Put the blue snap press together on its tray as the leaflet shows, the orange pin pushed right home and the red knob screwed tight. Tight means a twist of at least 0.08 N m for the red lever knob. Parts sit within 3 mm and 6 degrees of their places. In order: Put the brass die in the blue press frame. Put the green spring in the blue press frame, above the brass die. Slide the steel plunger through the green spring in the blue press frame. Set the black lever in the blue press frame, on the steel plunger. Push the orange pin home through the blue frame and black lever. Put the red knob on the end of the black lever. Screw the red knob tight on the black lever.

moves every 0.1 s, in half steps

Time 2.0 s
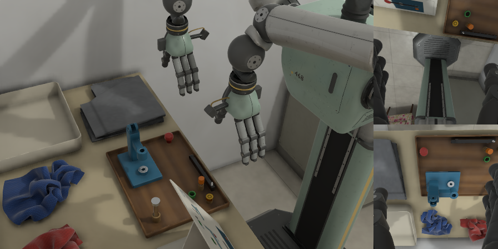C542 R496688513499600500549501413126t500425645i523574647m500574647r477574647e523593581 L533682441501600500450500587126t500576645i523426647m500426647r477426647e589594393

R504498499 L504498499
Ri500503499r500503499
Ri500511495r500511495
Ri500517491r500517491
Ri500521487r500521487
Ri500517489r500517489 L503500501
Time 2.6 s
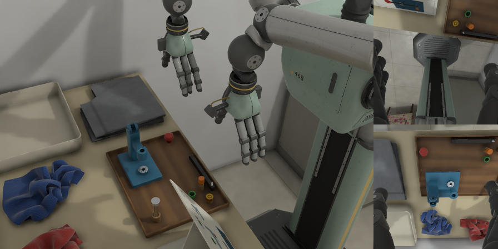C542 R496688513499600500549501413126t500425645i523592637m500574647r477592637e523593581 L533682441501600500450501587126t500576645i523426647m500426647r477426647e589594393

Ri500512492r500512492
Ri500508494r500508494
hold
L504498499
Rt500504500m500496500 L507498491
R503496501t500507500m500493500 L516498479
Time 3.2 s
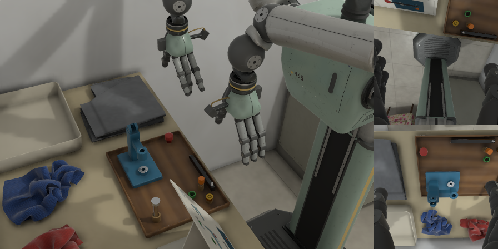C542 R496688513499600500549501413126t500425645i523603629m500573647r477603629e523593581 L533682440501600500450501587126t500576645i523426647m500426647r477426647e590594393

Rt500510500m500490500 L526498462
Rt500511500m500490500 L538496443e548500464
Rt500509500m500490500 L547496426e571490467
Rt500508499m500489499 L549496421e574494465
Rt500506499m500489499 L551496421e571506462
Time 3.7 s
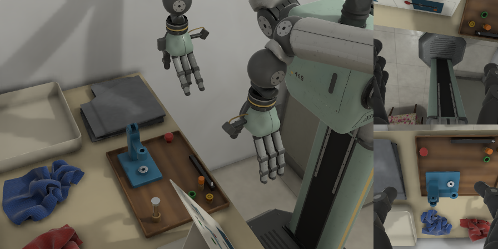C542 R496687513499600500549501413100t500439645i523603629m500557647r477603629e523593581 L543682425501600500450500587126t500576645i523426647m500426647r477426647e605593384

R502498499t500506500m500489500 L550496419e570514460
Rt500507500m500490500 L547496422e566516464
Rt500508500m500489500 L546496429
Rt500509500m500488500 L536496443
Rt500509500m500488500 L524498463
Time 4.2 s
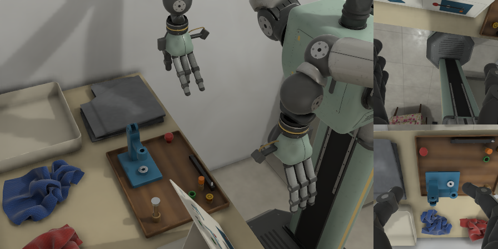C542 R496687513499600500549501413075t500448645i523603629m500541646r477603629e523593581 L555681405500600501451500587126t500576645i523426647m500426647r477426647e622598374

Rt500509500m500490500 L514498482
Rt500509500m500495500
Rt500509500m500496500
Rt500508500
Rt500510500
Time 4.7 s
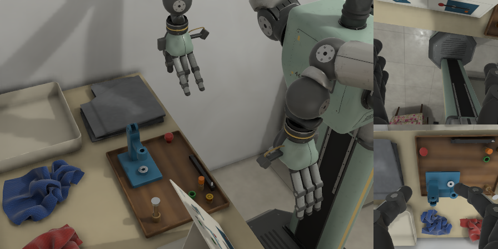C542 R496687513499600500549501413054t500460645i523603629m500531647r477603629e523593581 L556681403501600500451500587126t500576645i523426647m500426647r477426647e624599373

Rt500504499m500493499
Rt500514497i500497502m500477494r500497502
R504498500t500502500i500500499m500501500r500500499 L504498500
Rt500505500i500501499m500500501r500501499
Rt500498501m500513503
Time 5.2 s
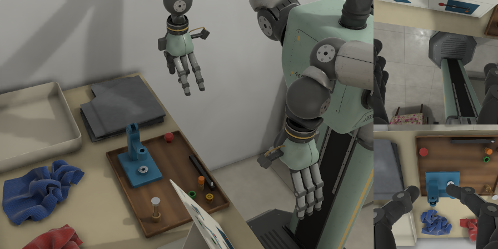C542 R496687513499600501549501413037t500469644i523601630m500523646r477601630e523593581 L557681402501600500451501587126t500576645i523426647m500426647r477426647e625599373

R503498501m500507501
hold
B499501499
R503498501 B495509493
B489519485
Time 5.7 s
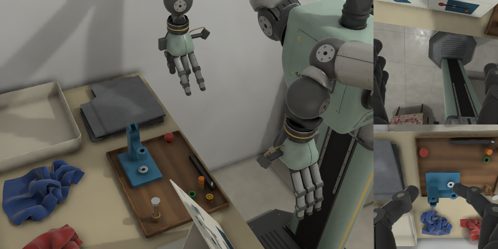C542 R497687513500600500549500413045t500468645i523603629m500530647r477603629e525593581 L556681403501600500451501587126t500576645i523426647m500426647r477426647e625599373

B486524481
B489519486
hold
hold
hold
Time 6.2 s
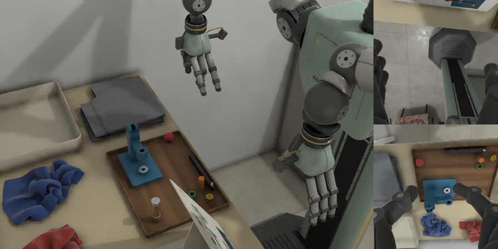C542 R508686512498600501545502411045t500468645i523603629m500530647r477603629e536593579 L563681399500600500455500589126t500576645i523426647m500426647r477426647e627599368

hold
hold
hold
hold
hold
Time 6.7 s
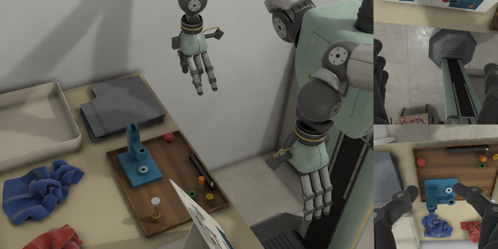C542 R506687513499600501545501411045t500468645i523603629m500530647r477603629e536593580 L561681400501600500455500589126t500576645i523426647m500426647r477426647e627599368

hold
hold
hold
R503496503
R500496506498502501500
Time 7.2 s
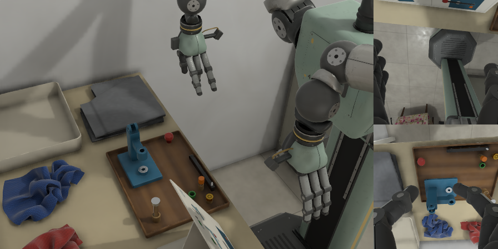C542 R505687514499600501545501411045t500468645i523603629m500530647r477603629e536593580 L560681400501600500455501589126t500576645i523426647m500426647r477426647e627599368

R494496511496504501500
R489498517494504502500e508508521
R486498520493506503500e513510527
R486498525490508502500e515516533
R483498528488508502500e515522539
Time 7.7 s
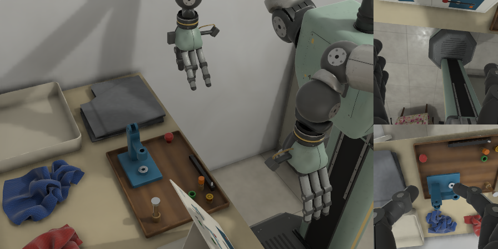C542 R502687518498600494541496409045t500468645i523603629m500530647r477603629e539596587 L560681400501600500455500589126t500576645i523426647m500426647r477426647e627599368

R482500531488508502500e515526544
R482502532486508503500e517530545
R482508532484508502500e519538549
R484512530484508502500e517544549
R485516527482508503500e515554550
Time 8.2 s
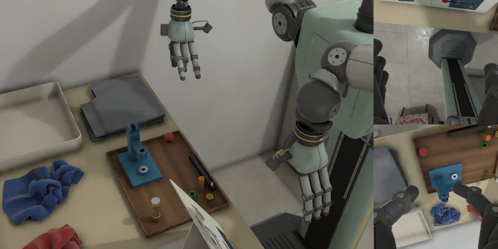C542 R496689526495598480534483408045t500468645i523603629m500530647r477603629e544607601 L561681400501600500455500589126t500576645i523426647m500426647r477426647e627599368

R487522522479506502500e512562547
R490528514478504500500e509566546
R491532505478502500500
R495536493478500500500
R497542482478496500500e491586527
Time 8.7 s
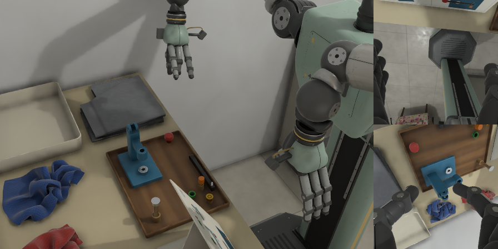C542 R493697528495592461531464412045t500468645i523603629m500530647r477603629e546626613 L560681401501600500455500589126t500576645i523426647m500426647r477426647e627599368

R502544467478492500500e481592518
R506544453478490500500e473592508
R509544441478486500500e468590500
R515542428480482499500e459588488
R521538415481478501500e452584475
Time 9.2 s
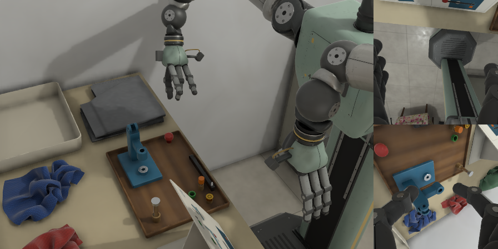C542 R495709513502582443540447426045t500468645i523603629m500530647r477603629e538650614 L560681401501600500455501589126t500576645i523426647m500426647r477426647e627599368

R527534408484474504500e446578465
R531528402486472508500e440562454
R537522396488468509500e436552443
R544520397492466507500e432540434
R546518403495466510500e435526431
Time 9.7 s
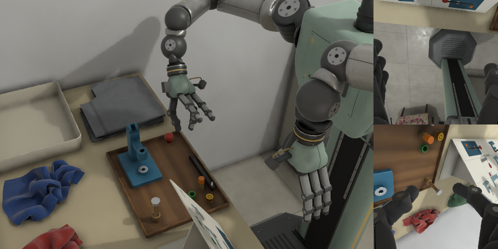C542 R504717486516575436561442447045t500468645i523603629m500530647r477603629e522666601 L560681400501600500455501589126t500576645i523426647m500426647r477426647e627599368

R549516411497466514500e437514425
R552516418499464515500e441502424
R549516428503464518500e445492423
R547518437505464519500e447480417
R543518449508466521500e455472421
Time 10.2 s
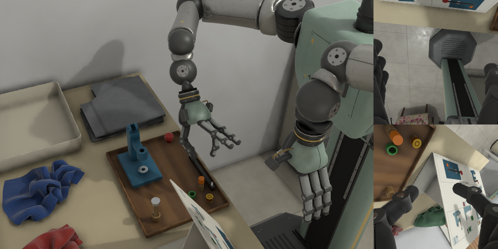C542 R517722465525579444584453472045t500468645i523603629m500530647r477603629e506666580 L561681400501600500455501589126t500576645i523426647m500426647r477426647e627599368

R538518460509468522500e463466424
R531520469509470522500e469458430
R524522478509472524500e472454432
R516520485511474524500e479456435
R510516492511476524500e484452442
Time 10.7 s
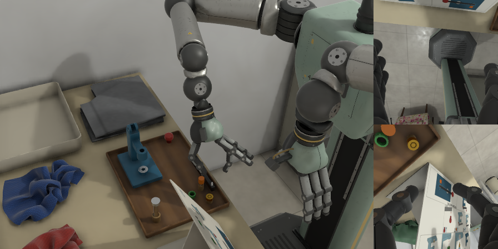C542 R524728457521588458597475495045t500468645i523603629m500530647r477603629e498654560 L561681400501600500455501589126t500576645i523426647m500426647r477426647e627599368

R503518497510480522500e491456448
R498514501512482519500e493456453
R493512505512484519500e496460456
R491510505509486518500e500464460
R491510505508488514500e500472468
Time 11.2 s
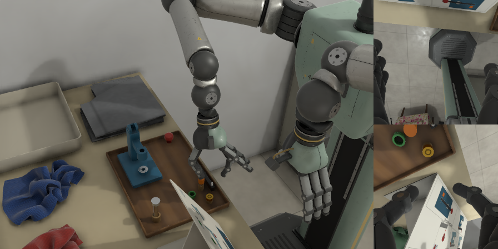C542 R522732458510595470599493510045t500468645i523603629m500530647r477603629e497643548 L561681400501600500455501589126t500576645i523426647m500426647r477426647e627599368

R491506505507492512500e501478474
R494502507505494509500e502480482
R498500505502496506500e503486486
R499500503501498504500
hold
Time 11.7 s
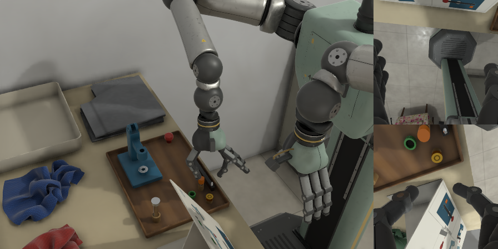C542 R520733459504597474599500515045t500468645i523603629m500530647r477603629e497638544 L561681400501600500455500589126t500576645i523426647m500426647r477426647e627599368

hold
R501512504t500501500m500499500
R500528506t500502500m500497500
R499542509t500509498i500497503m500487497r500497503
R499552509t500501500i500499500m500499500r500499500
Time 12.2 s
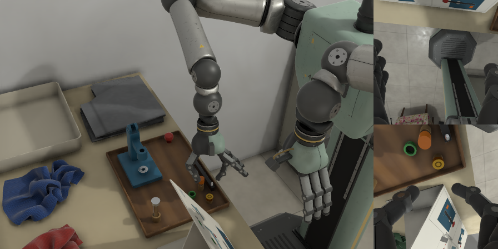C542 R520739459504597475599500515039t500470645i523603629m500527646r477603629e497642544 L561681400501600500455500589126t500576645i523426647m500426647r477426647e627599368

R501554508t500501500m500501500
R500552506t500498501i500501499r500501499
R503538501i500504496r500504496
R503524497i500504496r500504496
R501512497i500504496r500504496
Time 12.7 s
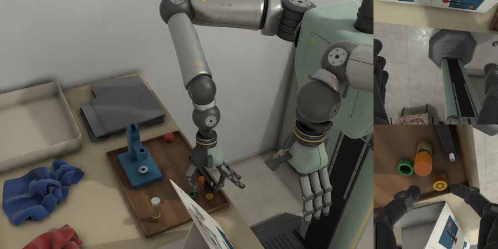C542 R520751460504597474599500515039t500470645i523600631m500527646r477600631e496650543 L561681400501600500455500589126t500576645i523426647m500426647r477426647e627599368

Ri500502498r500502498
hold
hold
R501488504
R504480505e502482499
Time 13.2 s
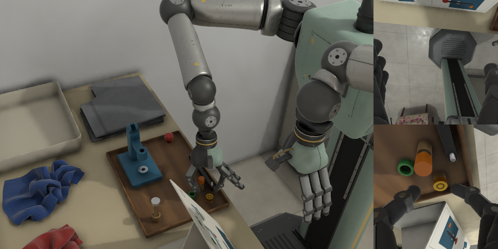C542 R520750460504597474599500515039t500470645i523599632m500527646r477599632e496650543 L561681400501600500455500589126t500576645i523426647m500426647r477426647e627599368

R511486500
R517498494
R512508493
R505512496
hold
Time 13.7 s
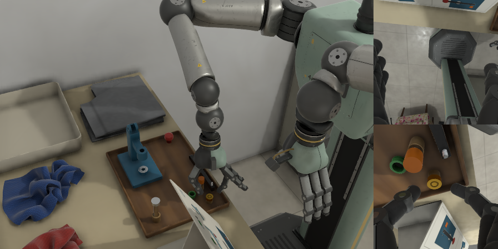C542 R522751459504597474599500515039t500470645i523599632m500527646r477599632e496649541 L561681400501600500455500589126t500576645i523426647m500426647r477426647e627599368

hold
hold
R502508499t500502500i500504497m500499501r500504497
R501518497t500505500m500496501
R500520496t500505500
R501518497t500505500m500495500
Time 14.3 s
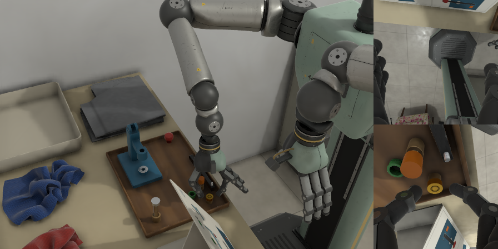C542 R522754458504597474599500515034t500474645i523602630m500525647r477602630e496651539 L561681400501600500455500589126t500576645i523426647m500426647r477426647e627599368

R502510499t500505500m500494500
Rt500505500m500494500
Rt500505500m500494500
Rt500505500m500494500
Rt500505500m500494500
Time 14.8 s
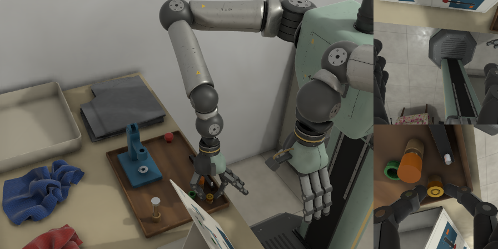C542 R522756458504597474599500515020t500480645i523603629m500517647r477603629e496652539 L561681400501600500455500589126t500576645i523426647m500426647r477426647e627599368

Rt500501500m500498499
Rt500504498i500498501m500492496r500498501
R501496502t500508497i500495504m500486494r500495504
R501484502t500511496i500494505m500483493r500494505
R501472502500504500500t500511496i500494505r500494505
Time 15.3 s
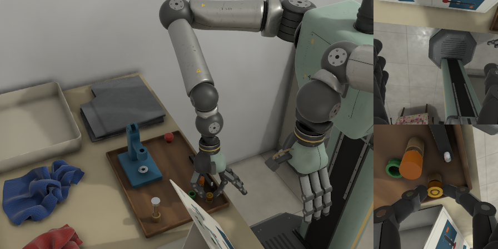C542 R522754458504597474599500515017t500481645i523598633m500515646r477598633e496652539 L561681400501600500455500589126t500576645i523426647m500426647r477426647e627599368

R493470505506524498500i500494505r500494505
R484472508510546494500t500511496i500493505r500493505
R467474515512566493500i500493504r500493504e502480489
R453474522513578495500i500493504r500493504
R442476528514584497500i500493504r500493504
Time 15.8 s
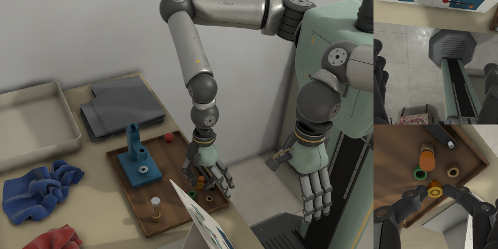C542 R513747462497599483592497461016t500481645i523588640m500515646r477588640e496647539 L561681400501600500455500589126t500576645i523426647m500426647r477426647e627598368

R439480532512584498500i500493504r500493504
R433484532509584501500i500493504r500493504
R432490535508584503500i500493504r500493504e501492502
R431494537506586504500e502490499
R430498535505586507500e503482490
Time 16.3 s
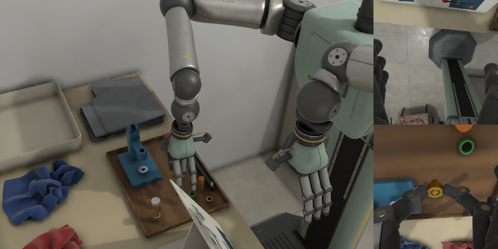C542 R494744471487599497536502407016t500481645i523579645m500515646r477579645e496645540 L561681400501600500455500589126t500576645i523426647m500426647r477426647e627599368

R430504535502584510500e502486493
R431506537501584513500
R437512537501582515500e500500483
R441512531499574515500e501492480
R452506525498548511500
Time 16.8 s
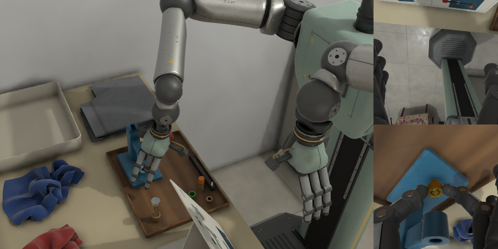C542 R476747480477597510464501407016t500481645i523578645m500515646r477578645e496642538 L560681400501600500455500589126t500576645i523426647m500426647r477426647e627599368

R463500521498522505500
R472498515499506503500
R481498512
R491498505
R499498503
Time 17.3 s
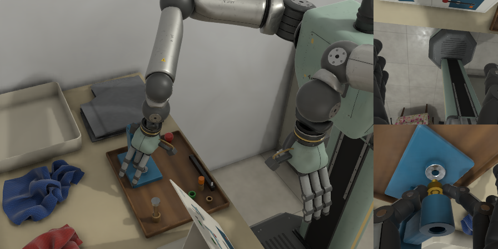C542 R470747483476597511459500409016t500481645i523578645m500515646r477578645e496643539 L561681400501600500455501589126t500576645i523426647m500426647r477426647e627599368

hold
hold
R506500498500500504500
R509502496501500508500
R511502496501500508500
R511502496500500506500
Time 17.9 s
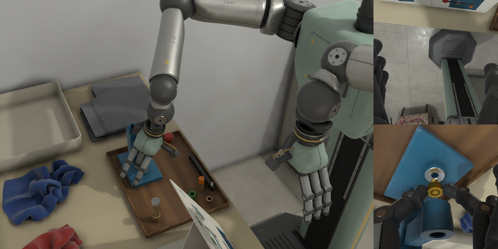C542 R471747482472595511459498409016t500481645i523578645m500515646r477578645e496643538 L561681400501600500455500589126t500576645i523426647m500426647r477426647e627599368

R508508499500500504500
R503514501
R501514502
R501512502
hold
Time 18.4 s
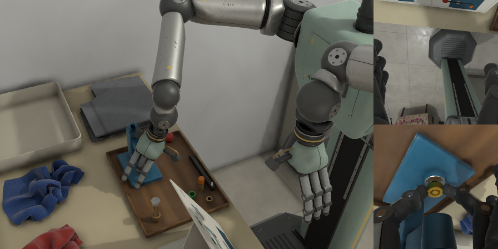C542 R472751481470595510459497409016t500481645i523578645m500515646r477578645e496645538 L561681400501600500455500589126t500576645i523426647m500426647r477426647e627599368

R503502501
hold
hold
Rt500508497m500489496
R501500502t500503499m500496499
Rt500499500m500501500
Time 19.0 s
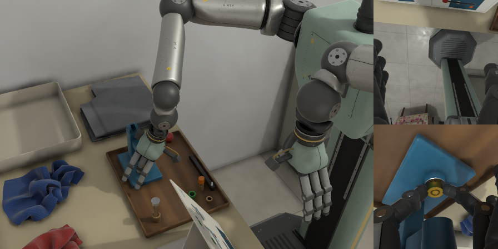C542 R472751481470595510459497409017t500481645i523578645m500516646r477578645e496646537 L561681400501600500455500589126t500576645i523426647m500426647r477426647e627599368

hold
Rt500499500
Rt500499500m500500499
Rt500497500m500502500
R504496499t500492500i500508496m500508500r500508496
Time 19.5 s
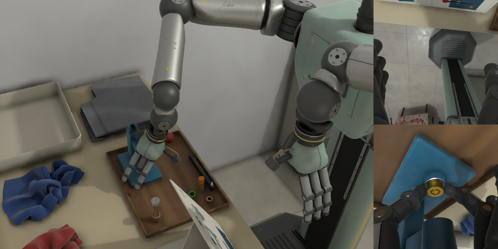C542 R472752482470595510459497409021t500479645i523578645m500518646r477578645e496646537 L561681400501600500455500589126t500576645i523426647m500426647r477426647e627599368

R515494494t500490500i500514492m500511500r500514492
R528492489t500493500i500517489m500509500r500517489
R535490486502496499500i500516489m500505500r500516489
R539488483506486498500i500512491r500512491
R539484483512458493500e504478477
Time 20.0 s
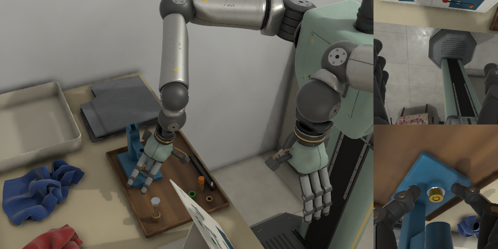C542 R478750478471595511464499407040t500471645i523599633m500528647r477599633e496645534 L561681400501600500455500589126t500576645i523426647m500426647r477426647e627599368

R539478483517430487500i500504497r500504497e505468485
R534476487520416484500
R530476489520412484500i500501499r500501499
R525480488518412485500
R523482487518410485500i500502498r500502498e506474489
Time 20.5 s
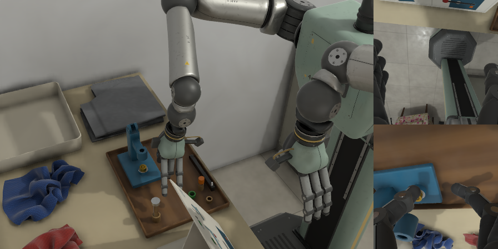C542 R487744474476597508538517409040t500470645i523601631m500528647r477601631e498637532 L561681400501600500455500589126t500576645i523426647m500426647r477426647e627599368

R525486488516410485500e506476489
R525488488514410486500e506478489
R524492491514410486500e506484487
R524494489513410489500e506484487
R524498489511408489500e506486487
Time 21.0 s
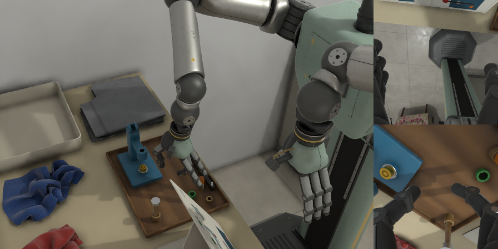C542 R494742471483598506594518472040t500470645i523601631m500528647r477601631e499631529 L561681400501600500455500589126t500576645i523426647m500426647r477426647e627599368

R525502488510408488500e505488485
R525506488508410488500e505488485
R525508486506408489500
R525510486506408489500
R527512486505410490500
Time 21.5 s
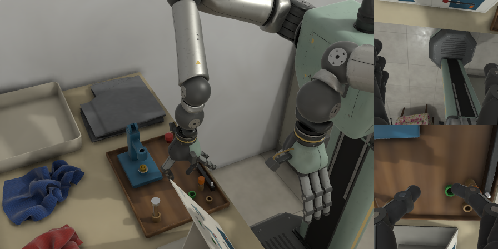C542 R500744467490599504583506556040t500470645i523601631m500528647r477601631e501628525 L561681400501600500455500589126t500576645i523426647m500426647r477426647e627599368

R527516486503408490500
R525520488501408491500e498518488
R524520489501410491500e496520491
R524520489499408492500e496520491
R518518491498414494500e494522496
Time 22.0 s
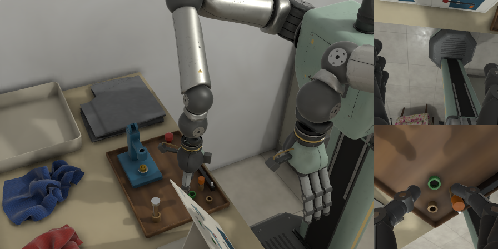C542 R507749463497600501512499599040t500470645i523601631m500528647r477601631e501631521 L561681400501600500455500589126t500576645i523426647m500426647r477426647e627599368

R512516493498424494500
R508520499499452496500
R504522500
R501514502498496501500
hold
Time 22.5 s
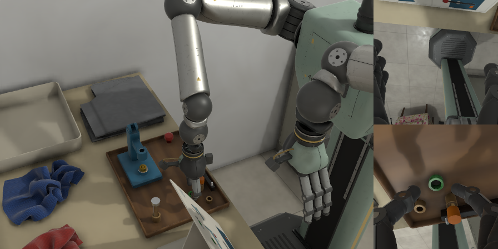C542 R509755462500600500474500597040t500470645i523601631m500528647r477601631e500635520 L561681400501600500455500589126t500576645i523426647m500426647r477426647e627599368

hold
hold
R503508503t500504500i500502498m500497500r500502498
R501516504t500505500m500495500e494524502
R501520504t500505500e493534503
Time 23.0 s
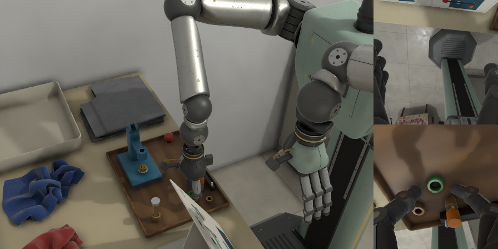C542 R509756462500600500474500597036t500473645i523601631m500526647r477601631e500637520 L561681400501600500455500589126t500576645i523426647m500426647r477426647e627599368

R501518504t500505500i500502498m500495500r500502498e493530505
R501510504t500505500m500495500e497518499
R501502502t500505500m500495500e500508496
Rt500505500m500495500e500502500
Rt500505500m500495500
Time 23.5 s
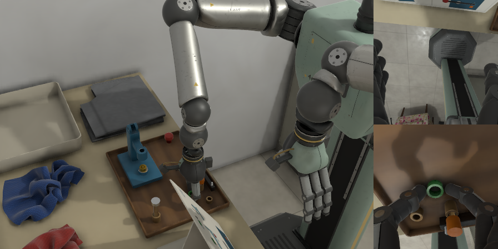C542 R509759463500600500474500597023t500479645i523600631m500519646r477600631e499640521 L561681400501600500455500589126t500576645i523426647m500426647r477426647e627599368

Rt500505500m500495500
Rt500501500m500499500
Rt500503499i500502498m500494498r500502498
R501498502t500507497i500499501m500489496r500499501
R501486502500504500500t500509496i500495504m500486494r500495504
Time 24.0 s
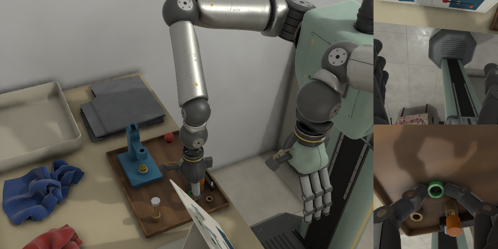C542 R509759463500600500474500597019t500481645i523600632m500517646r477600632e499640521 L561681400501600500455500589126t500576645i523426647m500426647r477426647e627599368

R497470503500510500500i500493505m500487495r500493505
R488456507500524500500t500509497i500493505m500486495r500493505
R477448513502542499500i500493505r500493505
R465438520502556499500i500493504r500493504
R450428526500566500500i500493504r500493504
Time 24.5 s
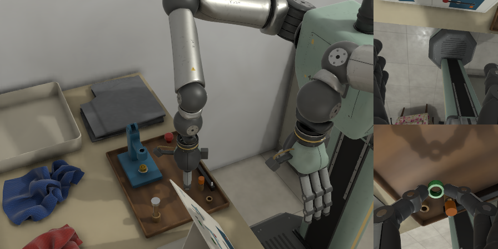C542 R504747465500600500505500600017t500482645i523590639m500517646r477590639e499635528 L561681400501600500455500589126t500576645i523426647m500426647r477426647e627599368

R436424535500574500500i500494503r500494503
R424426542499580498500i500493503r500493504
R417434547499582498500e504480550
R422450547502578499500i500494503r500494503e505484535
R431466539502568499500e504490522
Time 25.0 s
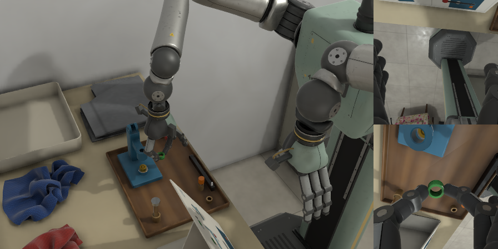C542 R483729476500600500570500571017t500482645i523580644m500517646r477580644e500629543 L561681400501600500455500589126t500576645i523426647m500426647r477426647e627599368

R442478533502558499500e503494514
R454486526500548500500
R465492522501542502500
R482504513503530501500
R495512504500514500500
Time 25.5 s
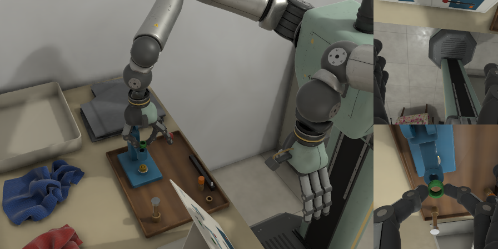C542 R471727482500600500594500534017t500482645i523578645m500517646r477578645e500629546 L561681400501600500455501589126t500576645i523426647m500426647r477426647e627599368

R501508502500504500500
R503502501
hold
hold
R501504502503500501500
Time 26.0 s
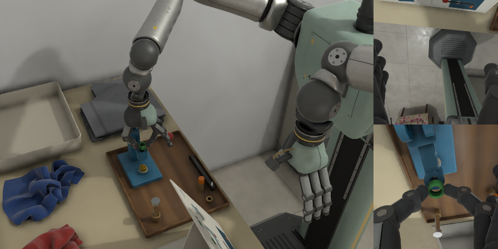C542 R471728482500600500595500532017t500482645i523578645m500517646r477578645e499630546 L561681400501600500455500589126t500576645i523426647m500426647r477426647e627599368

R499508503
R499508503503500501500
R500506500
R502506499
R503506501
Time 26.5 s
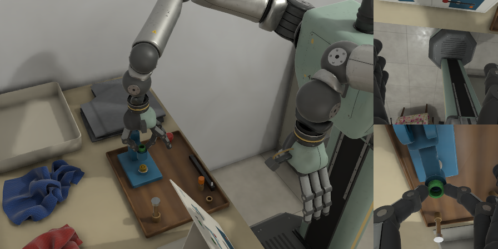C542 R471730482500600502595500532017t500482645i523578645m500517646r477578645e499631544 L561681400501600500455500589126t500576645i523426647m500426647r477426647e627599368

hold
hold
hold
Rt500504499m500493498
R501500502t500499500m500499500
Rm500501500
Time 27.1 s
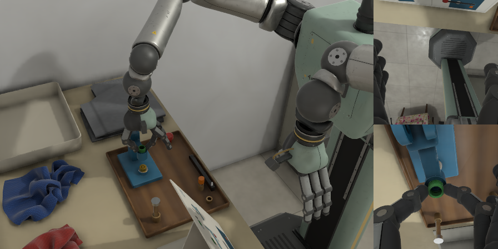C542 R471731482499600502595500532018t500481645i523578645m500517646r477578645e499631545 L561681400501600500455500589126t500576645i523426647m500426647r477426647e627599368

hold
Rt500499500m500501500
Rm500501500
Rt500494500i500502499m500505500r500502499
R503496501t500491500i500513493m500509500r500513493
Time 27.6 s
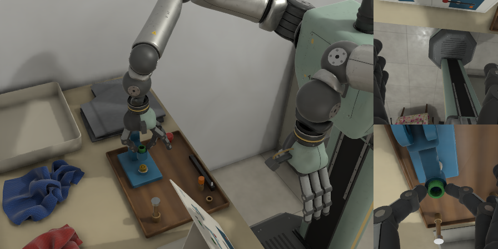C542 R471731482499600502595500532026t500478645i523579645m500521647r477579645e499631545 L561681400501600500455500589126t500576645i523426647m500426647r477426647e627599368

R503484501t500490500i500517491m500509500r500514492
R502468499500504500500i500516490m500507500r500514492
R498458494500514500500i500512491r500513491
R495456487500530500500i500508493r500510492
R488466464500554500500i500509492e503486456
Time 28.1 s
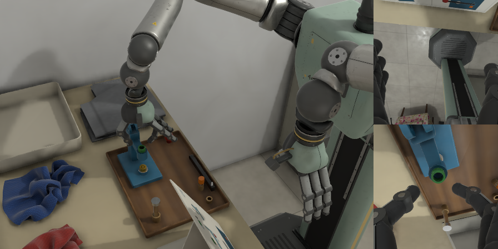C542 R470722480499600502599500515042t500469645i523596635m500529647r477599633e500628544 L561681400501600500455501589126t500576645i523426647m500426647r477426647e627599368

R485480439500574500500r500504496e504486428
R495498419500582500500i500507494r500503498e501506414
R511516410500584500500i500504496r500502498e501522412
R530528405500582500500i500504497r500504496e505526412
R543534404498578501500i500501499e507532418
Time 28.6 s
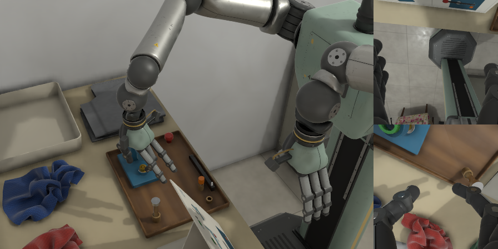C542 R472725456500600502582501443043t500469645i523603629m500530647r477600631e501630523 L560681400501600500455501589126t500576645i523426647m500426647r477426647e627599368

R548534418498568501500
R548530428497560499500e511530438
R541526446499550498500e513518450
R536522460500540500500e510518460
R522522479500524500500e504522477
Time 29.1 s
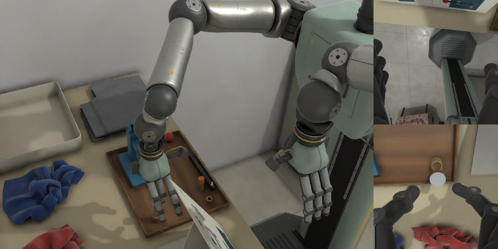C542 R483733439500600500546500411043t500469645i523603629m500530647r477602629e504637508 L561681400501600500455500589126t500576645i523426647m500426647r477426647e627599368

R507522497e500518489
R500514504
R501504504498500501500
hold
hold
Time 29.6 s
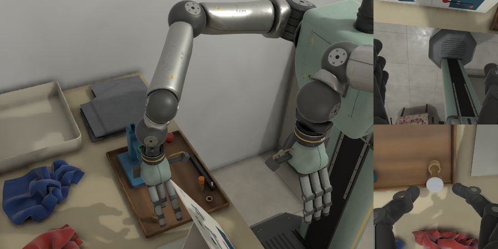C542 R483736439500600500545500411043t500469645i523603629m500530647r477602629e503639507 L561681400501600500455500589126t500576645i523426647m500426647r477426647e627599368

hold
hold
R500498504
R498498505
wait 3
R503508503t500504500m500496500
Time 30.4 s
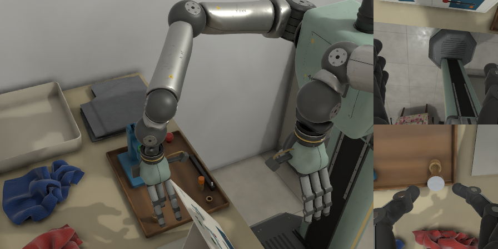C542 R483736440500600500545500411043t500469645i523603629m500530647r477602629e503639508 L561681400501600500455500589126t500576645i523426647m500426647r477426647e627599368

R503518503t500505500m500495500
R503522503t500505500m500495500
R501518502t500505500m500495500
R501510502t500505500m500495500
R503502501t500505500m500495500
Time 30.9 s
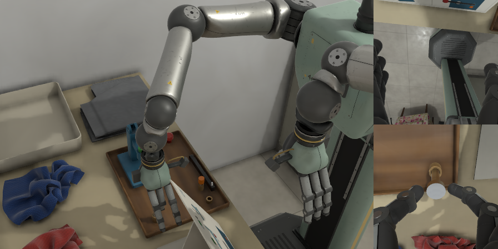C542 R483741440500600500545500411030t500475645i523603629m500523647r477602629e503642507 L561681400501600500455500589126t500576645i523426647m500426647r477426647e627599368

Rt500505500m500495500
Rt500505500m500495500
Rt500505500m500495500
Rt500503499m500495498
Rt500508497i500496503m500487495r500497503
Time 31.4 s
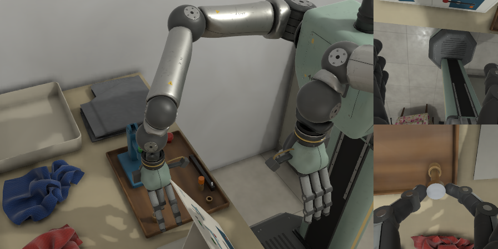C542 R483741439500600500545500411022t500480645i523603629m500519647r477602629e503642507 L561681400501600500455500589126t500576645i523426647m500426647r477426647e627599368

R501500504t500513495i500494505m500479491r500494505
Rt500514494i500494505m500478490r500494505
R501496504t500515494i500494505m500478490r500494505
R501484502i500494505m500478491r500494505
R501470502i500493505r500493505
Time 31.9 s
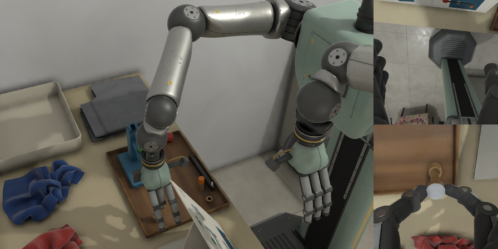C542 R483740440500600500545500411019t500481645i523595636m500518646r477595635e503641507 L561681400501600500455500589126t500576645i523426647m500426647r477426647e627599368

R503458503500502500500i500493504r500493505
R502452506500508500500i500494504r500493504
R495442515500536500500i500493504r500493504e504462511
R490436530500566500500i500493504r500494504e502456527
R484428553500582500500i500495503r500494503e498448552
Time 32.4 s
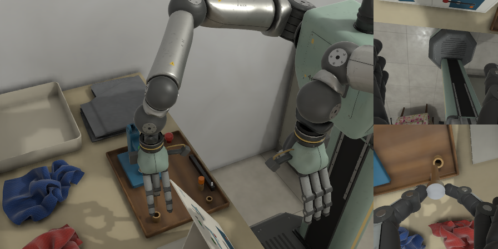C542 R482726442499600499520500402019t500481645i523585642m500518646r477585642e503632512 L561681400501600500455500589126t500576645i523426647m500426647r477426647e627599368

R479428574499586498500i500496502e498444567
R473426587497582499500i500497501r500498501e500444579
R474428595499578498500i500498501r500497501e506450583
R478434594499570498500i500498501e510454577
R480442587499564498500e514462570
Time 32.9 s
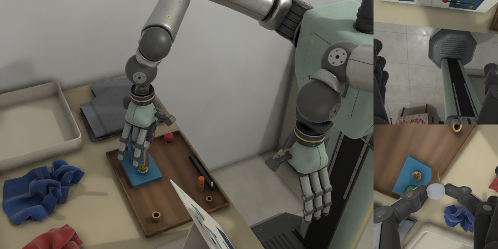C542 R475707465498600498448497415019t500481645i523580644m500518646r477579645e504617534 L561681400501600500455500589126t500576645i523426647m500426647r477426647e627599368

R483458579501556497500e510478560
R486474570501548497500e508486548
R488494554501542497500e507490534
R492512540500534500500e502502523
R498522522500522500500
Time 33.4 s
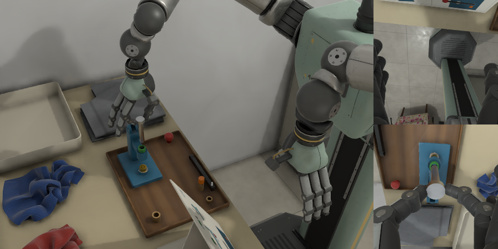C542 R471703482499600498416498446019t500481645i523579645m500518646r477578645e506614548 L561681400501600500455500589126t500576645i523426647m500426647r477426647e627599368

R500522506500510500500
R502512499
hold
R503498501
hold
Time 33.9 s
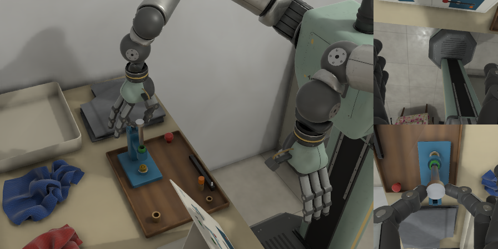C542 R470706483499600498414498449019t500481645i523579645m500518646r477578645e505616549 L561681400501600500455500589126t500576645i523426647m500426647r477426647e627599368

hold
R503504501501500502500
R504510500
R504512500501500502500
R503514501
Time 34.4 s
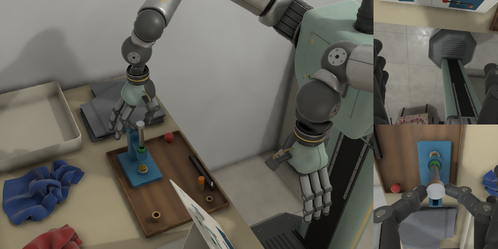C542 R471708483498600499414497449019t500481645i523579645m500518646r477578645e505617549 L561681400501600500455500589126t500576645i523426647m500426647r477426647e627599368

R501516502
R501520502
R501524502
R501530502
R501538504
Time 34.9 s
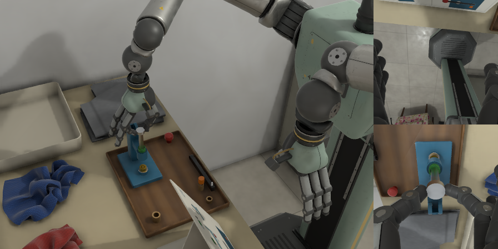C542 R470715483497600499414497449019t500481645i523579645m500518646r477578645e503620548 L561681400501600500455500589126t500576645i523426647m500426647r477426647e627599368

R501548504e489520489
R501550502e489522487
R501544502e486534492
R501532504t500512496i500499500m500481493r500499500e489534498
R501520504t500508497m500488496e492524497
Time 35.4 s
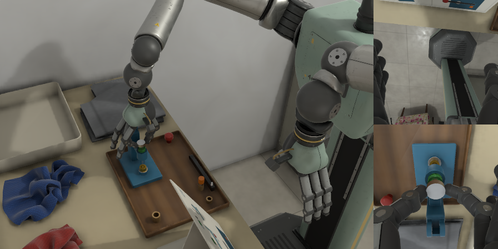C542 R470727483498600499414497449019t500481645i523579645m500518646r477578645e500627548 L561681400501600500455500589126t500576645i523426647m500426647r477426647e627599368

R501508504t500506498i500499500m500490497e495516498
Rt500508498i500499500m500487496
Rt500510497m500485495
R501500502t500511496m500483493
Rt500512496m500486495
Rt500502500m500492498
Rt500481506i500499501m500510503r500499501
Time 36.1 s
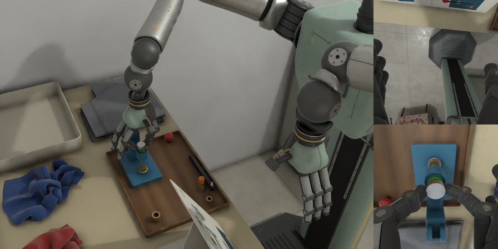C542 R470729483497600498414497449020t500480645i523577645m500518647r477577645e500629548 L561681400501600500455500589126t500576645i523426647m500426647r477426647e627599368

Rt500460505i500498501m500533505r500498501
Rt500450500i500497501m500544503r500497501
Rt500458495m500540499
Rt500474494
R503498501t500487496m500517496
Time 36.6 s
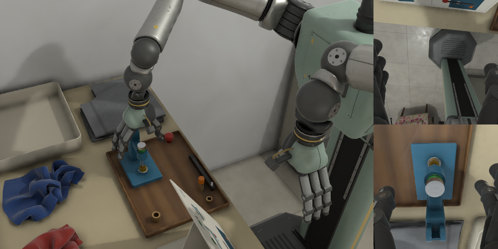C542 R470729483497600499414497449115t500431647i523574646m500563650r477574646e500629548 L561681400501600500455501589126t500576645i523426647m500426647r477426647e627599368

Rt500496499m500511497
R503496501t500499499i500498501m500504498r500497501
R503488501t500503499i500494500m500496498r500494500
R504478500t500507499i500491500m500491499r500490500
R511470502t500509499i500489500m500490499r500489500
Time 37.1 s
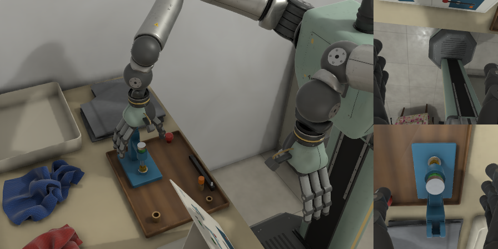C542 R470727483497600498414497449119t500430645i523568647m500567647r477568647e500628549 L560681400501600500455501589126t500576645i523426647m500426647r477426647e627599368

R523468504t500510500i500490500m500490500r500489500
R537472507502500499500t500508500i500489500m500490500r500490500
R550480509t500507500i500489500m500489500r500489500
R563488508t500506500i500489500m500489500r500489500e506490517
R571500511501502497500t500506499i500489500m500488500r500488500e505494519
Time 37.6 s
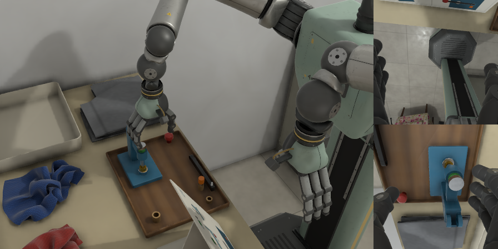C542 R481720485497600499414497449092t500442646i523552647m500551647r477551647e502625554 L561681400501600500455500589126t500576645i523426647m500426647r477426647e627599368

R579516515t500507499i500489500m500488500r500488500e502504516
R578528513501504497500t500508499i500488500m500488500r500488500
R573542513501506497500t500509500i500488500m500488500r500488500
R569552512t500510500i500488500m500488500r500488500
R562558511501504497500t500511500i500488500m500488500r500488500
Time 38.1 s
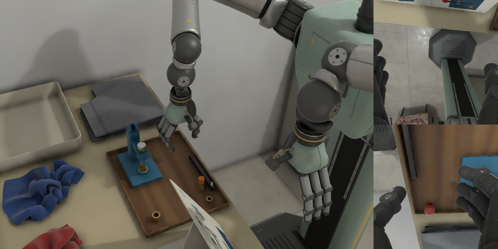C542 R501730488499600500412499452064t500452645i523535647m500534647r477534647e501629557 L561681400501600500455500589126t500576645i523426647m500426647r477426647e627599368

R557564510502506499500t500510500i500488500m500488500r500488500e487532483
R547562510500504500500t500510500i500489500m500494500r500493500e489532487
R537558507499504498500t500511500i500494500m500495500r500495500e488542492
R526552505t500512500i500496500m500496500r500496500e489546494
R517546504500502500500t500512500
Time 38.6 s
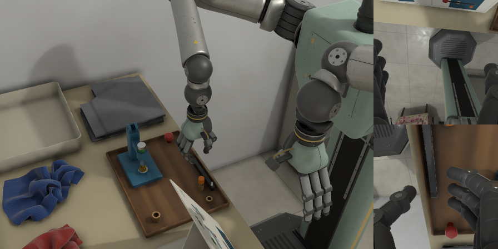C542 R512746490500600500410500456039t500466645i523522647m500523647r477523647e498639554 L561681400501600500455500589126t500576645i523426647m500426647r477426647e627599368

R508534503m500499500r500499500
R503520501t500503499i500497499m500497499r500497499
R503508501t500501500i500499500m500499500r500499500
R503502501t500504500
Rt500504499i500499500m500499500r500499500
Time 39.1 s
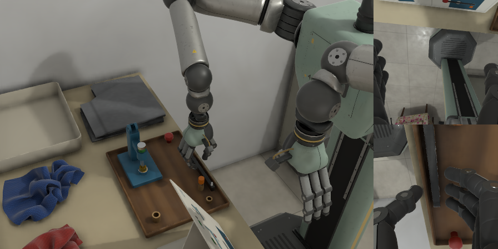C542 R513751491500600500410500456029t500474645i523520647m500520646r477520646e497643553 L561681400501600500455500589126t500576645i523426647m500426647r477426647e627599368

Rt500510498i500495499m500496499r500496499
Rt500502500i500501500m500501500r500501500
hold
R502498499i500503500
hold
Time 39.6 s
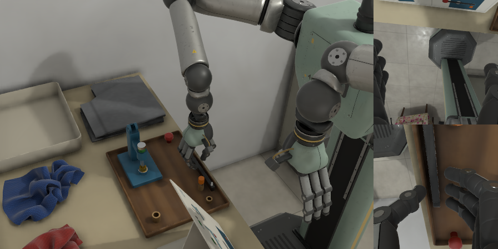C542 R513751490500600500410500456024t500478645i523520647m500520646r477520646e497643553 L561681400501600500455500589126t500576645i523426647m500426647r477426647e627599368

hold
hold
R504510499t500503500i500497500m500497500r500497500
R507520497t500502500i500499500m500499500r500499500e496526495
R506520498500498500500t500507498i500497499m500497499r500497499e497532497
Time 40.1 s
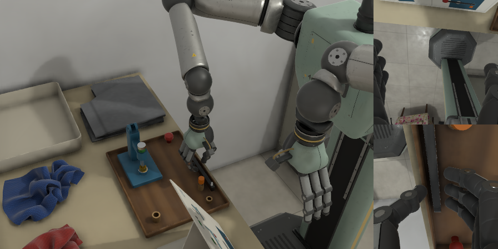C542 R514754490500600500410500456022t500480645i523519646m500519646r477519646e497645552 L561681400501600500455500589126t500576645i523426647m500426647r477426647e627599368

R500518500t500502500i500498500m500498500r500498500e499528496
R492510497500494500500t500503499i500499500e499516496
R486502492500488500500t500506498i500496499m500496499r500496499
R483500489498480501500t500511496i500494498m500494498r500494498
R482500487498476501500t500507498i500497499m500497499r500497499
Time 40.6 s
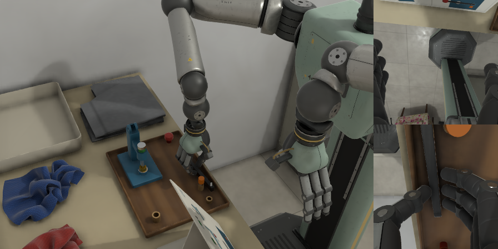C542 R511756488500600500416500446009t500487642i523514645m500514645r477514645e497649551 L561681400501600500455500589126t500576645i523426647m500426647r477426647e627599368

R485498489501478502500t500501500i500500501m500500501r500500501
R488498492501480502500t500492504i500503502m500503502r500503502
R497498497t500491504
R504498505t500491504
R507500506t500495501m500501500r500501500
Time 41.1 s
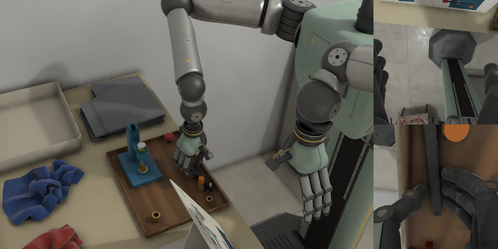C542 R509756486500600500423500437018t500481646i523516647m500516647r477516647e496648550 L561681400501600500455500589126t500576645i523426647m500426647r477426647e627599368

R503500503t500500499
Rt500502499
hold
hold
R500508500
R500516500
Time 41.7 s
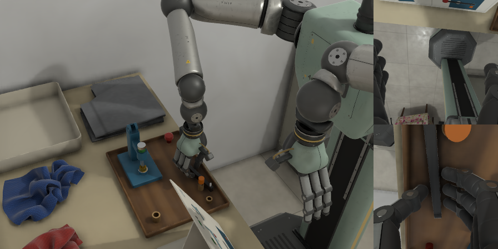C542 R509757486500600500422500437018t500481645i523516647m500517647r477517647e496649549 L561681400501600500455500589126t500576645i523426647m500426647r477426647e627599368

R500512500
hold
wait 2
Rt500504500i500496500m500496500r500497500
R503496501t500506500i500495500m500495500r500495500
Ri500495500m500495500
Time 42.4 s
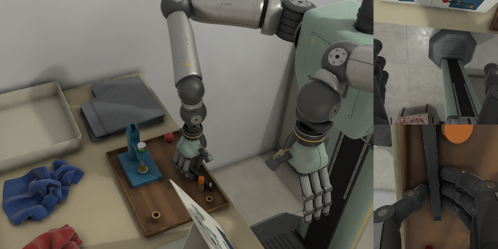C542 R509758486500600500422500437013t500483645i523514647m500514647r477515647e496650549 L561681400501600500455500589126t500576645i523426647m500426647r477426647e627599368

R501500502t500506500i500495500m500495500r500495500
Rt500501500i500497500m500495500r500495500
Ri500500499m500500499r500498500
Rt500514494i500493497m500494497r500494497
R503500501t500526486i500487494m500488494r500489494
Rt500533479i500482492m500483492r500484492
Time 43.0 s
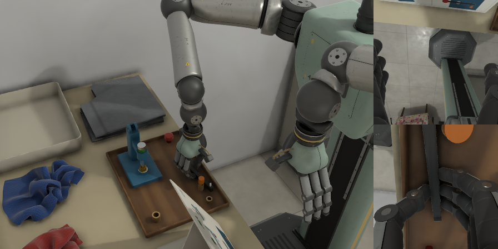C542 R509759486500600500422500437006t500487645i523511646m500511646r477511646e496650549 L561681400501600500455500589126t500576645i523426647m500426647r477426647e627599368

R500496500t500532480r500483492
R500484500t500530481m500483492
R503470501t500530482m500482492
R507458506498502501500i500482492e504474511
R509448512497502503500e506466521
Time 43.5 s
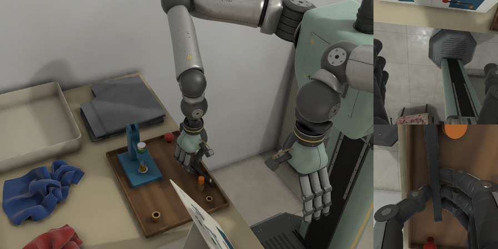C542 R509752487499600500422499438006t500488644i523511646m500511646r477511646e497647551 L560681400501600500455500589126t500576645i523426647m500426647r477426647e627599368

R502436516497500508500e508462533
R492426518495502510500e512460538
R476416516494504511500e517458545
R461412511494508511500e519456544
R449416507494510511500e519462538
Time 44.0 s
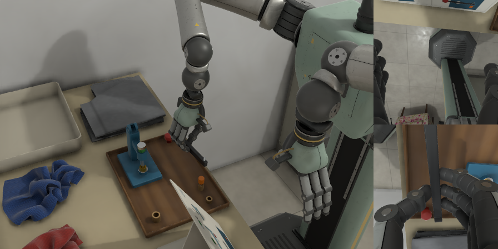C542 R503731491489599495420488441006t500488644i523511646m500511646r477511646e501635562 L561681400501600500455500589126t500576645i523426647m500426647r477426647e627599368

R439422504494510511500e517468534
R429428499492510512500e517470528
R424436497492510512500e518462514
R423446495493510509500e513468506
R424456493493510509500e507482502
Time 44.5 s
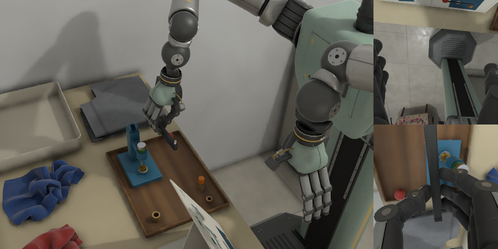C542 R484716490479597490417477449006t500488644i523511646m500511646r477511646e505626568 L561681400501600500455501589126t500576645i523426647m500426647r477426647e627599368

R431470492493510509500e501494497
R440484493495508508500e498500494
R453500494494506507500
R467514498494506507500
R485520499
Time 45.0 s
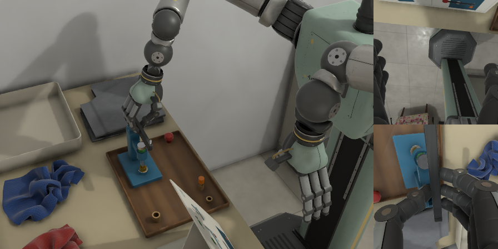C542 R468714488472595486415469457006t500488644i523511646m500511646r477511646e505627568 L560681400501600500455501589126t500576645i523426647m500426647r477426647e627599368

R496520501
R502510499
hold
hold
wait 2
R504502500
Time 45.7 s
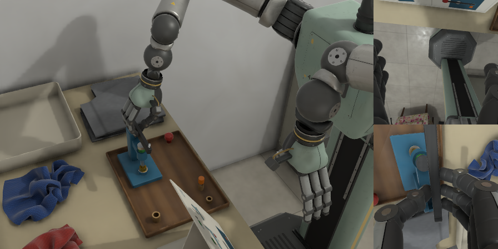C542 R468717488472595486415468457006t500488644i523511646m500511646r477511646e504629567 L561681400501600500455501589126t500576645i523426647m500426647r477426647e627599368

R506508500t500529483i500481491
R508510499501502502500
R507508497
R506508498
R504506500
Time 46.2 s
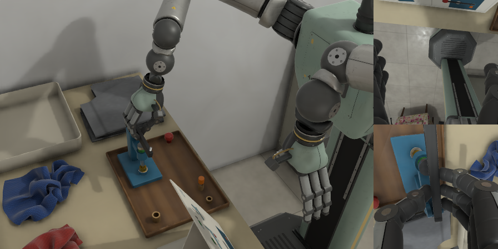C542 R469720487471595487415468458006t500488644i523511646m500511646r477511646e503630566 L560681400501600500455501589126t500576645i523426647m500426647r477426647e627599368

R506502504
R508498505
R508500503501500497500
R504502500503500492500
R499504498507500485500r500481491
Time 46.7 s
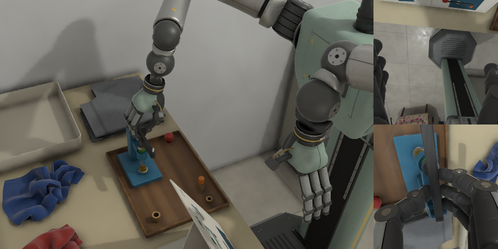C542 R470721488473596488414470457006t500488644i523510646m500511646r477512646e503630566 L561681400501600500455501589126t500576645i523426647m500426647r477426647e627599368

R497504497510500477500
R495506498510500475500
R496506500510502477500
R496504501507502485500
R499504503502500493500
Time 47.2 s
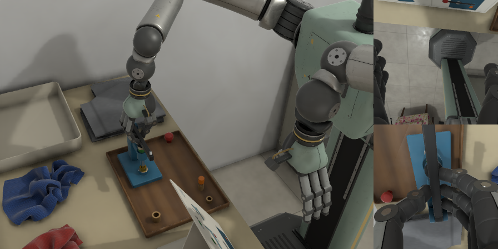C542 R468724487493600498410492456006t500488644i523511646m500511646r477511646e500631555 L560681400501600500455501589126t500576645i523426647m500426647r477426647e627599368

R501504504
R501504504500500500500
R501502502
hold
hold
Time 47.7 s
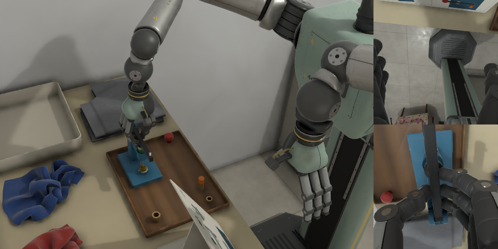C542 R468725488494600498410493456006t500488644i523511646m500511646r477511646e500631555 L561681400501600500455501589126t500576645i523426647m500426647r477426647e627599368

hold
R503498501t500521490i500494498m500486495r500494498
Rt500506500i500510504m500504503r500513505
Rt500474508i500552504m500530506r500554503
Rt500448505i500574493m500547504r500578491
R500500500t500445502i500570485m500554498r500569484
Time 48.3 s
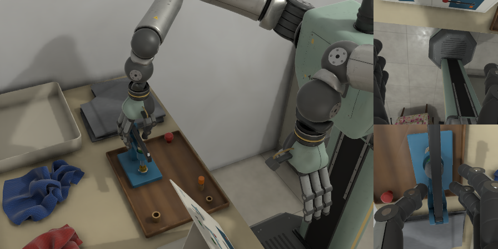C542 R468725488494600498410493456046t500471651i523552653m500535653r477555652e500631555 L561681400501600500455500589126t500576645i523426647m500426647r477426647e627599368

Rt500456495i500548478m500538494r500540483
Rt500474493i500524484m500521494r500518489
Rt500485495i500512491r500510492
Rt500491496i500507494r500508493
R503490501t500499498m500498499
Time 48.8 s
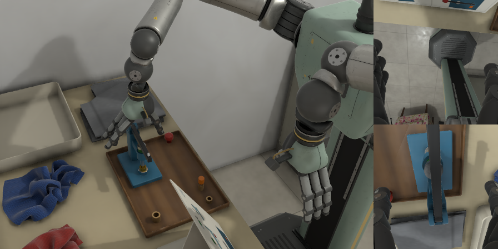C542 R468725488494600498410493456126t500427646i523602630m500573647r477597634e500631555 L561681400501600500455501589126t500576645i523426647m500426647r477426647e627599368

R503478501t500505499i500501499m500494500
R507472502498488501500t500509499m500491500
R512476504494468502500t500510499m500490500
R524484508489448504500t500509500m500489500
R542492510486430508500t500508500m500489500r500505496
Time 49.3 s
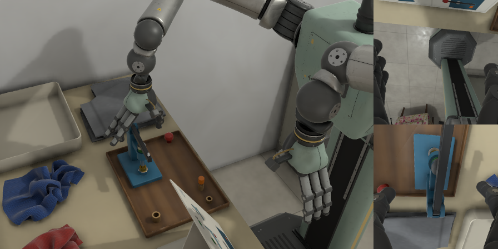C542 R471720488494599492422490438106t500437645i523601631m500560647r477598633e502630561 L561681400501600500455500589126t500576645i523426647m500426647r477426647e627599368

R555498509483420511500t500507500m500489500e520506569
R561504509482418513500t500506500m500489500e524508568
R562508506481420518500t500506500m500489500
R565510503482422520500t500507500m500489500
R566514500483420524500t500508500m500489500
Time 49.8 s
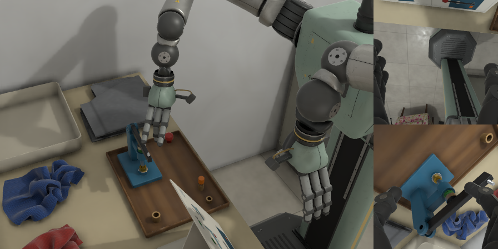C542 R487721490494596471488471405081t500445646i523601631m500544647r477601630e509634580 L561681400501600500455500589126t500576645i523426647m500426647r477426647e627599368

R565520497483420528500t500509500m500488500
R564524495482422531500t500509500m500488500e524532546
R561526492481426533500t500509500m500488500e524530540
R559532486480426538500t500509499m500495499
R558538484482426541500t500509499m500495499e518552530
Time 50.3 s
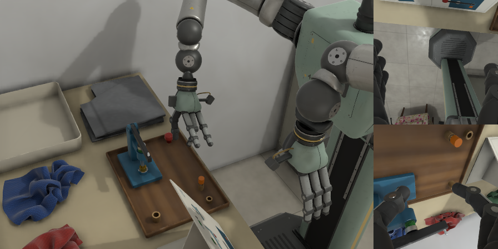C542 R504729487495587452562465430054t500457645i523601631m500528647r477601630e515643593 L561681400501600500455500589126t500576645i523426647m500426647r477426647e627599368

R552542480482430543500t500509500
R548546475482432548500t500510500m500498500
R541548472482436548500t500504500m500499500
R526548468483444545500t500508498i500500499m500486497r500499500e496544495 Le496500500
R514542469487460533500t500501500i500502498m500500501r500501499e489536487
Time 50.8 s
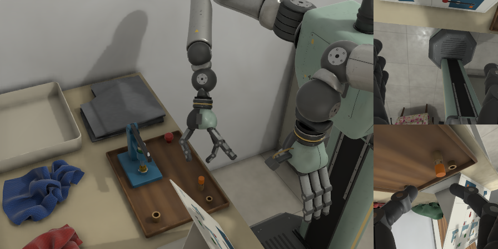C542 R515740480496577437598490481042t500467645i523601631m500526646r477601630e516656596 L561681400501600500455501589126t500576645i523426647m500426647r477426647e627599368

R505532474493482515500t500504500i500502498m500502501e483522477
R502518484t500503501i500503498e485508482
R502506495501500502500i500504496r500504497e493504492
Ri500503497
Rr500502498
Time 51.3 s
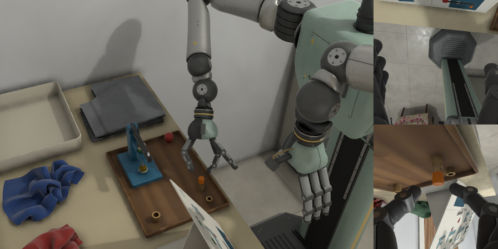C542 R516746476496574433600500494037t500471645i523602630m500525647r477601630e514659593 L560681400501600500455501589126t500576645i523426647m500426647r477426647e627599368

R502498499
R504502494t500504500m500496500
R508506488t500506500m500495500
R509510484m500495500
R506514483t500506500m500495500
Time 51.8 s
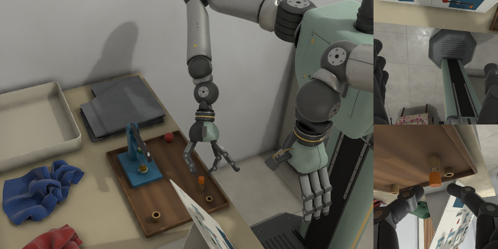C542 R517747473496574433600500494028t500476645i523603629m500522647r477603629e512659590 L560681400501600500455501589126t500576645i523426647m500426647r477426647e627599368

R502516484t500506500m500495500
R501516485t500506500m500495500
R500510489t500506500m500495500
Rt500506500m500495500
Rt500506500m500494500
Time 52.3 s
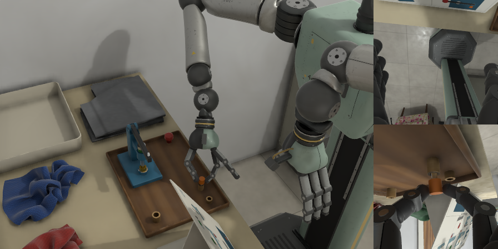C542 R517751470496574433600500494015t500483645i523603629m500516647r477603629e509661586 L560681400501600500455501589126t500576645i523426647m500426647r477426647e627599368

Rt500506497i500498502m500491496r500498502
Rt500511495i500494505m500481491r500494505
Rt500516492m500474486
R502492499i500494505r500494505
R502478499t500517493i500494505m500475488r500494505
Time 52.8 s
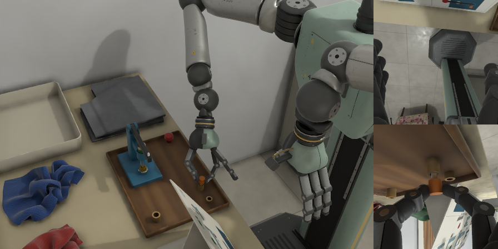C542 R517750470496574433600500494012t500485645i523597633m500514646r477597634e509661586 L560681400501600500455501589126t500576645i523426647m500426647r477426647e627599368

R503468501500496504500i500494505r500494505
R501464504499492509500i500493505r500493505
R495468515502484523500i500493504
R486472531504472545500
R478474549506462560500i500495503r500497502
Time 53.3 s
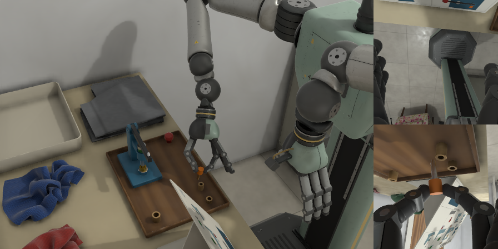C542 R515742474490574434598519507012t500485645i523587640m500514646r477589640e513658592 L560681400501600500455500589126t500576645i523426647m500426647r477426647e627599368

R470470561509458563500i500493504r500496502
R464468567512456566500
R460468569516456569500
R457468568518456570500i500497501r500497502
R455470567520458569500r500496502
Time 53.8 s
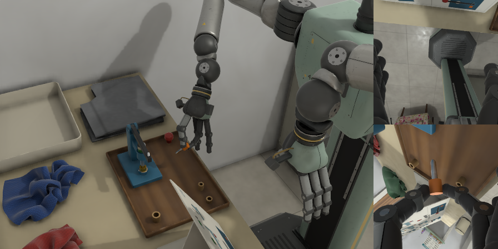C542 R504734491472570435558567547012t500485645i523581644m500514646r477585642e533658611 L561681400501600500455500589126t500576645i523426647m500426647r477426647e627599368

R454474565522458569500
R451474562524458568500i500498501r500499501
R449476556528460568500r500498501
R448480548530462568500e548510520
R449486534530466561500r500501499
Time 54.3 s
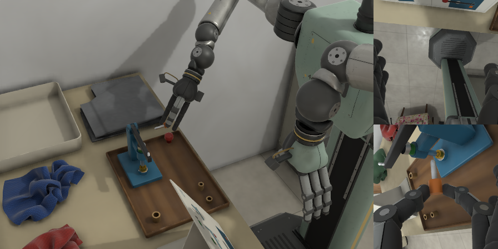C542 R490728507455563436489567574012t500485645i523578645m500514646r477580645e551659621 L561681400501600500455501589126t500576645i523426647m500426647r477426647e627599368

R451490517526472552500r500501499
R462496502517482534500r500499500
R473496491508492516500
R484496491
Rr500498501
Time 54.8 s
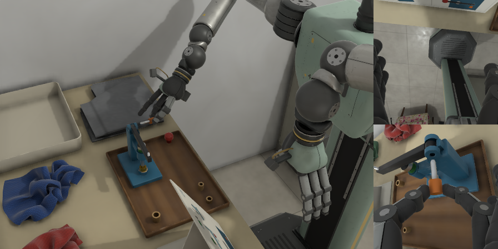C542 R480726508448558437462550578012t500485645i523578645m500514646r477580644e548659619 L560681400501600500455501589126t500576645i523426647m500426647r477426647e627599368

R502498499
hold
hold
hold
R501500497500502496500
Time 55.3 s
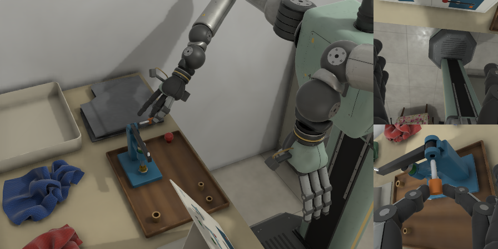C542 R479726508448558438462550578012t500485645i523578645m500514646r477578645e548659619 L560681400501600500455501589126t500576645i523426647m500426647r477426647e627599368

R502500495503504492500
R502498493505504492500
R499498492505502492500
R495498493502502495500
R493498494
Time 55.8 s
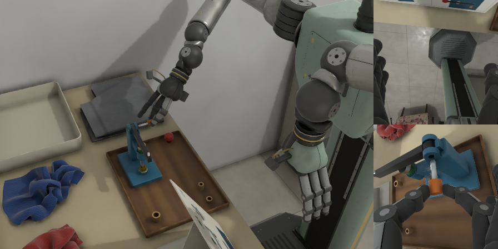C542 R478727506450564441468550581012t500485645i523578645m500514646r477578645e543658617 L560681400501600500455501589126t500576645i523426647m500426647r477426647e627599368

R492498495
R492498495
R492498495
R492498495
hold
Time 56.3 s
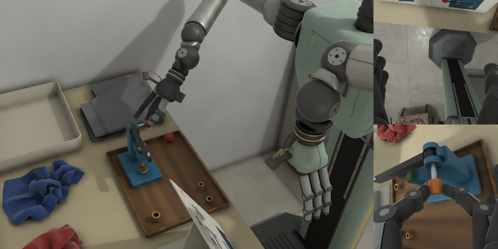C542 R475727505450563441468550580012t500485645i523578645m500514646r477578645e540657615 L561681400501600500455501589126t500576645i523426647m500426647r477426647e627599368

hold
R502498499
hold
R500498500
R492500497
R484498491
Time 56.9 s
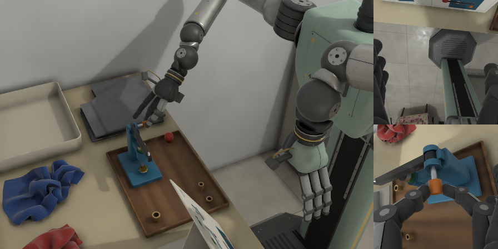C542 R474727504450563441468550580012t500485645i523578645m500514646r477578645e539657615 L561681400501600500455501589126t500576645i523426647m500426647r477426647e627599368

R480496488
R484496491
R489496494
R492496495
R494496496
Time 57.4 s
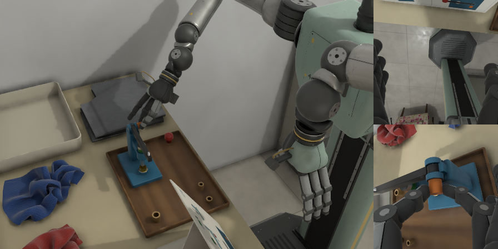C542 R470726503451564441468550581012t500485645i523578645m500514646r477578645e535657613 L561681401501600500455501589126t500576645i523426647m500426647r477426647e627599368

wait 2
R497498497t500513495m500481492
R497500497t500504499m500493498
Rt500499500m500500501
Rm500501500
Rt500499500
Rm500501500
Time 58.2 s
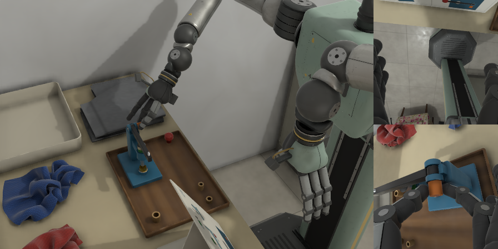C542 R470727502451564441468550581015t500483645i523578645m500516646r477578645e534656612 L560681400501600500455501589126t500576645i523426647m500426647r477426647e627599368

Rt500498500m500503500
R502496499t500493499i500508496m500508500r500508496
R512490504500500500500t500488499i500514492m500513500r500514492
R524484512500502496500t500487500i500516491m500517500r500517489
R533482524502510482500t500488500i500515490r500513491
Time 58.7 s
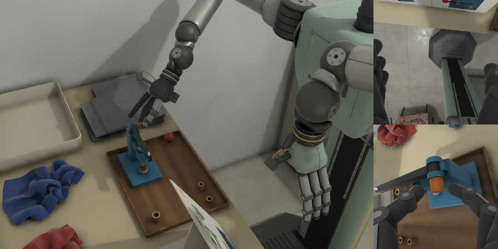C542 R472725503451564441469550581035t500474645i523589639m500527646r477589639e537657614 L560681400501600500455501589126t500576645i523426647m500426647r477426647e627599368

R536484533504520466500t500493500i500512491m500506500r500511492
R540490543509528456500i500508493r500508494
R543500550514532452500
R542512548516536451500i500503498m500499500r500503497
R541522540518540452500r500502498
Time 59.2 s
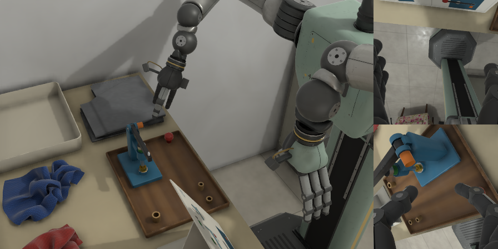C542 R481724514464582456505548587048t500467645i523601630m500533646r477601631e536655613 L561681400501600500455501589126t500576645i523426647m500426647r477426647e627599368

R537534531521542455500
R535546523524544457500
R530558512525544458500e422476431
R524564501527542464500e418476420
R515560494527540470500e421482410
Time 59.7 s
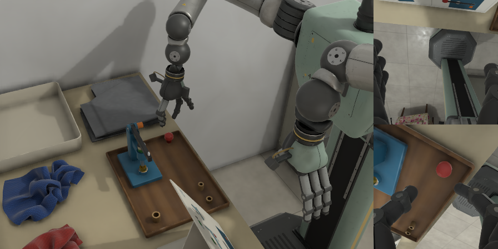C542 R490738522490599488557516580048t500467645i523602629m500532646r477602629e519649598 L560681400501600500455501589126t500576645i523426647m500426647r477426647e627599368

R512554491523536476500
R507542495514522486500
R504528500
R504514500
hold
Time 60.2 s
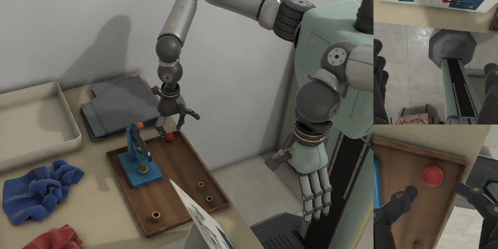C542 R492749521500600500571500570048t500467645i523602629m500532646r477602629e510650587 L561681400501600500455501589126t500576645i523426647m500426647r477426647e627599368

hold
R500498500
R500496500
R503486501500502500500
R503478501500504500500
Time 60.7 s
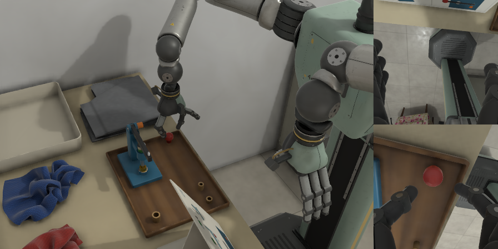C542 R492748521500600500572500570048t500467645i523602629m500532646r477602629e510649587 L560681400501600500455501589126t500576645i523426647m500426647r477426647e627599368

R499478503502514499500
R493484503502524499500
R491496504500526500500
R493506503500522500500
R497514503500512500500
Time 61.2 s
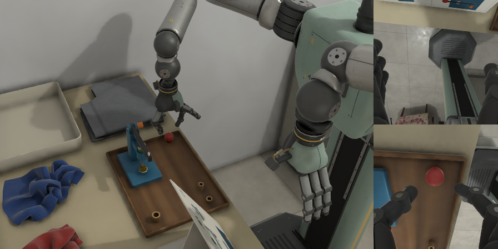C542 R490746522500600500583500555048t500467645i523602629m500532646r477602629e510649588 L560681400501600500455501589126t500576645i523426647m500426647r477426647e627599368

R501518502
R503512501
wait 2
R504498499
hold
R502506499t500503500m500497500
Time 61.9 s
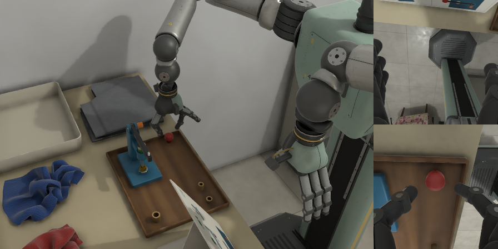C542 R490748522500600500584500554048t500467645i523602629m500532646r477602629e510650587 L561681400501600500455501589126t500576645i523426647m500426647r477426647e627599368

R502518499t500505500m500496500
R503526501m500496500
R504528500t500505500m500496500
R504522499t500505500m500496500
Rt500505500m500496500
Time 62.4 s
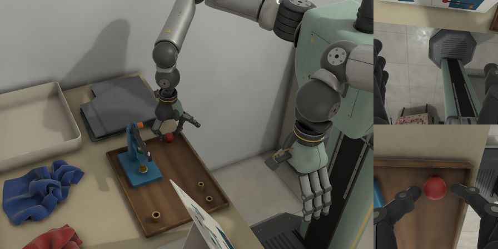C542 R490754522501600500584500554038t500472645i523602629m500528646r477602629e509653586 L560681400501600500455501589126t500576645i523426647m500426647r477426647e627599368

Rt500505500m500496500
Rt500505500m500496500
Rt500505500m500496500
Rt500505500m500496500
Rt500502500m500496500
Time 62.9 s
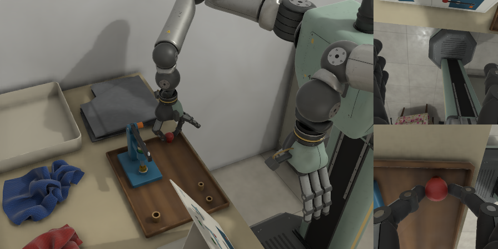C542 R490755522500600500584500554026t500478645i523602629m500522646r477602629e509653586 L561681400501600500455501589126t500576645i523426647m500426647r477426647e627599368

Rt500504499i500499501m500493498r500499501
R503492501t500509496i500496504m500484494r500497503
R503478501t500514494i500494505m500478491r500494505
R500464496500490500500i500494505r500494505
R500454489500472500500t500514495i500494505m500479492r500494505e496476495
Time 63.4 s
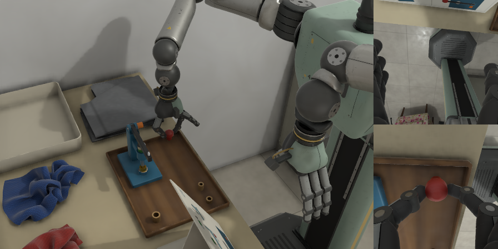C542 R490751522500600500582500557023t500480644i523597634m500520646r477598633e510651587 L560681400501600500455501589126t500576645i523426647m500426647r477426647e627599368

R498444479501454502500i500494505m500478492r500494505e492468484
R496434467501444502500i500493505r500493505e487456471
R493426453500436500500r500493504e484440457
R489414438498426501500r500493504e483424444
R487412428498420501500i500496502r500493504e483430434
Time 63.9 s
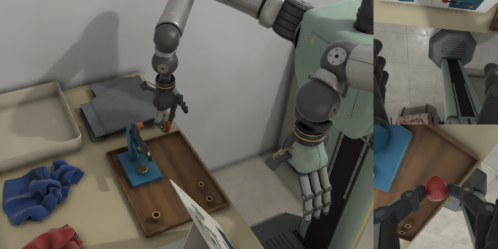C542 R488733511500600500540500592023t500480644i523589640m500520646r477588640e507637578 L560681400501600500455501589126t500576645i523426647m500426647r477426647e627599368

R485414422500418500500i500496502r500493504e486426424
R484418414500416500500i500496502r500493504e491424414
R483424410498416501500i500495503r500494503e494436412
R482436408498416501500e497450409
R483446410498416501500e499458408
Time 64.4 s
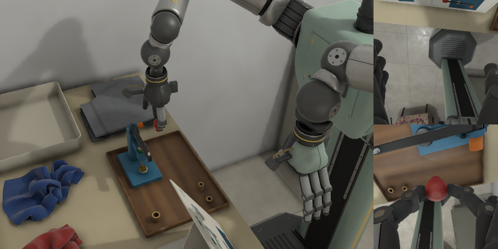C542 R483712488500600500464500593023t500480644i523583643m500520646r477579645e505619556 L561681400501600500455501589126t500576645i523426647m500426647r477426647e627599368

R485460416498422501500e502468411
R485474427498430501500
R489492442498438501500
R492508456497444503500
R494518474499456503500
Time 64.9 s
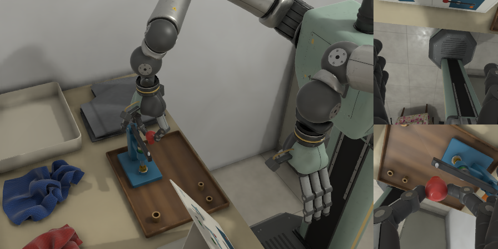C542 R479707469500600500415500552023t500480644i523582644m500520646r477579645e506614536 L561681400501600500455500589126t500576645i523426647m500426647r477426647e627599368

R498522490498476501500
R502518499
hold
R501500502
hold
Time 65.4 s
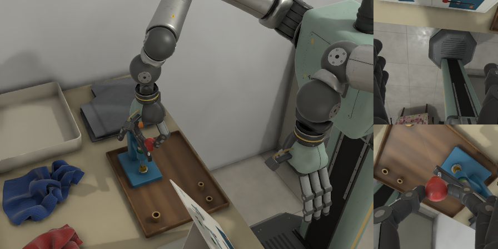C542 R478711467500600500410500543023t500480644i523582644m500520646r477579645e505616535 L561681400501600500455501589126t500576645i523426647m500426647r477426647e627599368

hold
R501502502503500501500
R497506503505500502500
R497508503505500502500
R497506503
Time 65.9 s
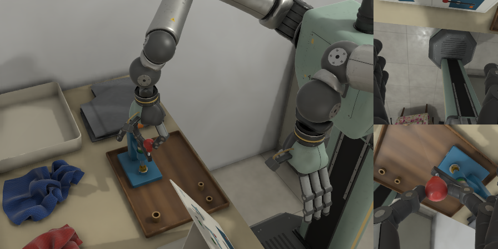C542 R478712468499600503410498543023t500480644i523582644m500520646r477579645e505616532 L561681400501600500455500589126t500576645i523426647m500426647r477426647e627599368

R499508503503500501500
R501510502
R501510502
R501510502
R501510502
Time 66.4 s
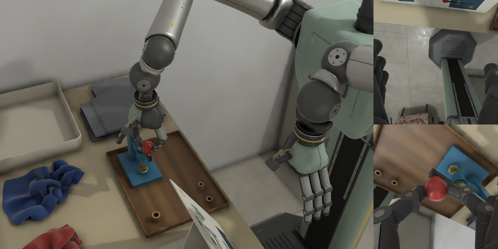C542 R477715468499600504410497543023t500480644i523582644m500520646r477579645e504617531 L561681400501600500455500589126t500576645i523426647m500426647r477426647e627599368

R503510501500506500500
R503504501500544500500
R503500501500584500500
R501500504500602500500
R501500504500606500500
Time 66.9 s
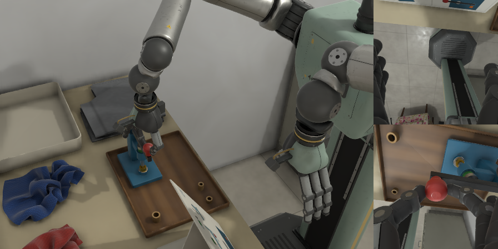C542 R477717467500600504443497582023t500480644i523582644m500520646r477579645e502621532 L561681400501600500455500589126t500576645i523426647m500426647r477426647e627599368

R501500502498606501500e497506503
R501500502498604501500
R503500503500604500500e498504501
R501502502499606498500e500502500
R501500502500604500500
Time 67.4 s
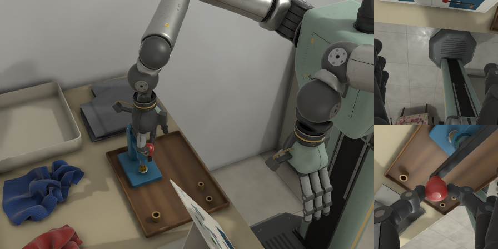C542 R477717467501600501538498593023t500480644i523582644m500520646r477579645e502623534 L561681400501600500455500589126t500576645i523426647m500426647r477426647e627599368

R501500504500604500500e498506505
R501500504500606500500
R501500504500606500500e499502503
R501500504500604500500e501498502
R502500506500604500500
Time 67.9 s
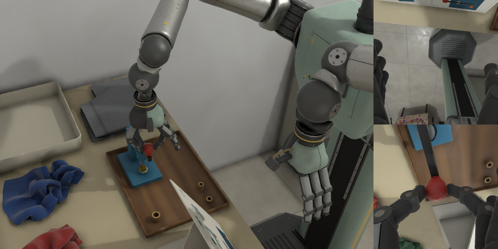C542 R477717467500600499598500519023t500480644i523582644m500520646r477579645e501623536 L561681400501600500455500589126t500576645i523426647m500426647r477426647e627599368

R501500504500606500500e499502503
R501500504500606500500e500498500
R501500504500606500500e501498497
R501500504499604498500e501500497
R502500506500604500500e499502498
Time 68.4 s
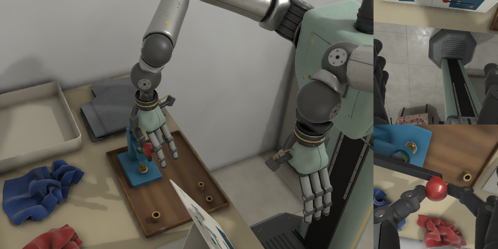C542 R477717468498600499570501428023t500480644i523582644m500520646r477579645e501623537 L561681400501600500455500589126t500576645i523426647m500426647r477426647e627599368

R501500504500604500500e500498496
R501502504500606500500
R503500503500606500500e501498491
R503500503500606500500e503494490
R503500503500604500500e502496489
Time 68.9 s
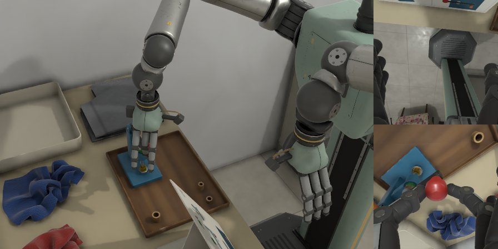C542 R477717468496600501478500402023t500480644i523582644m500520646r477579645e502623536 L561681400501600500455500589126t500576645i523426647m500426647r477426647e627599368

R503500503500606500500e500500489
R503500503500606500500
R503500503500606500500e500502489
R501502502500598500500e502498489
R501500502500562500500
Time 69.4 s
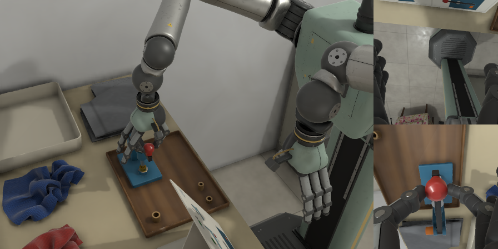C542 R477717468497600503407498463023t500480644i523582644m500520646r477579645e502623534 L561681400501600500455500589126t500576645i523426647m500426647r477426647e627599368

R501500504500524500500
hold
hold
Rt500510497m500483494r500499500
R501498504t500504499m500494498
Rt500499500m500501500r500501500
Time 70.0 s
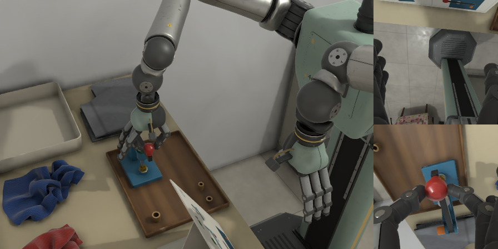C542 R478717468497600503404498473023t500479645i523582644m500520646r477578645e502623534 L561681400501600500455500589126t500576645i523426647m500426647r477426647e627599368

Rr500501500
Rt500499500
R501500502500492500500t500499500m500501500
R500500500499456498500t500497500m500502500
R502498499499416498500t500494500i500507496m500505500r500508496e506486493
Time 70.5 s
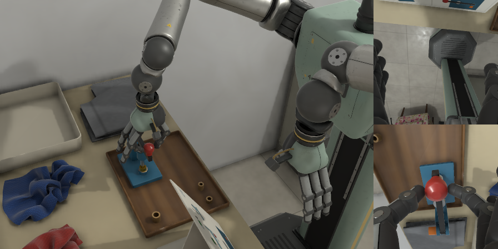C542 R477717468498600503412499452029t500477645i523582644m500523646r477579645e502623534 L561681400501600500455500589126t500576645i523426647m500426647r477426647e627599368

R502498499499398498500t500493500i500512493m500505500r500514492
R500498500499396498500t500496500i500515490m500503500r500517489
R503498501499396498500t500498500i500513490r500515489e509480490
R501498502499396498500i500510492r500511492
R500498500499396498500r500507494e502496495
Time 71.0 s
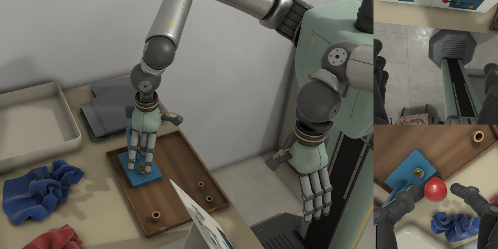C542 R477717468499600502492502400038t500472645i523600632m500527646r477600631e504617533 L561681400501600500455500589126t500576645i523426647m500426647r477426647e627599368

R500500500497396499500i500504497
R503500501498396501500r500501499e500502500
R503498503500396500500
R503498503500394500500i500501499r500503498e497508497
R503496501498396501500r500504496
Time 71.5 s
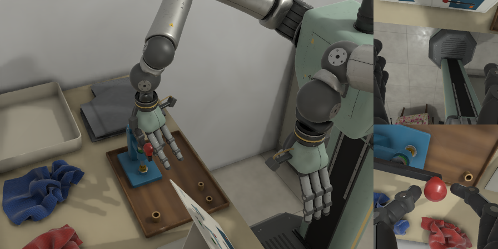C542 R477717468499600501572501431038t500472645i523601630m500527646r477600631e504617533 L561681400501600500455500589126t500576645i523426647m500426647r477426647e627599368

R503500501500398500500r500502498e497506497
R501498502501396502500i500502498
R503500501501396502500e499506496
R503498501500396500500
R501498504500398500500e499502498
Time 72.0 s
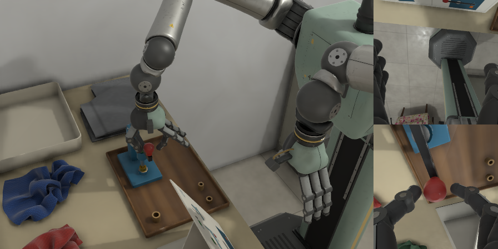C542 R477717468499600501595501531038t500472645i523601631m500527646r477602629e504617533 L561681400501600500455500589126t500576645i523426647m500426647r477426647e627599368

R501496504498396501500
R503500503498396501500e497504499
R501498502500394500500e499506496
R501500502500396500500e499506496
R501498502501396502500e499502496
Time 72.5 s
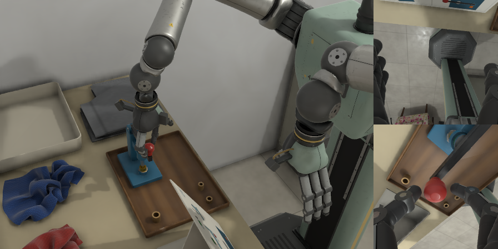C542 R477717468499600501536499593038t500472645i523601631m500527646r477602629e504617533 L561681400501600500455500589126t500576645i523426647m500426647r477426647e627599368

R503498501499396503500e497504499
R501498504500396500500
R501500504500396500500e502498493
R500498500498404501500e497506497
R501500502500440500500
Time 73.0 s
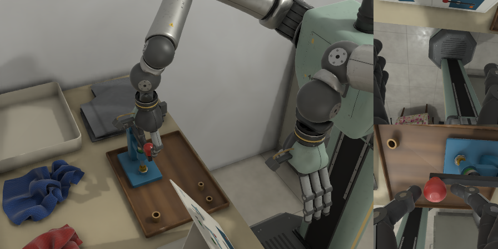C542 R477717468499600501439499580038t500472645i523601631m500527646r477602629e504617533 L561681400501600500455500589126t500576645i523426647m500426647r477426647e627599368

R501498502500478500500
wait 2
Rt500502500i500502498m500499500
Rt500505500m500495500
hold
Rt500505500m500495500
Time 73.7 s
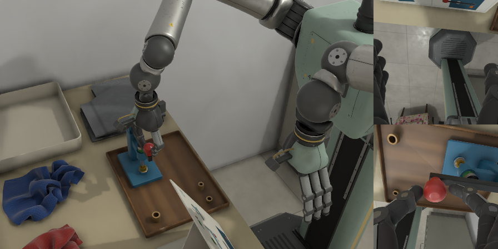C542 R477717468499600501436499577033t500474645i523601631m500525646r477602629e504617533 L561681400501600500455500589126t500576645i523426647m500426647r477426647e627599368

Rt500505500m500495500
Rt500500501m500495500
Rt500499500m500495500
Rt500504498i500502498m500495498
Rt500511496i500499501m500487495r500495504
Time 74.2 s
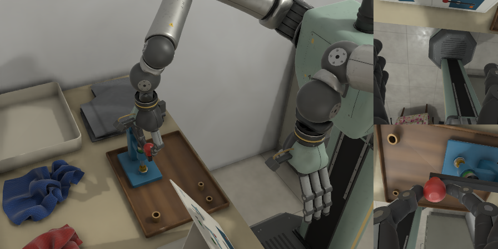C542 R477717468499600501436499577026t500476645i523600631m500520647r477602629e504617533 L561681400501600500455500589126t500576645i523426647m500426647r477426647e627599368

Rt500517494i500496503m500480491r500494505
R503498501500506500500i500493505m500479491r500494505
R503498503500544500500i500493506r500494505
R503498503500584500500i500493505r500494505
R503498503500600500500i500493504r500493505
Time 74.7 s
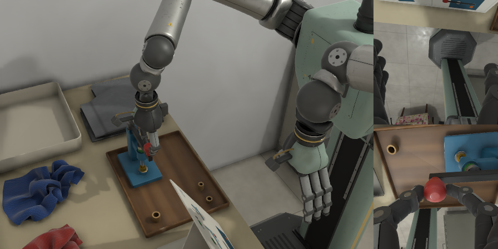C542 R477717468499600501464499593023t500478645i523592637m500519646r477594636e503619534 L561681400501600500455500589126t500576645i523426647m500426647r477426647e627599368

R503500503500604500500i500493504r500493504
R503500503501604502500i500493504r500495503
R503498503501604502500i500493504r500494504e497508499
R503500501498604501500i500493503r500493504e500500496
R504500500498604501500e500500496
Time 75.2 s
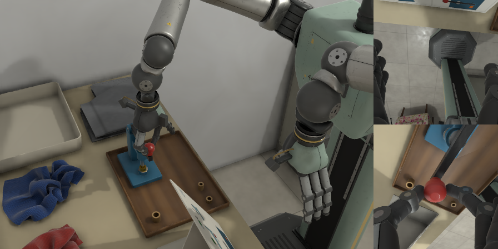C542 R478717468498600501557501582023t500478645i523581644m500519646r477585642e502623536 L561681400501600500455500589126t500576645i523426647m500426647r477426647e627599368

R503498501500604500500i500496502r500498501e502498493
R503498501500604500500i500498501r500498501
R503498501500604500500e501500491
R503500501500604500500e502498493
R503498501500604500500e502498493
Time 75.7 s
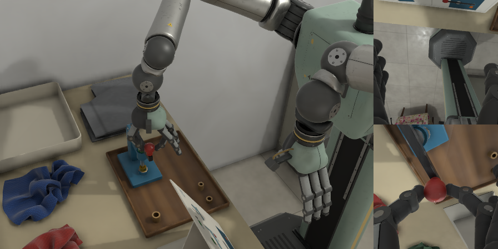C542 R478717468497600502600503498023t500478645i523578645m500519646r477581644e502623535 L561681400501600500455500589126t500576645i523426647m500426647r477426647e627599368

R503498501498604501500e500500494
R501498502498604501500e498504494
R501498502500606500500e500500494
R501500502500604500500
R501498502500604500500e502500493
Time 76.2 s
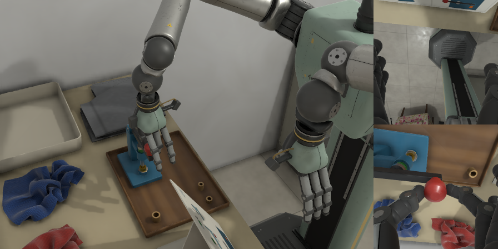C542 R478717468498600503554503416023t500478645i523578645m500519646r477581644e502623534 L561681400501600500455500589126t500576645i523426647m500426647r477426647e627599368

R501498502498604501500e502498495
R501498502498606501500e500498496
R501498502498604501500e499502496
R501498502500604500500e499506496
R501498502500604500500e500502496
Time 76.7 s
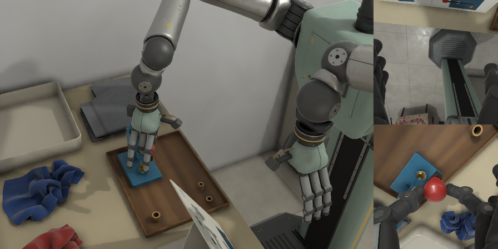C542 R478717468498600502459501409023t500478644i523578645m500519646r477581644e502623534 L561681400501600500455500589126t500576645i523426647m500426647r477426647e627599368

R501498504500604500500
R501498504500604500500e494514502
R501500504498598501500
R501498504498562501500
hold
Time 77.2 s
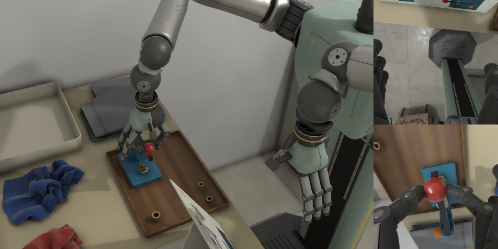C542 R478717468499600501405499470023t500478644i523578645m500519646r477581644e501626535 L561681400501600500455500589126t500576645i523426647m500426647r477426647e627599368

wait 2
Rt500508498m500489497
Rt500499500m500499500
Rm500501500
hold
R501498502t500499500m500500499
R503498501500494500500m500501500
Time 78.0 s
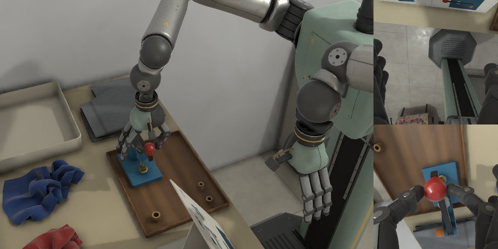C542 R478717468499600501404499471027t500476645i523578645m500521646r477581644e501626536 L561681400501600500455500589126t500576645i523426647m500426647r477426647e627599368

R503498501500458500500t500495500i500502499m500505500r500501499
R503498501500418500500t500494500i500512493m500506500r500511493e506482489
R503498501500400500500t500496500i500514492r500514492
R502496499498394501500i500514492r500515490
R503498501500394500500i500514490r500512491e509480490
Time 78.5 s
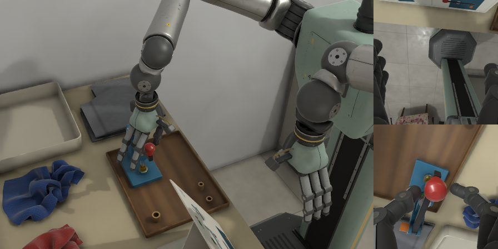C542 R478717468499600501446501416038t500471645i523590638m500527646r477594636e502622535 L561681400501600500455500589126t500576645i523426647m500426647r477426647e627599368

R503498501500396500500i500512492r500505496
R503498501500396500500i500508494r500508493
R503498501498396501500i500504497
R503500501498396501500i500502499r500504496
R503498501500398500500r500503497e503496492
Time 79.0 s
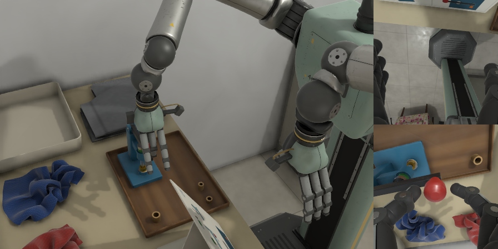C542 R478717468499600501540501408038t500471645i523602630m500527646r477600631e504617533 L561681400501600500455500589126t500576645i523426647m500426647r477426647e627599368

R503498501501396502500r500504497e498506494
R503498501500396500500r500504496
R501498502500396500500r500503497e499502496
R501498502500398500500i500502498r500501499
R503500503500396500500e497506499
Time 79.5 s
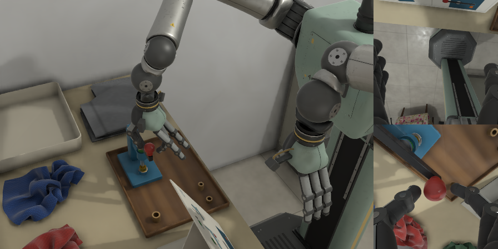C542 R478717468499600501598502482038t500471645i523601631m500527646r477603629e505616533 L561681400501600500455500589126t500576645i523426647m500426647r477426647e627599368

R503498503500396500500
R503500503500398500500e497506499
R503498501500398500500
R501498502500396500500e499504496
R501498502500396500500
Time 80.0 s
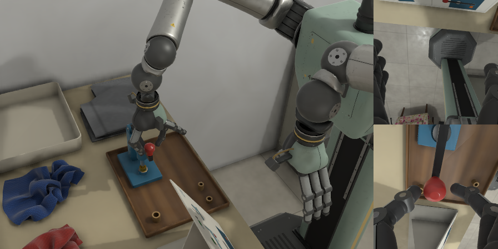C542 R478717468499600502570500572038t500471645i523601631m500527646r477603629e504617533 L561681400501600500455500589126t500576645i523426647m500426647r477426647e627599368

R501500504500396500500e497506499
R501498502498396501500
R501498502500398500500e497506499
R503498501501396502500
R503500501500396500500e500500496
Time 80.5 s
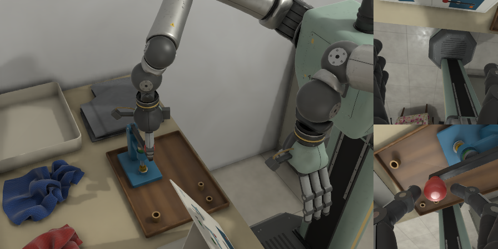C542 R478717468498600502479498598038t500471645i523601631m500527646r477603629e504617533 L561681400501600500455500589126t500576645i523426647m500426647r477426647e627599368

R501498502500404500500e497506499
R501498502500438500500
R501498502
hold
hold
R503498501500500500500t500504500i500502498m500497500
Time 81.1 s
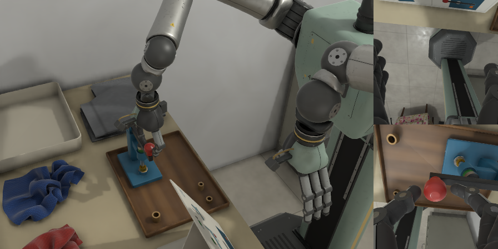C542 R478717468498600501438498578038t500471645i523601631m500527646r477603629e504617533 L561681400501600500455500589126t500576645i523426647m500426647r477426647e627599368

Rt500505500m500496500
Rt500505500
Rt500505500m500496500
Rt500505500m500496500
Rt500505500m500496500
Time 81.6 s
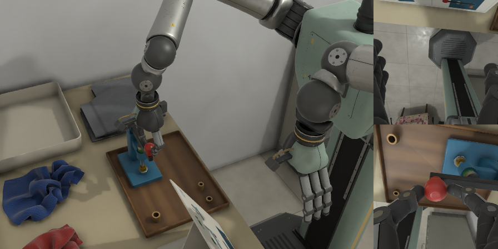C542 R478717468498600502438498578027t500477645i523600631m500522646r477603629e504617533 L561681400501600500455500589126t500576645i523426647m500426647r477426647e627599368

Rt500499500m500496500
Rt500503499i500502498m500496499r500499501
Rt500509497i500499500m500487496r500495504
Rt500515494i500496503m500480492r500494505
R501500502500524500500t500516494i500494505m500479491r500494505
R501498502500564500500t500516494i500495504m500479491r500494505
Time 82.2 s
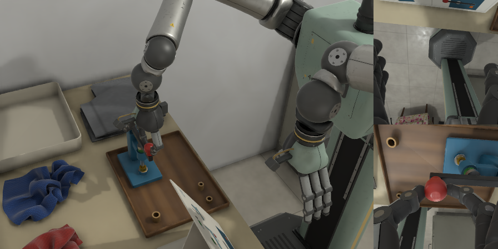C542 R478717468499600502443498582023t500479644i523594637m500520646r477598633e504617533 L561681400501600500455500589126t500576645i523426647m500426647r477426647e627599368

R501498504498594501500i500497502m500479492r500494505
R503500503498602501500i500497502r500493505
R503500503500604500500r500493504
R501498502500604500500i500497502r500495503e493518498
R501498502500604500500i500497502r500494503e499502492
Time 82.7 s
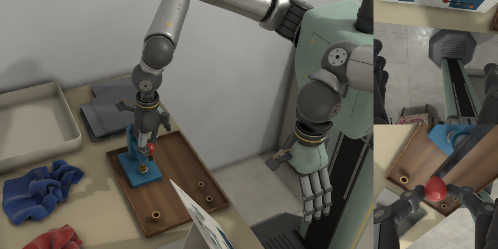C542 R478717468498600501541500591023t500479644i523589640m500519646r477588640e502623535 L561681400501600500455500589126t500576645i523426647m500426647r477426647e627599368

R503500501500604500500r500493504
R503498501500604500500e501498491
R501498504500604500500r500494503e502498493
R501498502500604500500e502500493
R501500502500604500500e502498493
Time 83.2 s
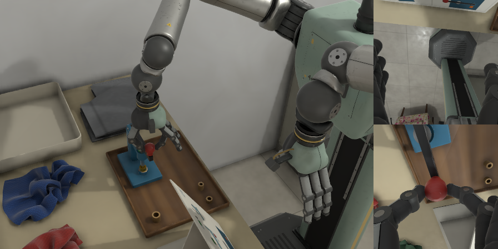C542 R478717468498600502599501516023t500479644i523587641m500520646r477580644e502623535 L561681400501600500455500589126t500576645i523426647m500426647r477426647e627599368

R501498502500604500500
R501498502500602500500e500500496
R501500502500604500500
R501498502501604502500e500498496
R501498502500604500500e501498497
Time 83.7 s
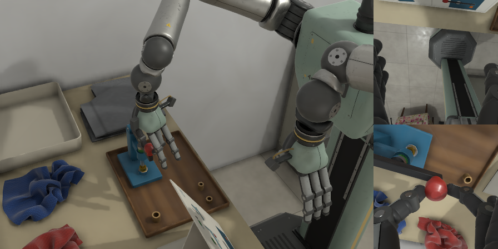C542 R478717468498600502576503435023t500479644i523587641m500520646r477579645e502623534 L561681400501600500455500589126t500576645i523426647m500426647r477426647e627599368

R501498502500604500500e501500497
R501498502498604501500e499502498
R501498504500604500500
R503498503500604500500e499502496
R503500503500604500500e500498496
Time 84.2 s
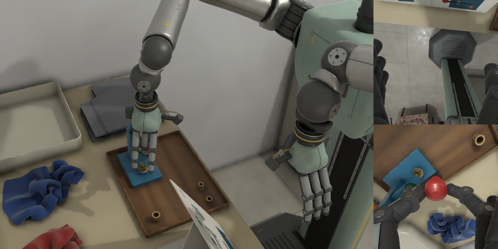C542 R478717468499600502479501402023t500479644i523587641m500520646r477579645e502623535 L560681400501600500455500589126t500576645i523426647m500426647r477426647e627599368

R503498501501602502500e500500496
R501498502500604500500e500500496
R501498504500604500500
R501498504500604500500
R501500504500580500500e496512501
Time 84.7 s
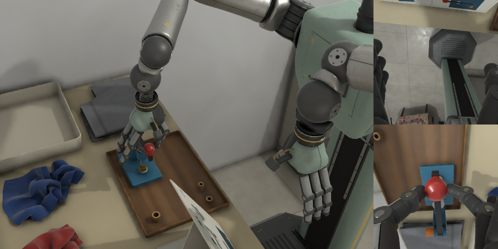C542 R478717468499600502411500455023t500479644i523587641m500520646r477579645e501625535 L561681400501600500455500589126t500576645i523426647m500426647r477426647e627599368

R503500501500538500500
hold
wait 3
R501498504
hold
R503500503
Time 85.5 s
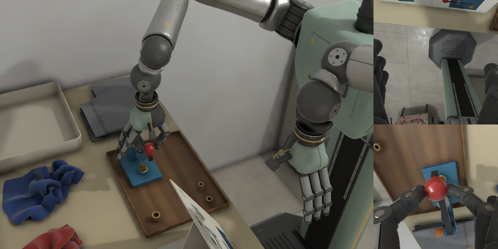C542 R478717468499600502405499470023t500479644i523587641m500520646r477579645e501625535 L561681400501600500455500589126t500576645i523426647m500426647r477426647e627599368

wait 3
R501498502t500507498m500488496r500499500
Rt500501500m500499500r500501500
Rt500499500m500501500r500501500
R501498504
Rt500499500m500501500r500499500
R503498501500492500500
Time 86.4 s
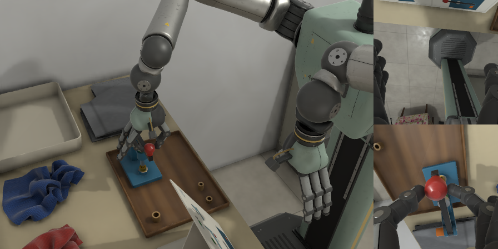C542 R478717469499600502405500470027t500477645i523587641m500522646r477580645e501625536 L561681400501600500455500589126t500576645i523426647m500426647r477426647e627599368

R503498501498456501500t500495500i500501499m500505500r500501499
R502498499498418501500t500493500i500508494m500506500r500512493
R500498500500400500500t500495500i500509494m500504500r500514492
R502498499501396502500i500511492r500514492e510478486
R503500501501394502500i500509493r500512492
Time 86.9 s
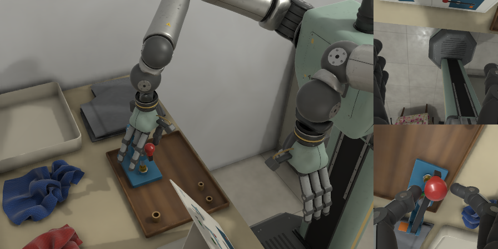C542 R478717468499600501439500421037t500472645i523594636m500527647r477590639e502621534 L561681400501600500455500589126t500576645i523426647m500426647r477426647e627599368

R503498501500394500500r500510492
R503498501500396500500i500504496r500507494e510480488
R502498499500396500500e505488492
R503500501500396500500i500502498
R501500504500396500500e499504498
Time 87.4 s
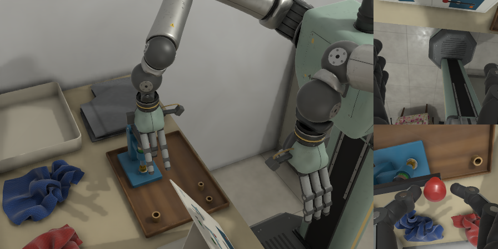C542 R478717468498600501542502409038t500472645i523599632m500527647r477602630e504617533 L561681400501600500455500589126t500576645i523426647m500426647r477426647e627599368

R501498502500394500500i500503498
R503498501500396500500i500504496e500500496
R503498501500396500500i500502498e497504499
R503500503500396500500
R501498504500394500500e497506499
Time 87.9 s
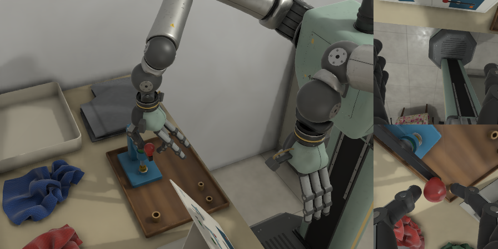C542 R478717468499600501599502485038t500472645i523602629m500527647r477602630e504617533 L561681400501600500455500589126t500576645i523426647m500426647r477426647e627599368

R503498501500396500500
R503500501500396500500e497506499
R501498502500396500500
R501498504500394500500e499502498
R501496502498394501500
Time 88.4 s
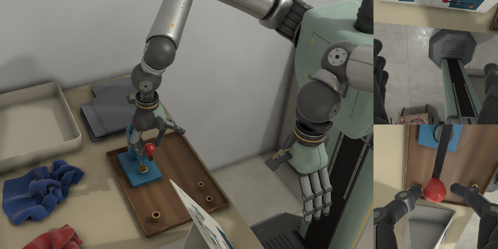C542 R478717468499600501566500575038t500472645i523602629m500527647r477602630e504617533 L561681400501600500455500589126t500576645i523426647m500426647r477426647e627599368

R503500503498396501500e497506499
R503498501501396502500
R501500504501396502500e497508497
R501498502500394500500
R501500502500396500500e499504496
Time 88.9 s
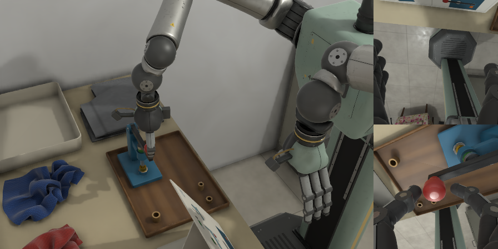C542 R478717469499600501474498597038t500472645i523602629m500527647r477602630e504617534 L561681400501600500455500589126t500576645i523426647m500426647r477426647e627599368

R500496500500402500500e499504496
R501498502500440500500
R503498501500478500500
hold
hold
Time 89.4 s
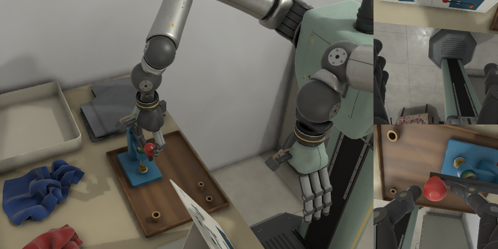C542 R478717468499600501433498574038t500472645i523602629m500527647r477602630e504617533 L561681400501600500455500589126t500576645i523426647m500426647r477426647e627599368

Rt500502500m500498500
Rt500505500m500495500
hold
Rt500505500m500495500
Rt500505500m500495500
Rt500505500m500495500
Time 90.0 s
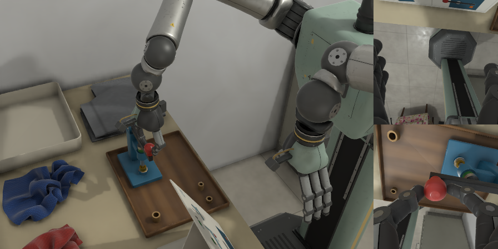C542 R478717468499600501433498574026t500477645i523602629m500521647r477602630e504617533 L561681400501600500455500589126t500576645i523426647m500426647r477426647e627599368

Rt500499500m500498500
Rt500505498i500499501m500492497r500499501
Rt500511496i500494505m500483494r500494505
Rt500516494m500478491
R501498502500508500500i500494505r500494505
R503498501500544500500t500516494i500494505m500479491r500494505
R503498503500584500500i500494505r500493505
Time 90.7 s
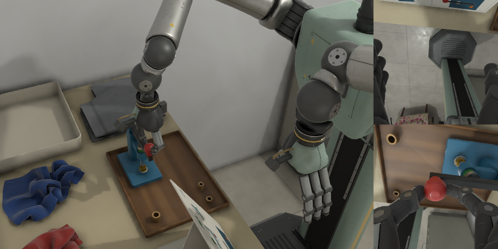C542 R478717468499600501438498578023t500478645i523596634m500519646r477596635e504618534 L561681400501600500455500589126t500576645i523426647m500426647r477426647e627599368

R503498503500602500500t500515495i500493505r500493505
R503500503500604500500
R501500502500604500500r500495503
R503500501500604500500i500496502e497506497
R503500501500606500500e500498496
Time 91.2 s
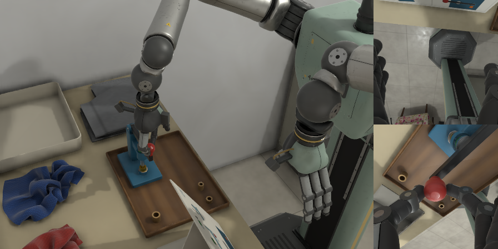C542 R478717468499600501537499593023t500478645i523588640m500519646r477587641e502623535 L561681400501600500455500589126t500576645i523426647m500426647r477426647e627599368

R503498501500606500500i500496502r500496502
R501498502499604498500i500495503r500496502e500502496
R501500502499606498500
R503498501500606500500i500496502r500496502e500500496
R501498502500606500500e500498496
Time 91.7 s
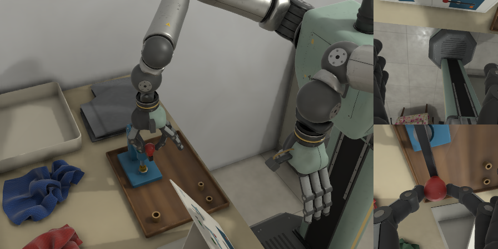C542 R478717468499600501598501519023t500479645i523582644m500519646r477582643e501623536 L561681400501600500455500589126t500576645i523426647m500426647r477426647e627599368

R501498502500604500500e499502496
R501500502499606498500e500500496
R501500502499604498500i500498500r500498501
R501498502500604500500e500500496
R501498502500604500500e500500496
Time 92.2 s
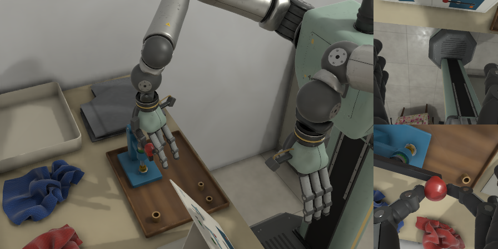C542 R478717468499600500571501429023t500479645i523578645m500519646r477580645e502623536 L561681400501600500455500589126t500576645i523426647m500426647r477426647e627599368

R501498504499606498500e497506497
R501500504499606498500e499502498
R501500502500606500500
R501498502500606500500e500500496
R501498504499606498500e501498497
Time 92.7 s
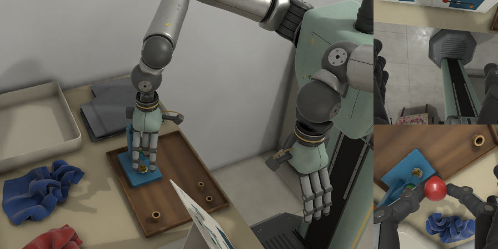C542 R478717468498600501480500402023t500479645i523578644m500519646r477579645e501624536 L561681400501600500455500589126t500576645i523426647m500426647r477426647e627599368

R501498504500606500500e501498497
R503500503500604500500e499500498
R503500503500606500500
R501500504500598500500
R501498504500560500500
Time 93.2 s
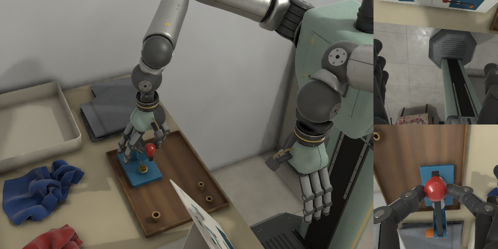C542 R478717468498600501408499462023t500479645i523578644m500519646r477579645e501625536 L561681400501600500455500589126t500576645i523426647m500426647r477426647e627599368

Re501500497
R501498502500504500500
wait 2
Rt500511496i500499501m500483494
Rt500504499i500500501m500494498
Rt500499500i500500499m500501500
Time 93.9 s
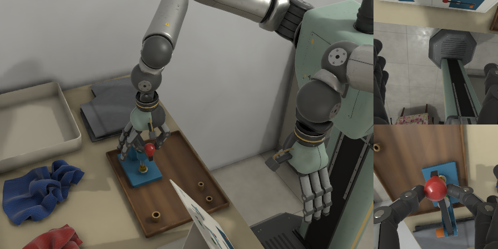C542 R478717468498600501404499471024t500478645i523578645m500520646r477579645e501625536 L561681400501600500455500589126t500576645i523426647m500426647r477426647e627599368

Ri500500499
Rt500499500
R501498502498492501500t500499500i500501500m500501500
R503498501498454501500t500497500i500502500m500503500r500502499
R503498501500416500500t500494500i500508497m500506500r500509495
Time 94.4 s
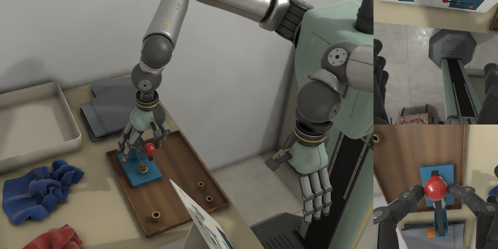C542 R478717468498600501414499449030t500476645i523580644m500523646r477580645e501625536 L561681400501600500455500589126t500576645i523426647m500426647r477426647e627599368

R502498499500398500500i500513493m500505500r500514492e510476486
R502498499500394500500i500514492m500503500r500514492
R504498500501392502500t500499500i500513491r500513491
R504498500500394500500i500511492r500510493
R503498501500392500500i500508493r500507494
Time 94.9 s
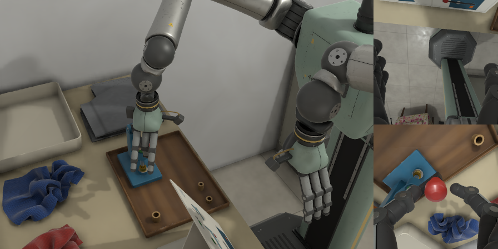C542 R478717468499600501486501401038t500471645i523597634m500527647r477597634e503619534 L561681400501600500455500589126t500576645i523426647m500426647r477426647e627599368

R501498502500394500500i500506495r500505496
R503500501500394500500r500503497
R503498501500394500500e500502494
R503498501500394500500
R501500502500394500500e497506497
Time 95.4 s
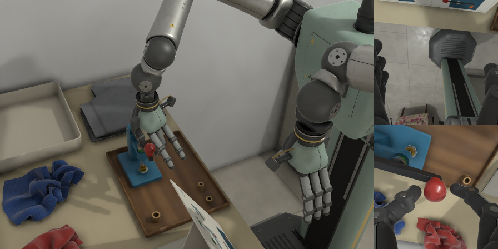C542 R478717468499600501582501443038t500471645i523603629m500527647r477602629e504617533 L561681400501600500455500589126t500576645i523426647m500426647r477426647e627599368

R503498501498394501500
R503500503498392501500e497506499
R503498503501392502500
R501498504500394500500e499506496
R503496501500394500500
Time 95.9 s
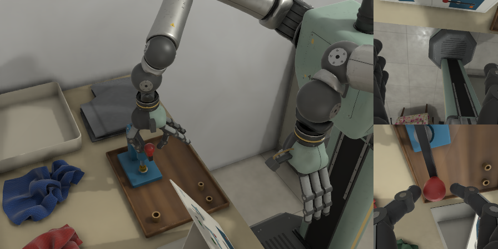C542 R478717468499600501592500539038t500471645i523603629m500527647r477603629e504617533 L561681400501600500455500589126t500576645i523426647m500426647r477426647e627599368

R501500502500394500500e497506499
R501498502498392501500
R501500504498392501500e496506500
R503498501500394500500e497506497
R503500501500394500500
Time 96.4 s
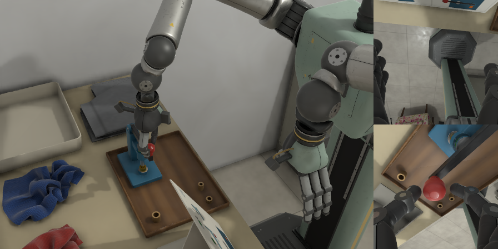C542 R478717468499600501516499599038t500471645i523603629m500527647r477603629e504617534 L561681400501600500455500589126t500576645i523426647m500426647r477426647e627599368

R501498502500394500500e500502496
R501496502498394501500
R501500504498394501500e497506499
R501498502500400500500
R501500502500438500500
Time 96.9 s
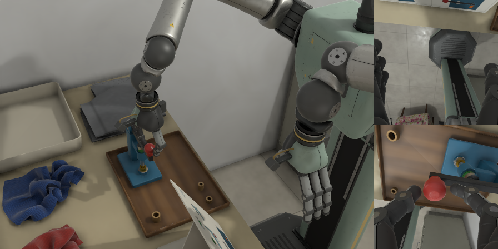C542 R478717468499600501429499571038t500471645i523603629m500527647r477603629e504617533 L561681400501600500455501589126t500576645i523426647m500426647r477426647e627599368

hold
hold
hold
R503498501500500500500t500504500m500497500
Rt500505500m500495500
R501498502t500505500
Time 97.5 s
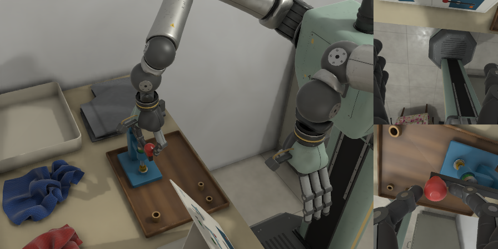C542 R478717468499600501427499568032t500475645i523603629m500524646r477603629e505616533 L561681400501600500455500589126t500576645i523426647m500426647r477426647e627599368

Rt500505500m500495500
Rt500505500m500495500
Rt500501500m500495500
Rt500503499m500497499
Rt500508497i500496504m500488496r500496503
Rt500514495i500494505m500481492r500494505
Rt500516494i500494505m500478491r500494505
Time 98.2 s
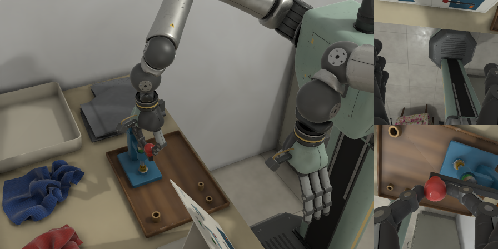C542 R478717468499600501427499568024t500478645i523602630m500520646r477601630e505616533 L561681400501600500455500589126t500576645i523426647m500426647r477426647e627599368

R503498501500522500500i500494505r500494505
R503498503500564500500i500494505r500494505
R503498503500594500500i500493505r500493505
R503498501500602500500i500493505r500493504
R503498501500602500500r500493504
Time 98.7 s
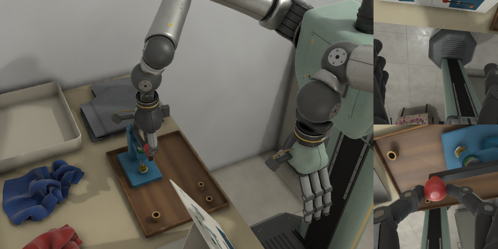C542 R478717468499600501479499598023t500478644i523591639m500519646r477590639e503620535 L561681400501600500455500589126t500576645i523426647m500426647r477426647e627599368

R501498502498602501500i500495503r500493504
R503498501500602500500i500497502r500493504e494514502
R503498501500604500500r500493504e500500496
R503500501500602500500i500498501r500494503
R501498502500602500500e499504496
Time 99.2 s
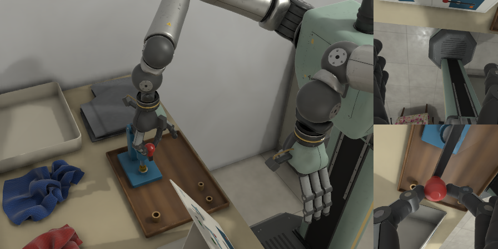C542 R478717468498600501568501573023t500478644i523586642m500519646r477581644e501624536 L561681400501600500455500589126t500576645i523426647m500426647r477426647e627599368

R501498502499602498500e500498496
R501498502500602500500i500498501r500498501
R501500502500604500500e500500496
R501498502500604500500
R501498504500604500500e500500496
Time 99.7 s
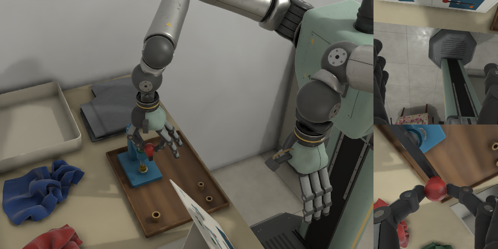C542 R478717468498600501599502485023t500479644i523584643m500519646r477578645e501624536 L561681400501600500455500589126t500576645i523426647m500426647r477426647e627599368

R501500504498602501500e502496495
R501498502500602500500
R501498502499604498500e500500494
R501498502497602499500
R501498504500602500500e502496495
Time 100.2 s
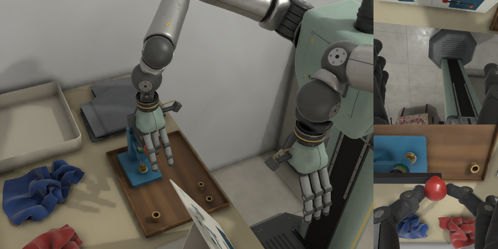C542 R478717468498600501544502410023t500479644i523583643m500519646r477577645e501624536 L561681400501600500455500589126t500576645i523426647m500426647r477426647e627599368

R501500504500604500500e502496493
R501498502500602500500e501498491
R501498504500592500500e502496495
R503498503500578500500
R503498503500554500500
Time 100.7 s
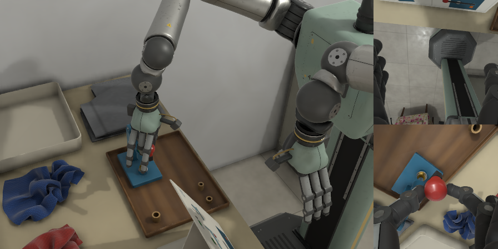C542 R478717468498600502458501409023t500479644i523583643m500519646r477577645e502623535 L561681400501600500455500589126t500576645i523426647m500426647r477426647e627599368

R501498504500526500500
hold
R501498504500502500500
hold
Rt500507498m500488496
Rt500501500m500499500
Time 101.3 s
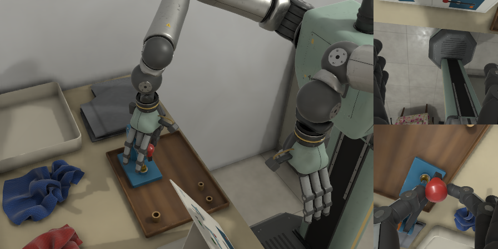C542 R478717468498600502448500414024t500479644i523583643m500520647r477577645e501624535 L561681400501600500455500589126t500576645i523426647m500426647r477426647e627599368

Rt500499500m500501500
Rt500499500
R501498504t500498500
Rm500500499
Rt500495500i500501499m500504499r500502499
R501498502t500491500i500510494m500508499r500513493
R501490502t500488501i500512492m500512500r500519489
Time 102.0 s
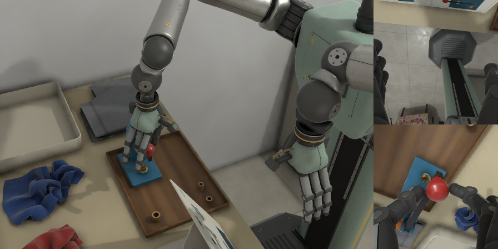C542 R478717468498600502448500415034t500474645i523586642m500526646r477580644e501624535 L561681400501600500455500589126t500576645i523426647m500426647r477426647e627599368

R503474501t500487500i500512492m500512500r500519488e507480497
R505458502t500486500m500511500r500513491e516462496
R511446502t500486500i500506495m500511500r500508494e519458499
R521436505t500486500m500511500e521458505
R529426508i500504497r500502498e529444508
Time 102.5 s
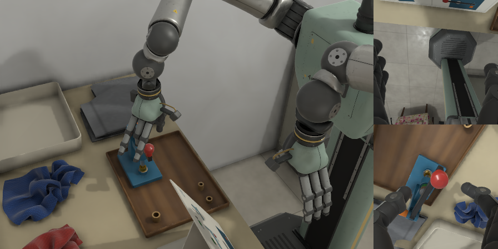C542 R480706469498600502448500415069t500456645i523597634m500543646r477601631e505614536 L561681400501600500455500589126t500576645i523426647m500426647r477426647e627599368

R531430509t500494500r500502498e530448510
R526448505e519468505
R515470505i500504496r500503497e510486503
R505488502
hold
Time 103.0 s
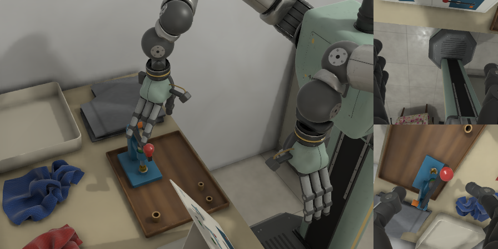C542 R485694470498600502448500415079t500451645i523601630m500547646r477600631e510606538 L561681400501600500455500589126t500576645i523426647m500426647r477426647e627599368

Rr500504497
hold
Rr500502498
hold
hold
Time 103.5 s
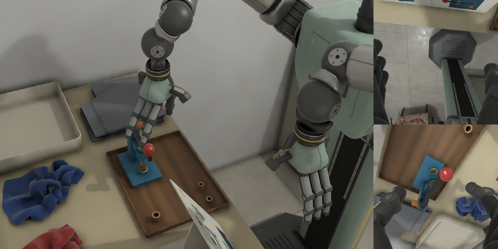C542 R485694470498600502448500415079t500451645i523602629m500547646r477603629e510606538 L561681400501600500455500589126t500576645i523426647m500426647r477426647e627599368

hold
hold
hold
hold
hold
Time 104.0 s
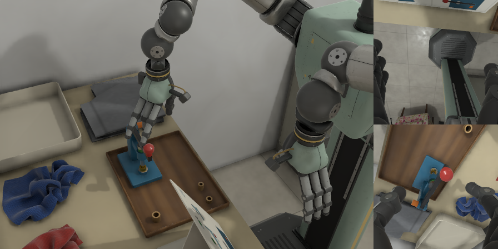C542 R485694470498600502448500415079t500451645i523602629m500547646r477603629e510606538 L561681400501600500455500589126t500576645i523426647m500426647r477426647e627599368

hold
hold
hold
hold
hold
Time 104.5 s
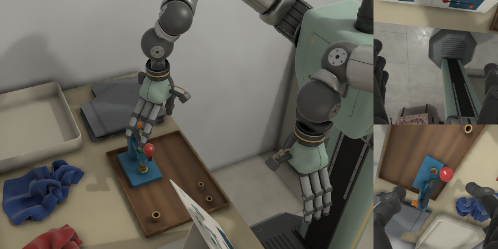C542 R485694470498600502448500415079t500451645i523602629m500547646r477603629e510606538 L561681400501600500455500589126t500576645i523426647m500426647r477426647e627599368

done
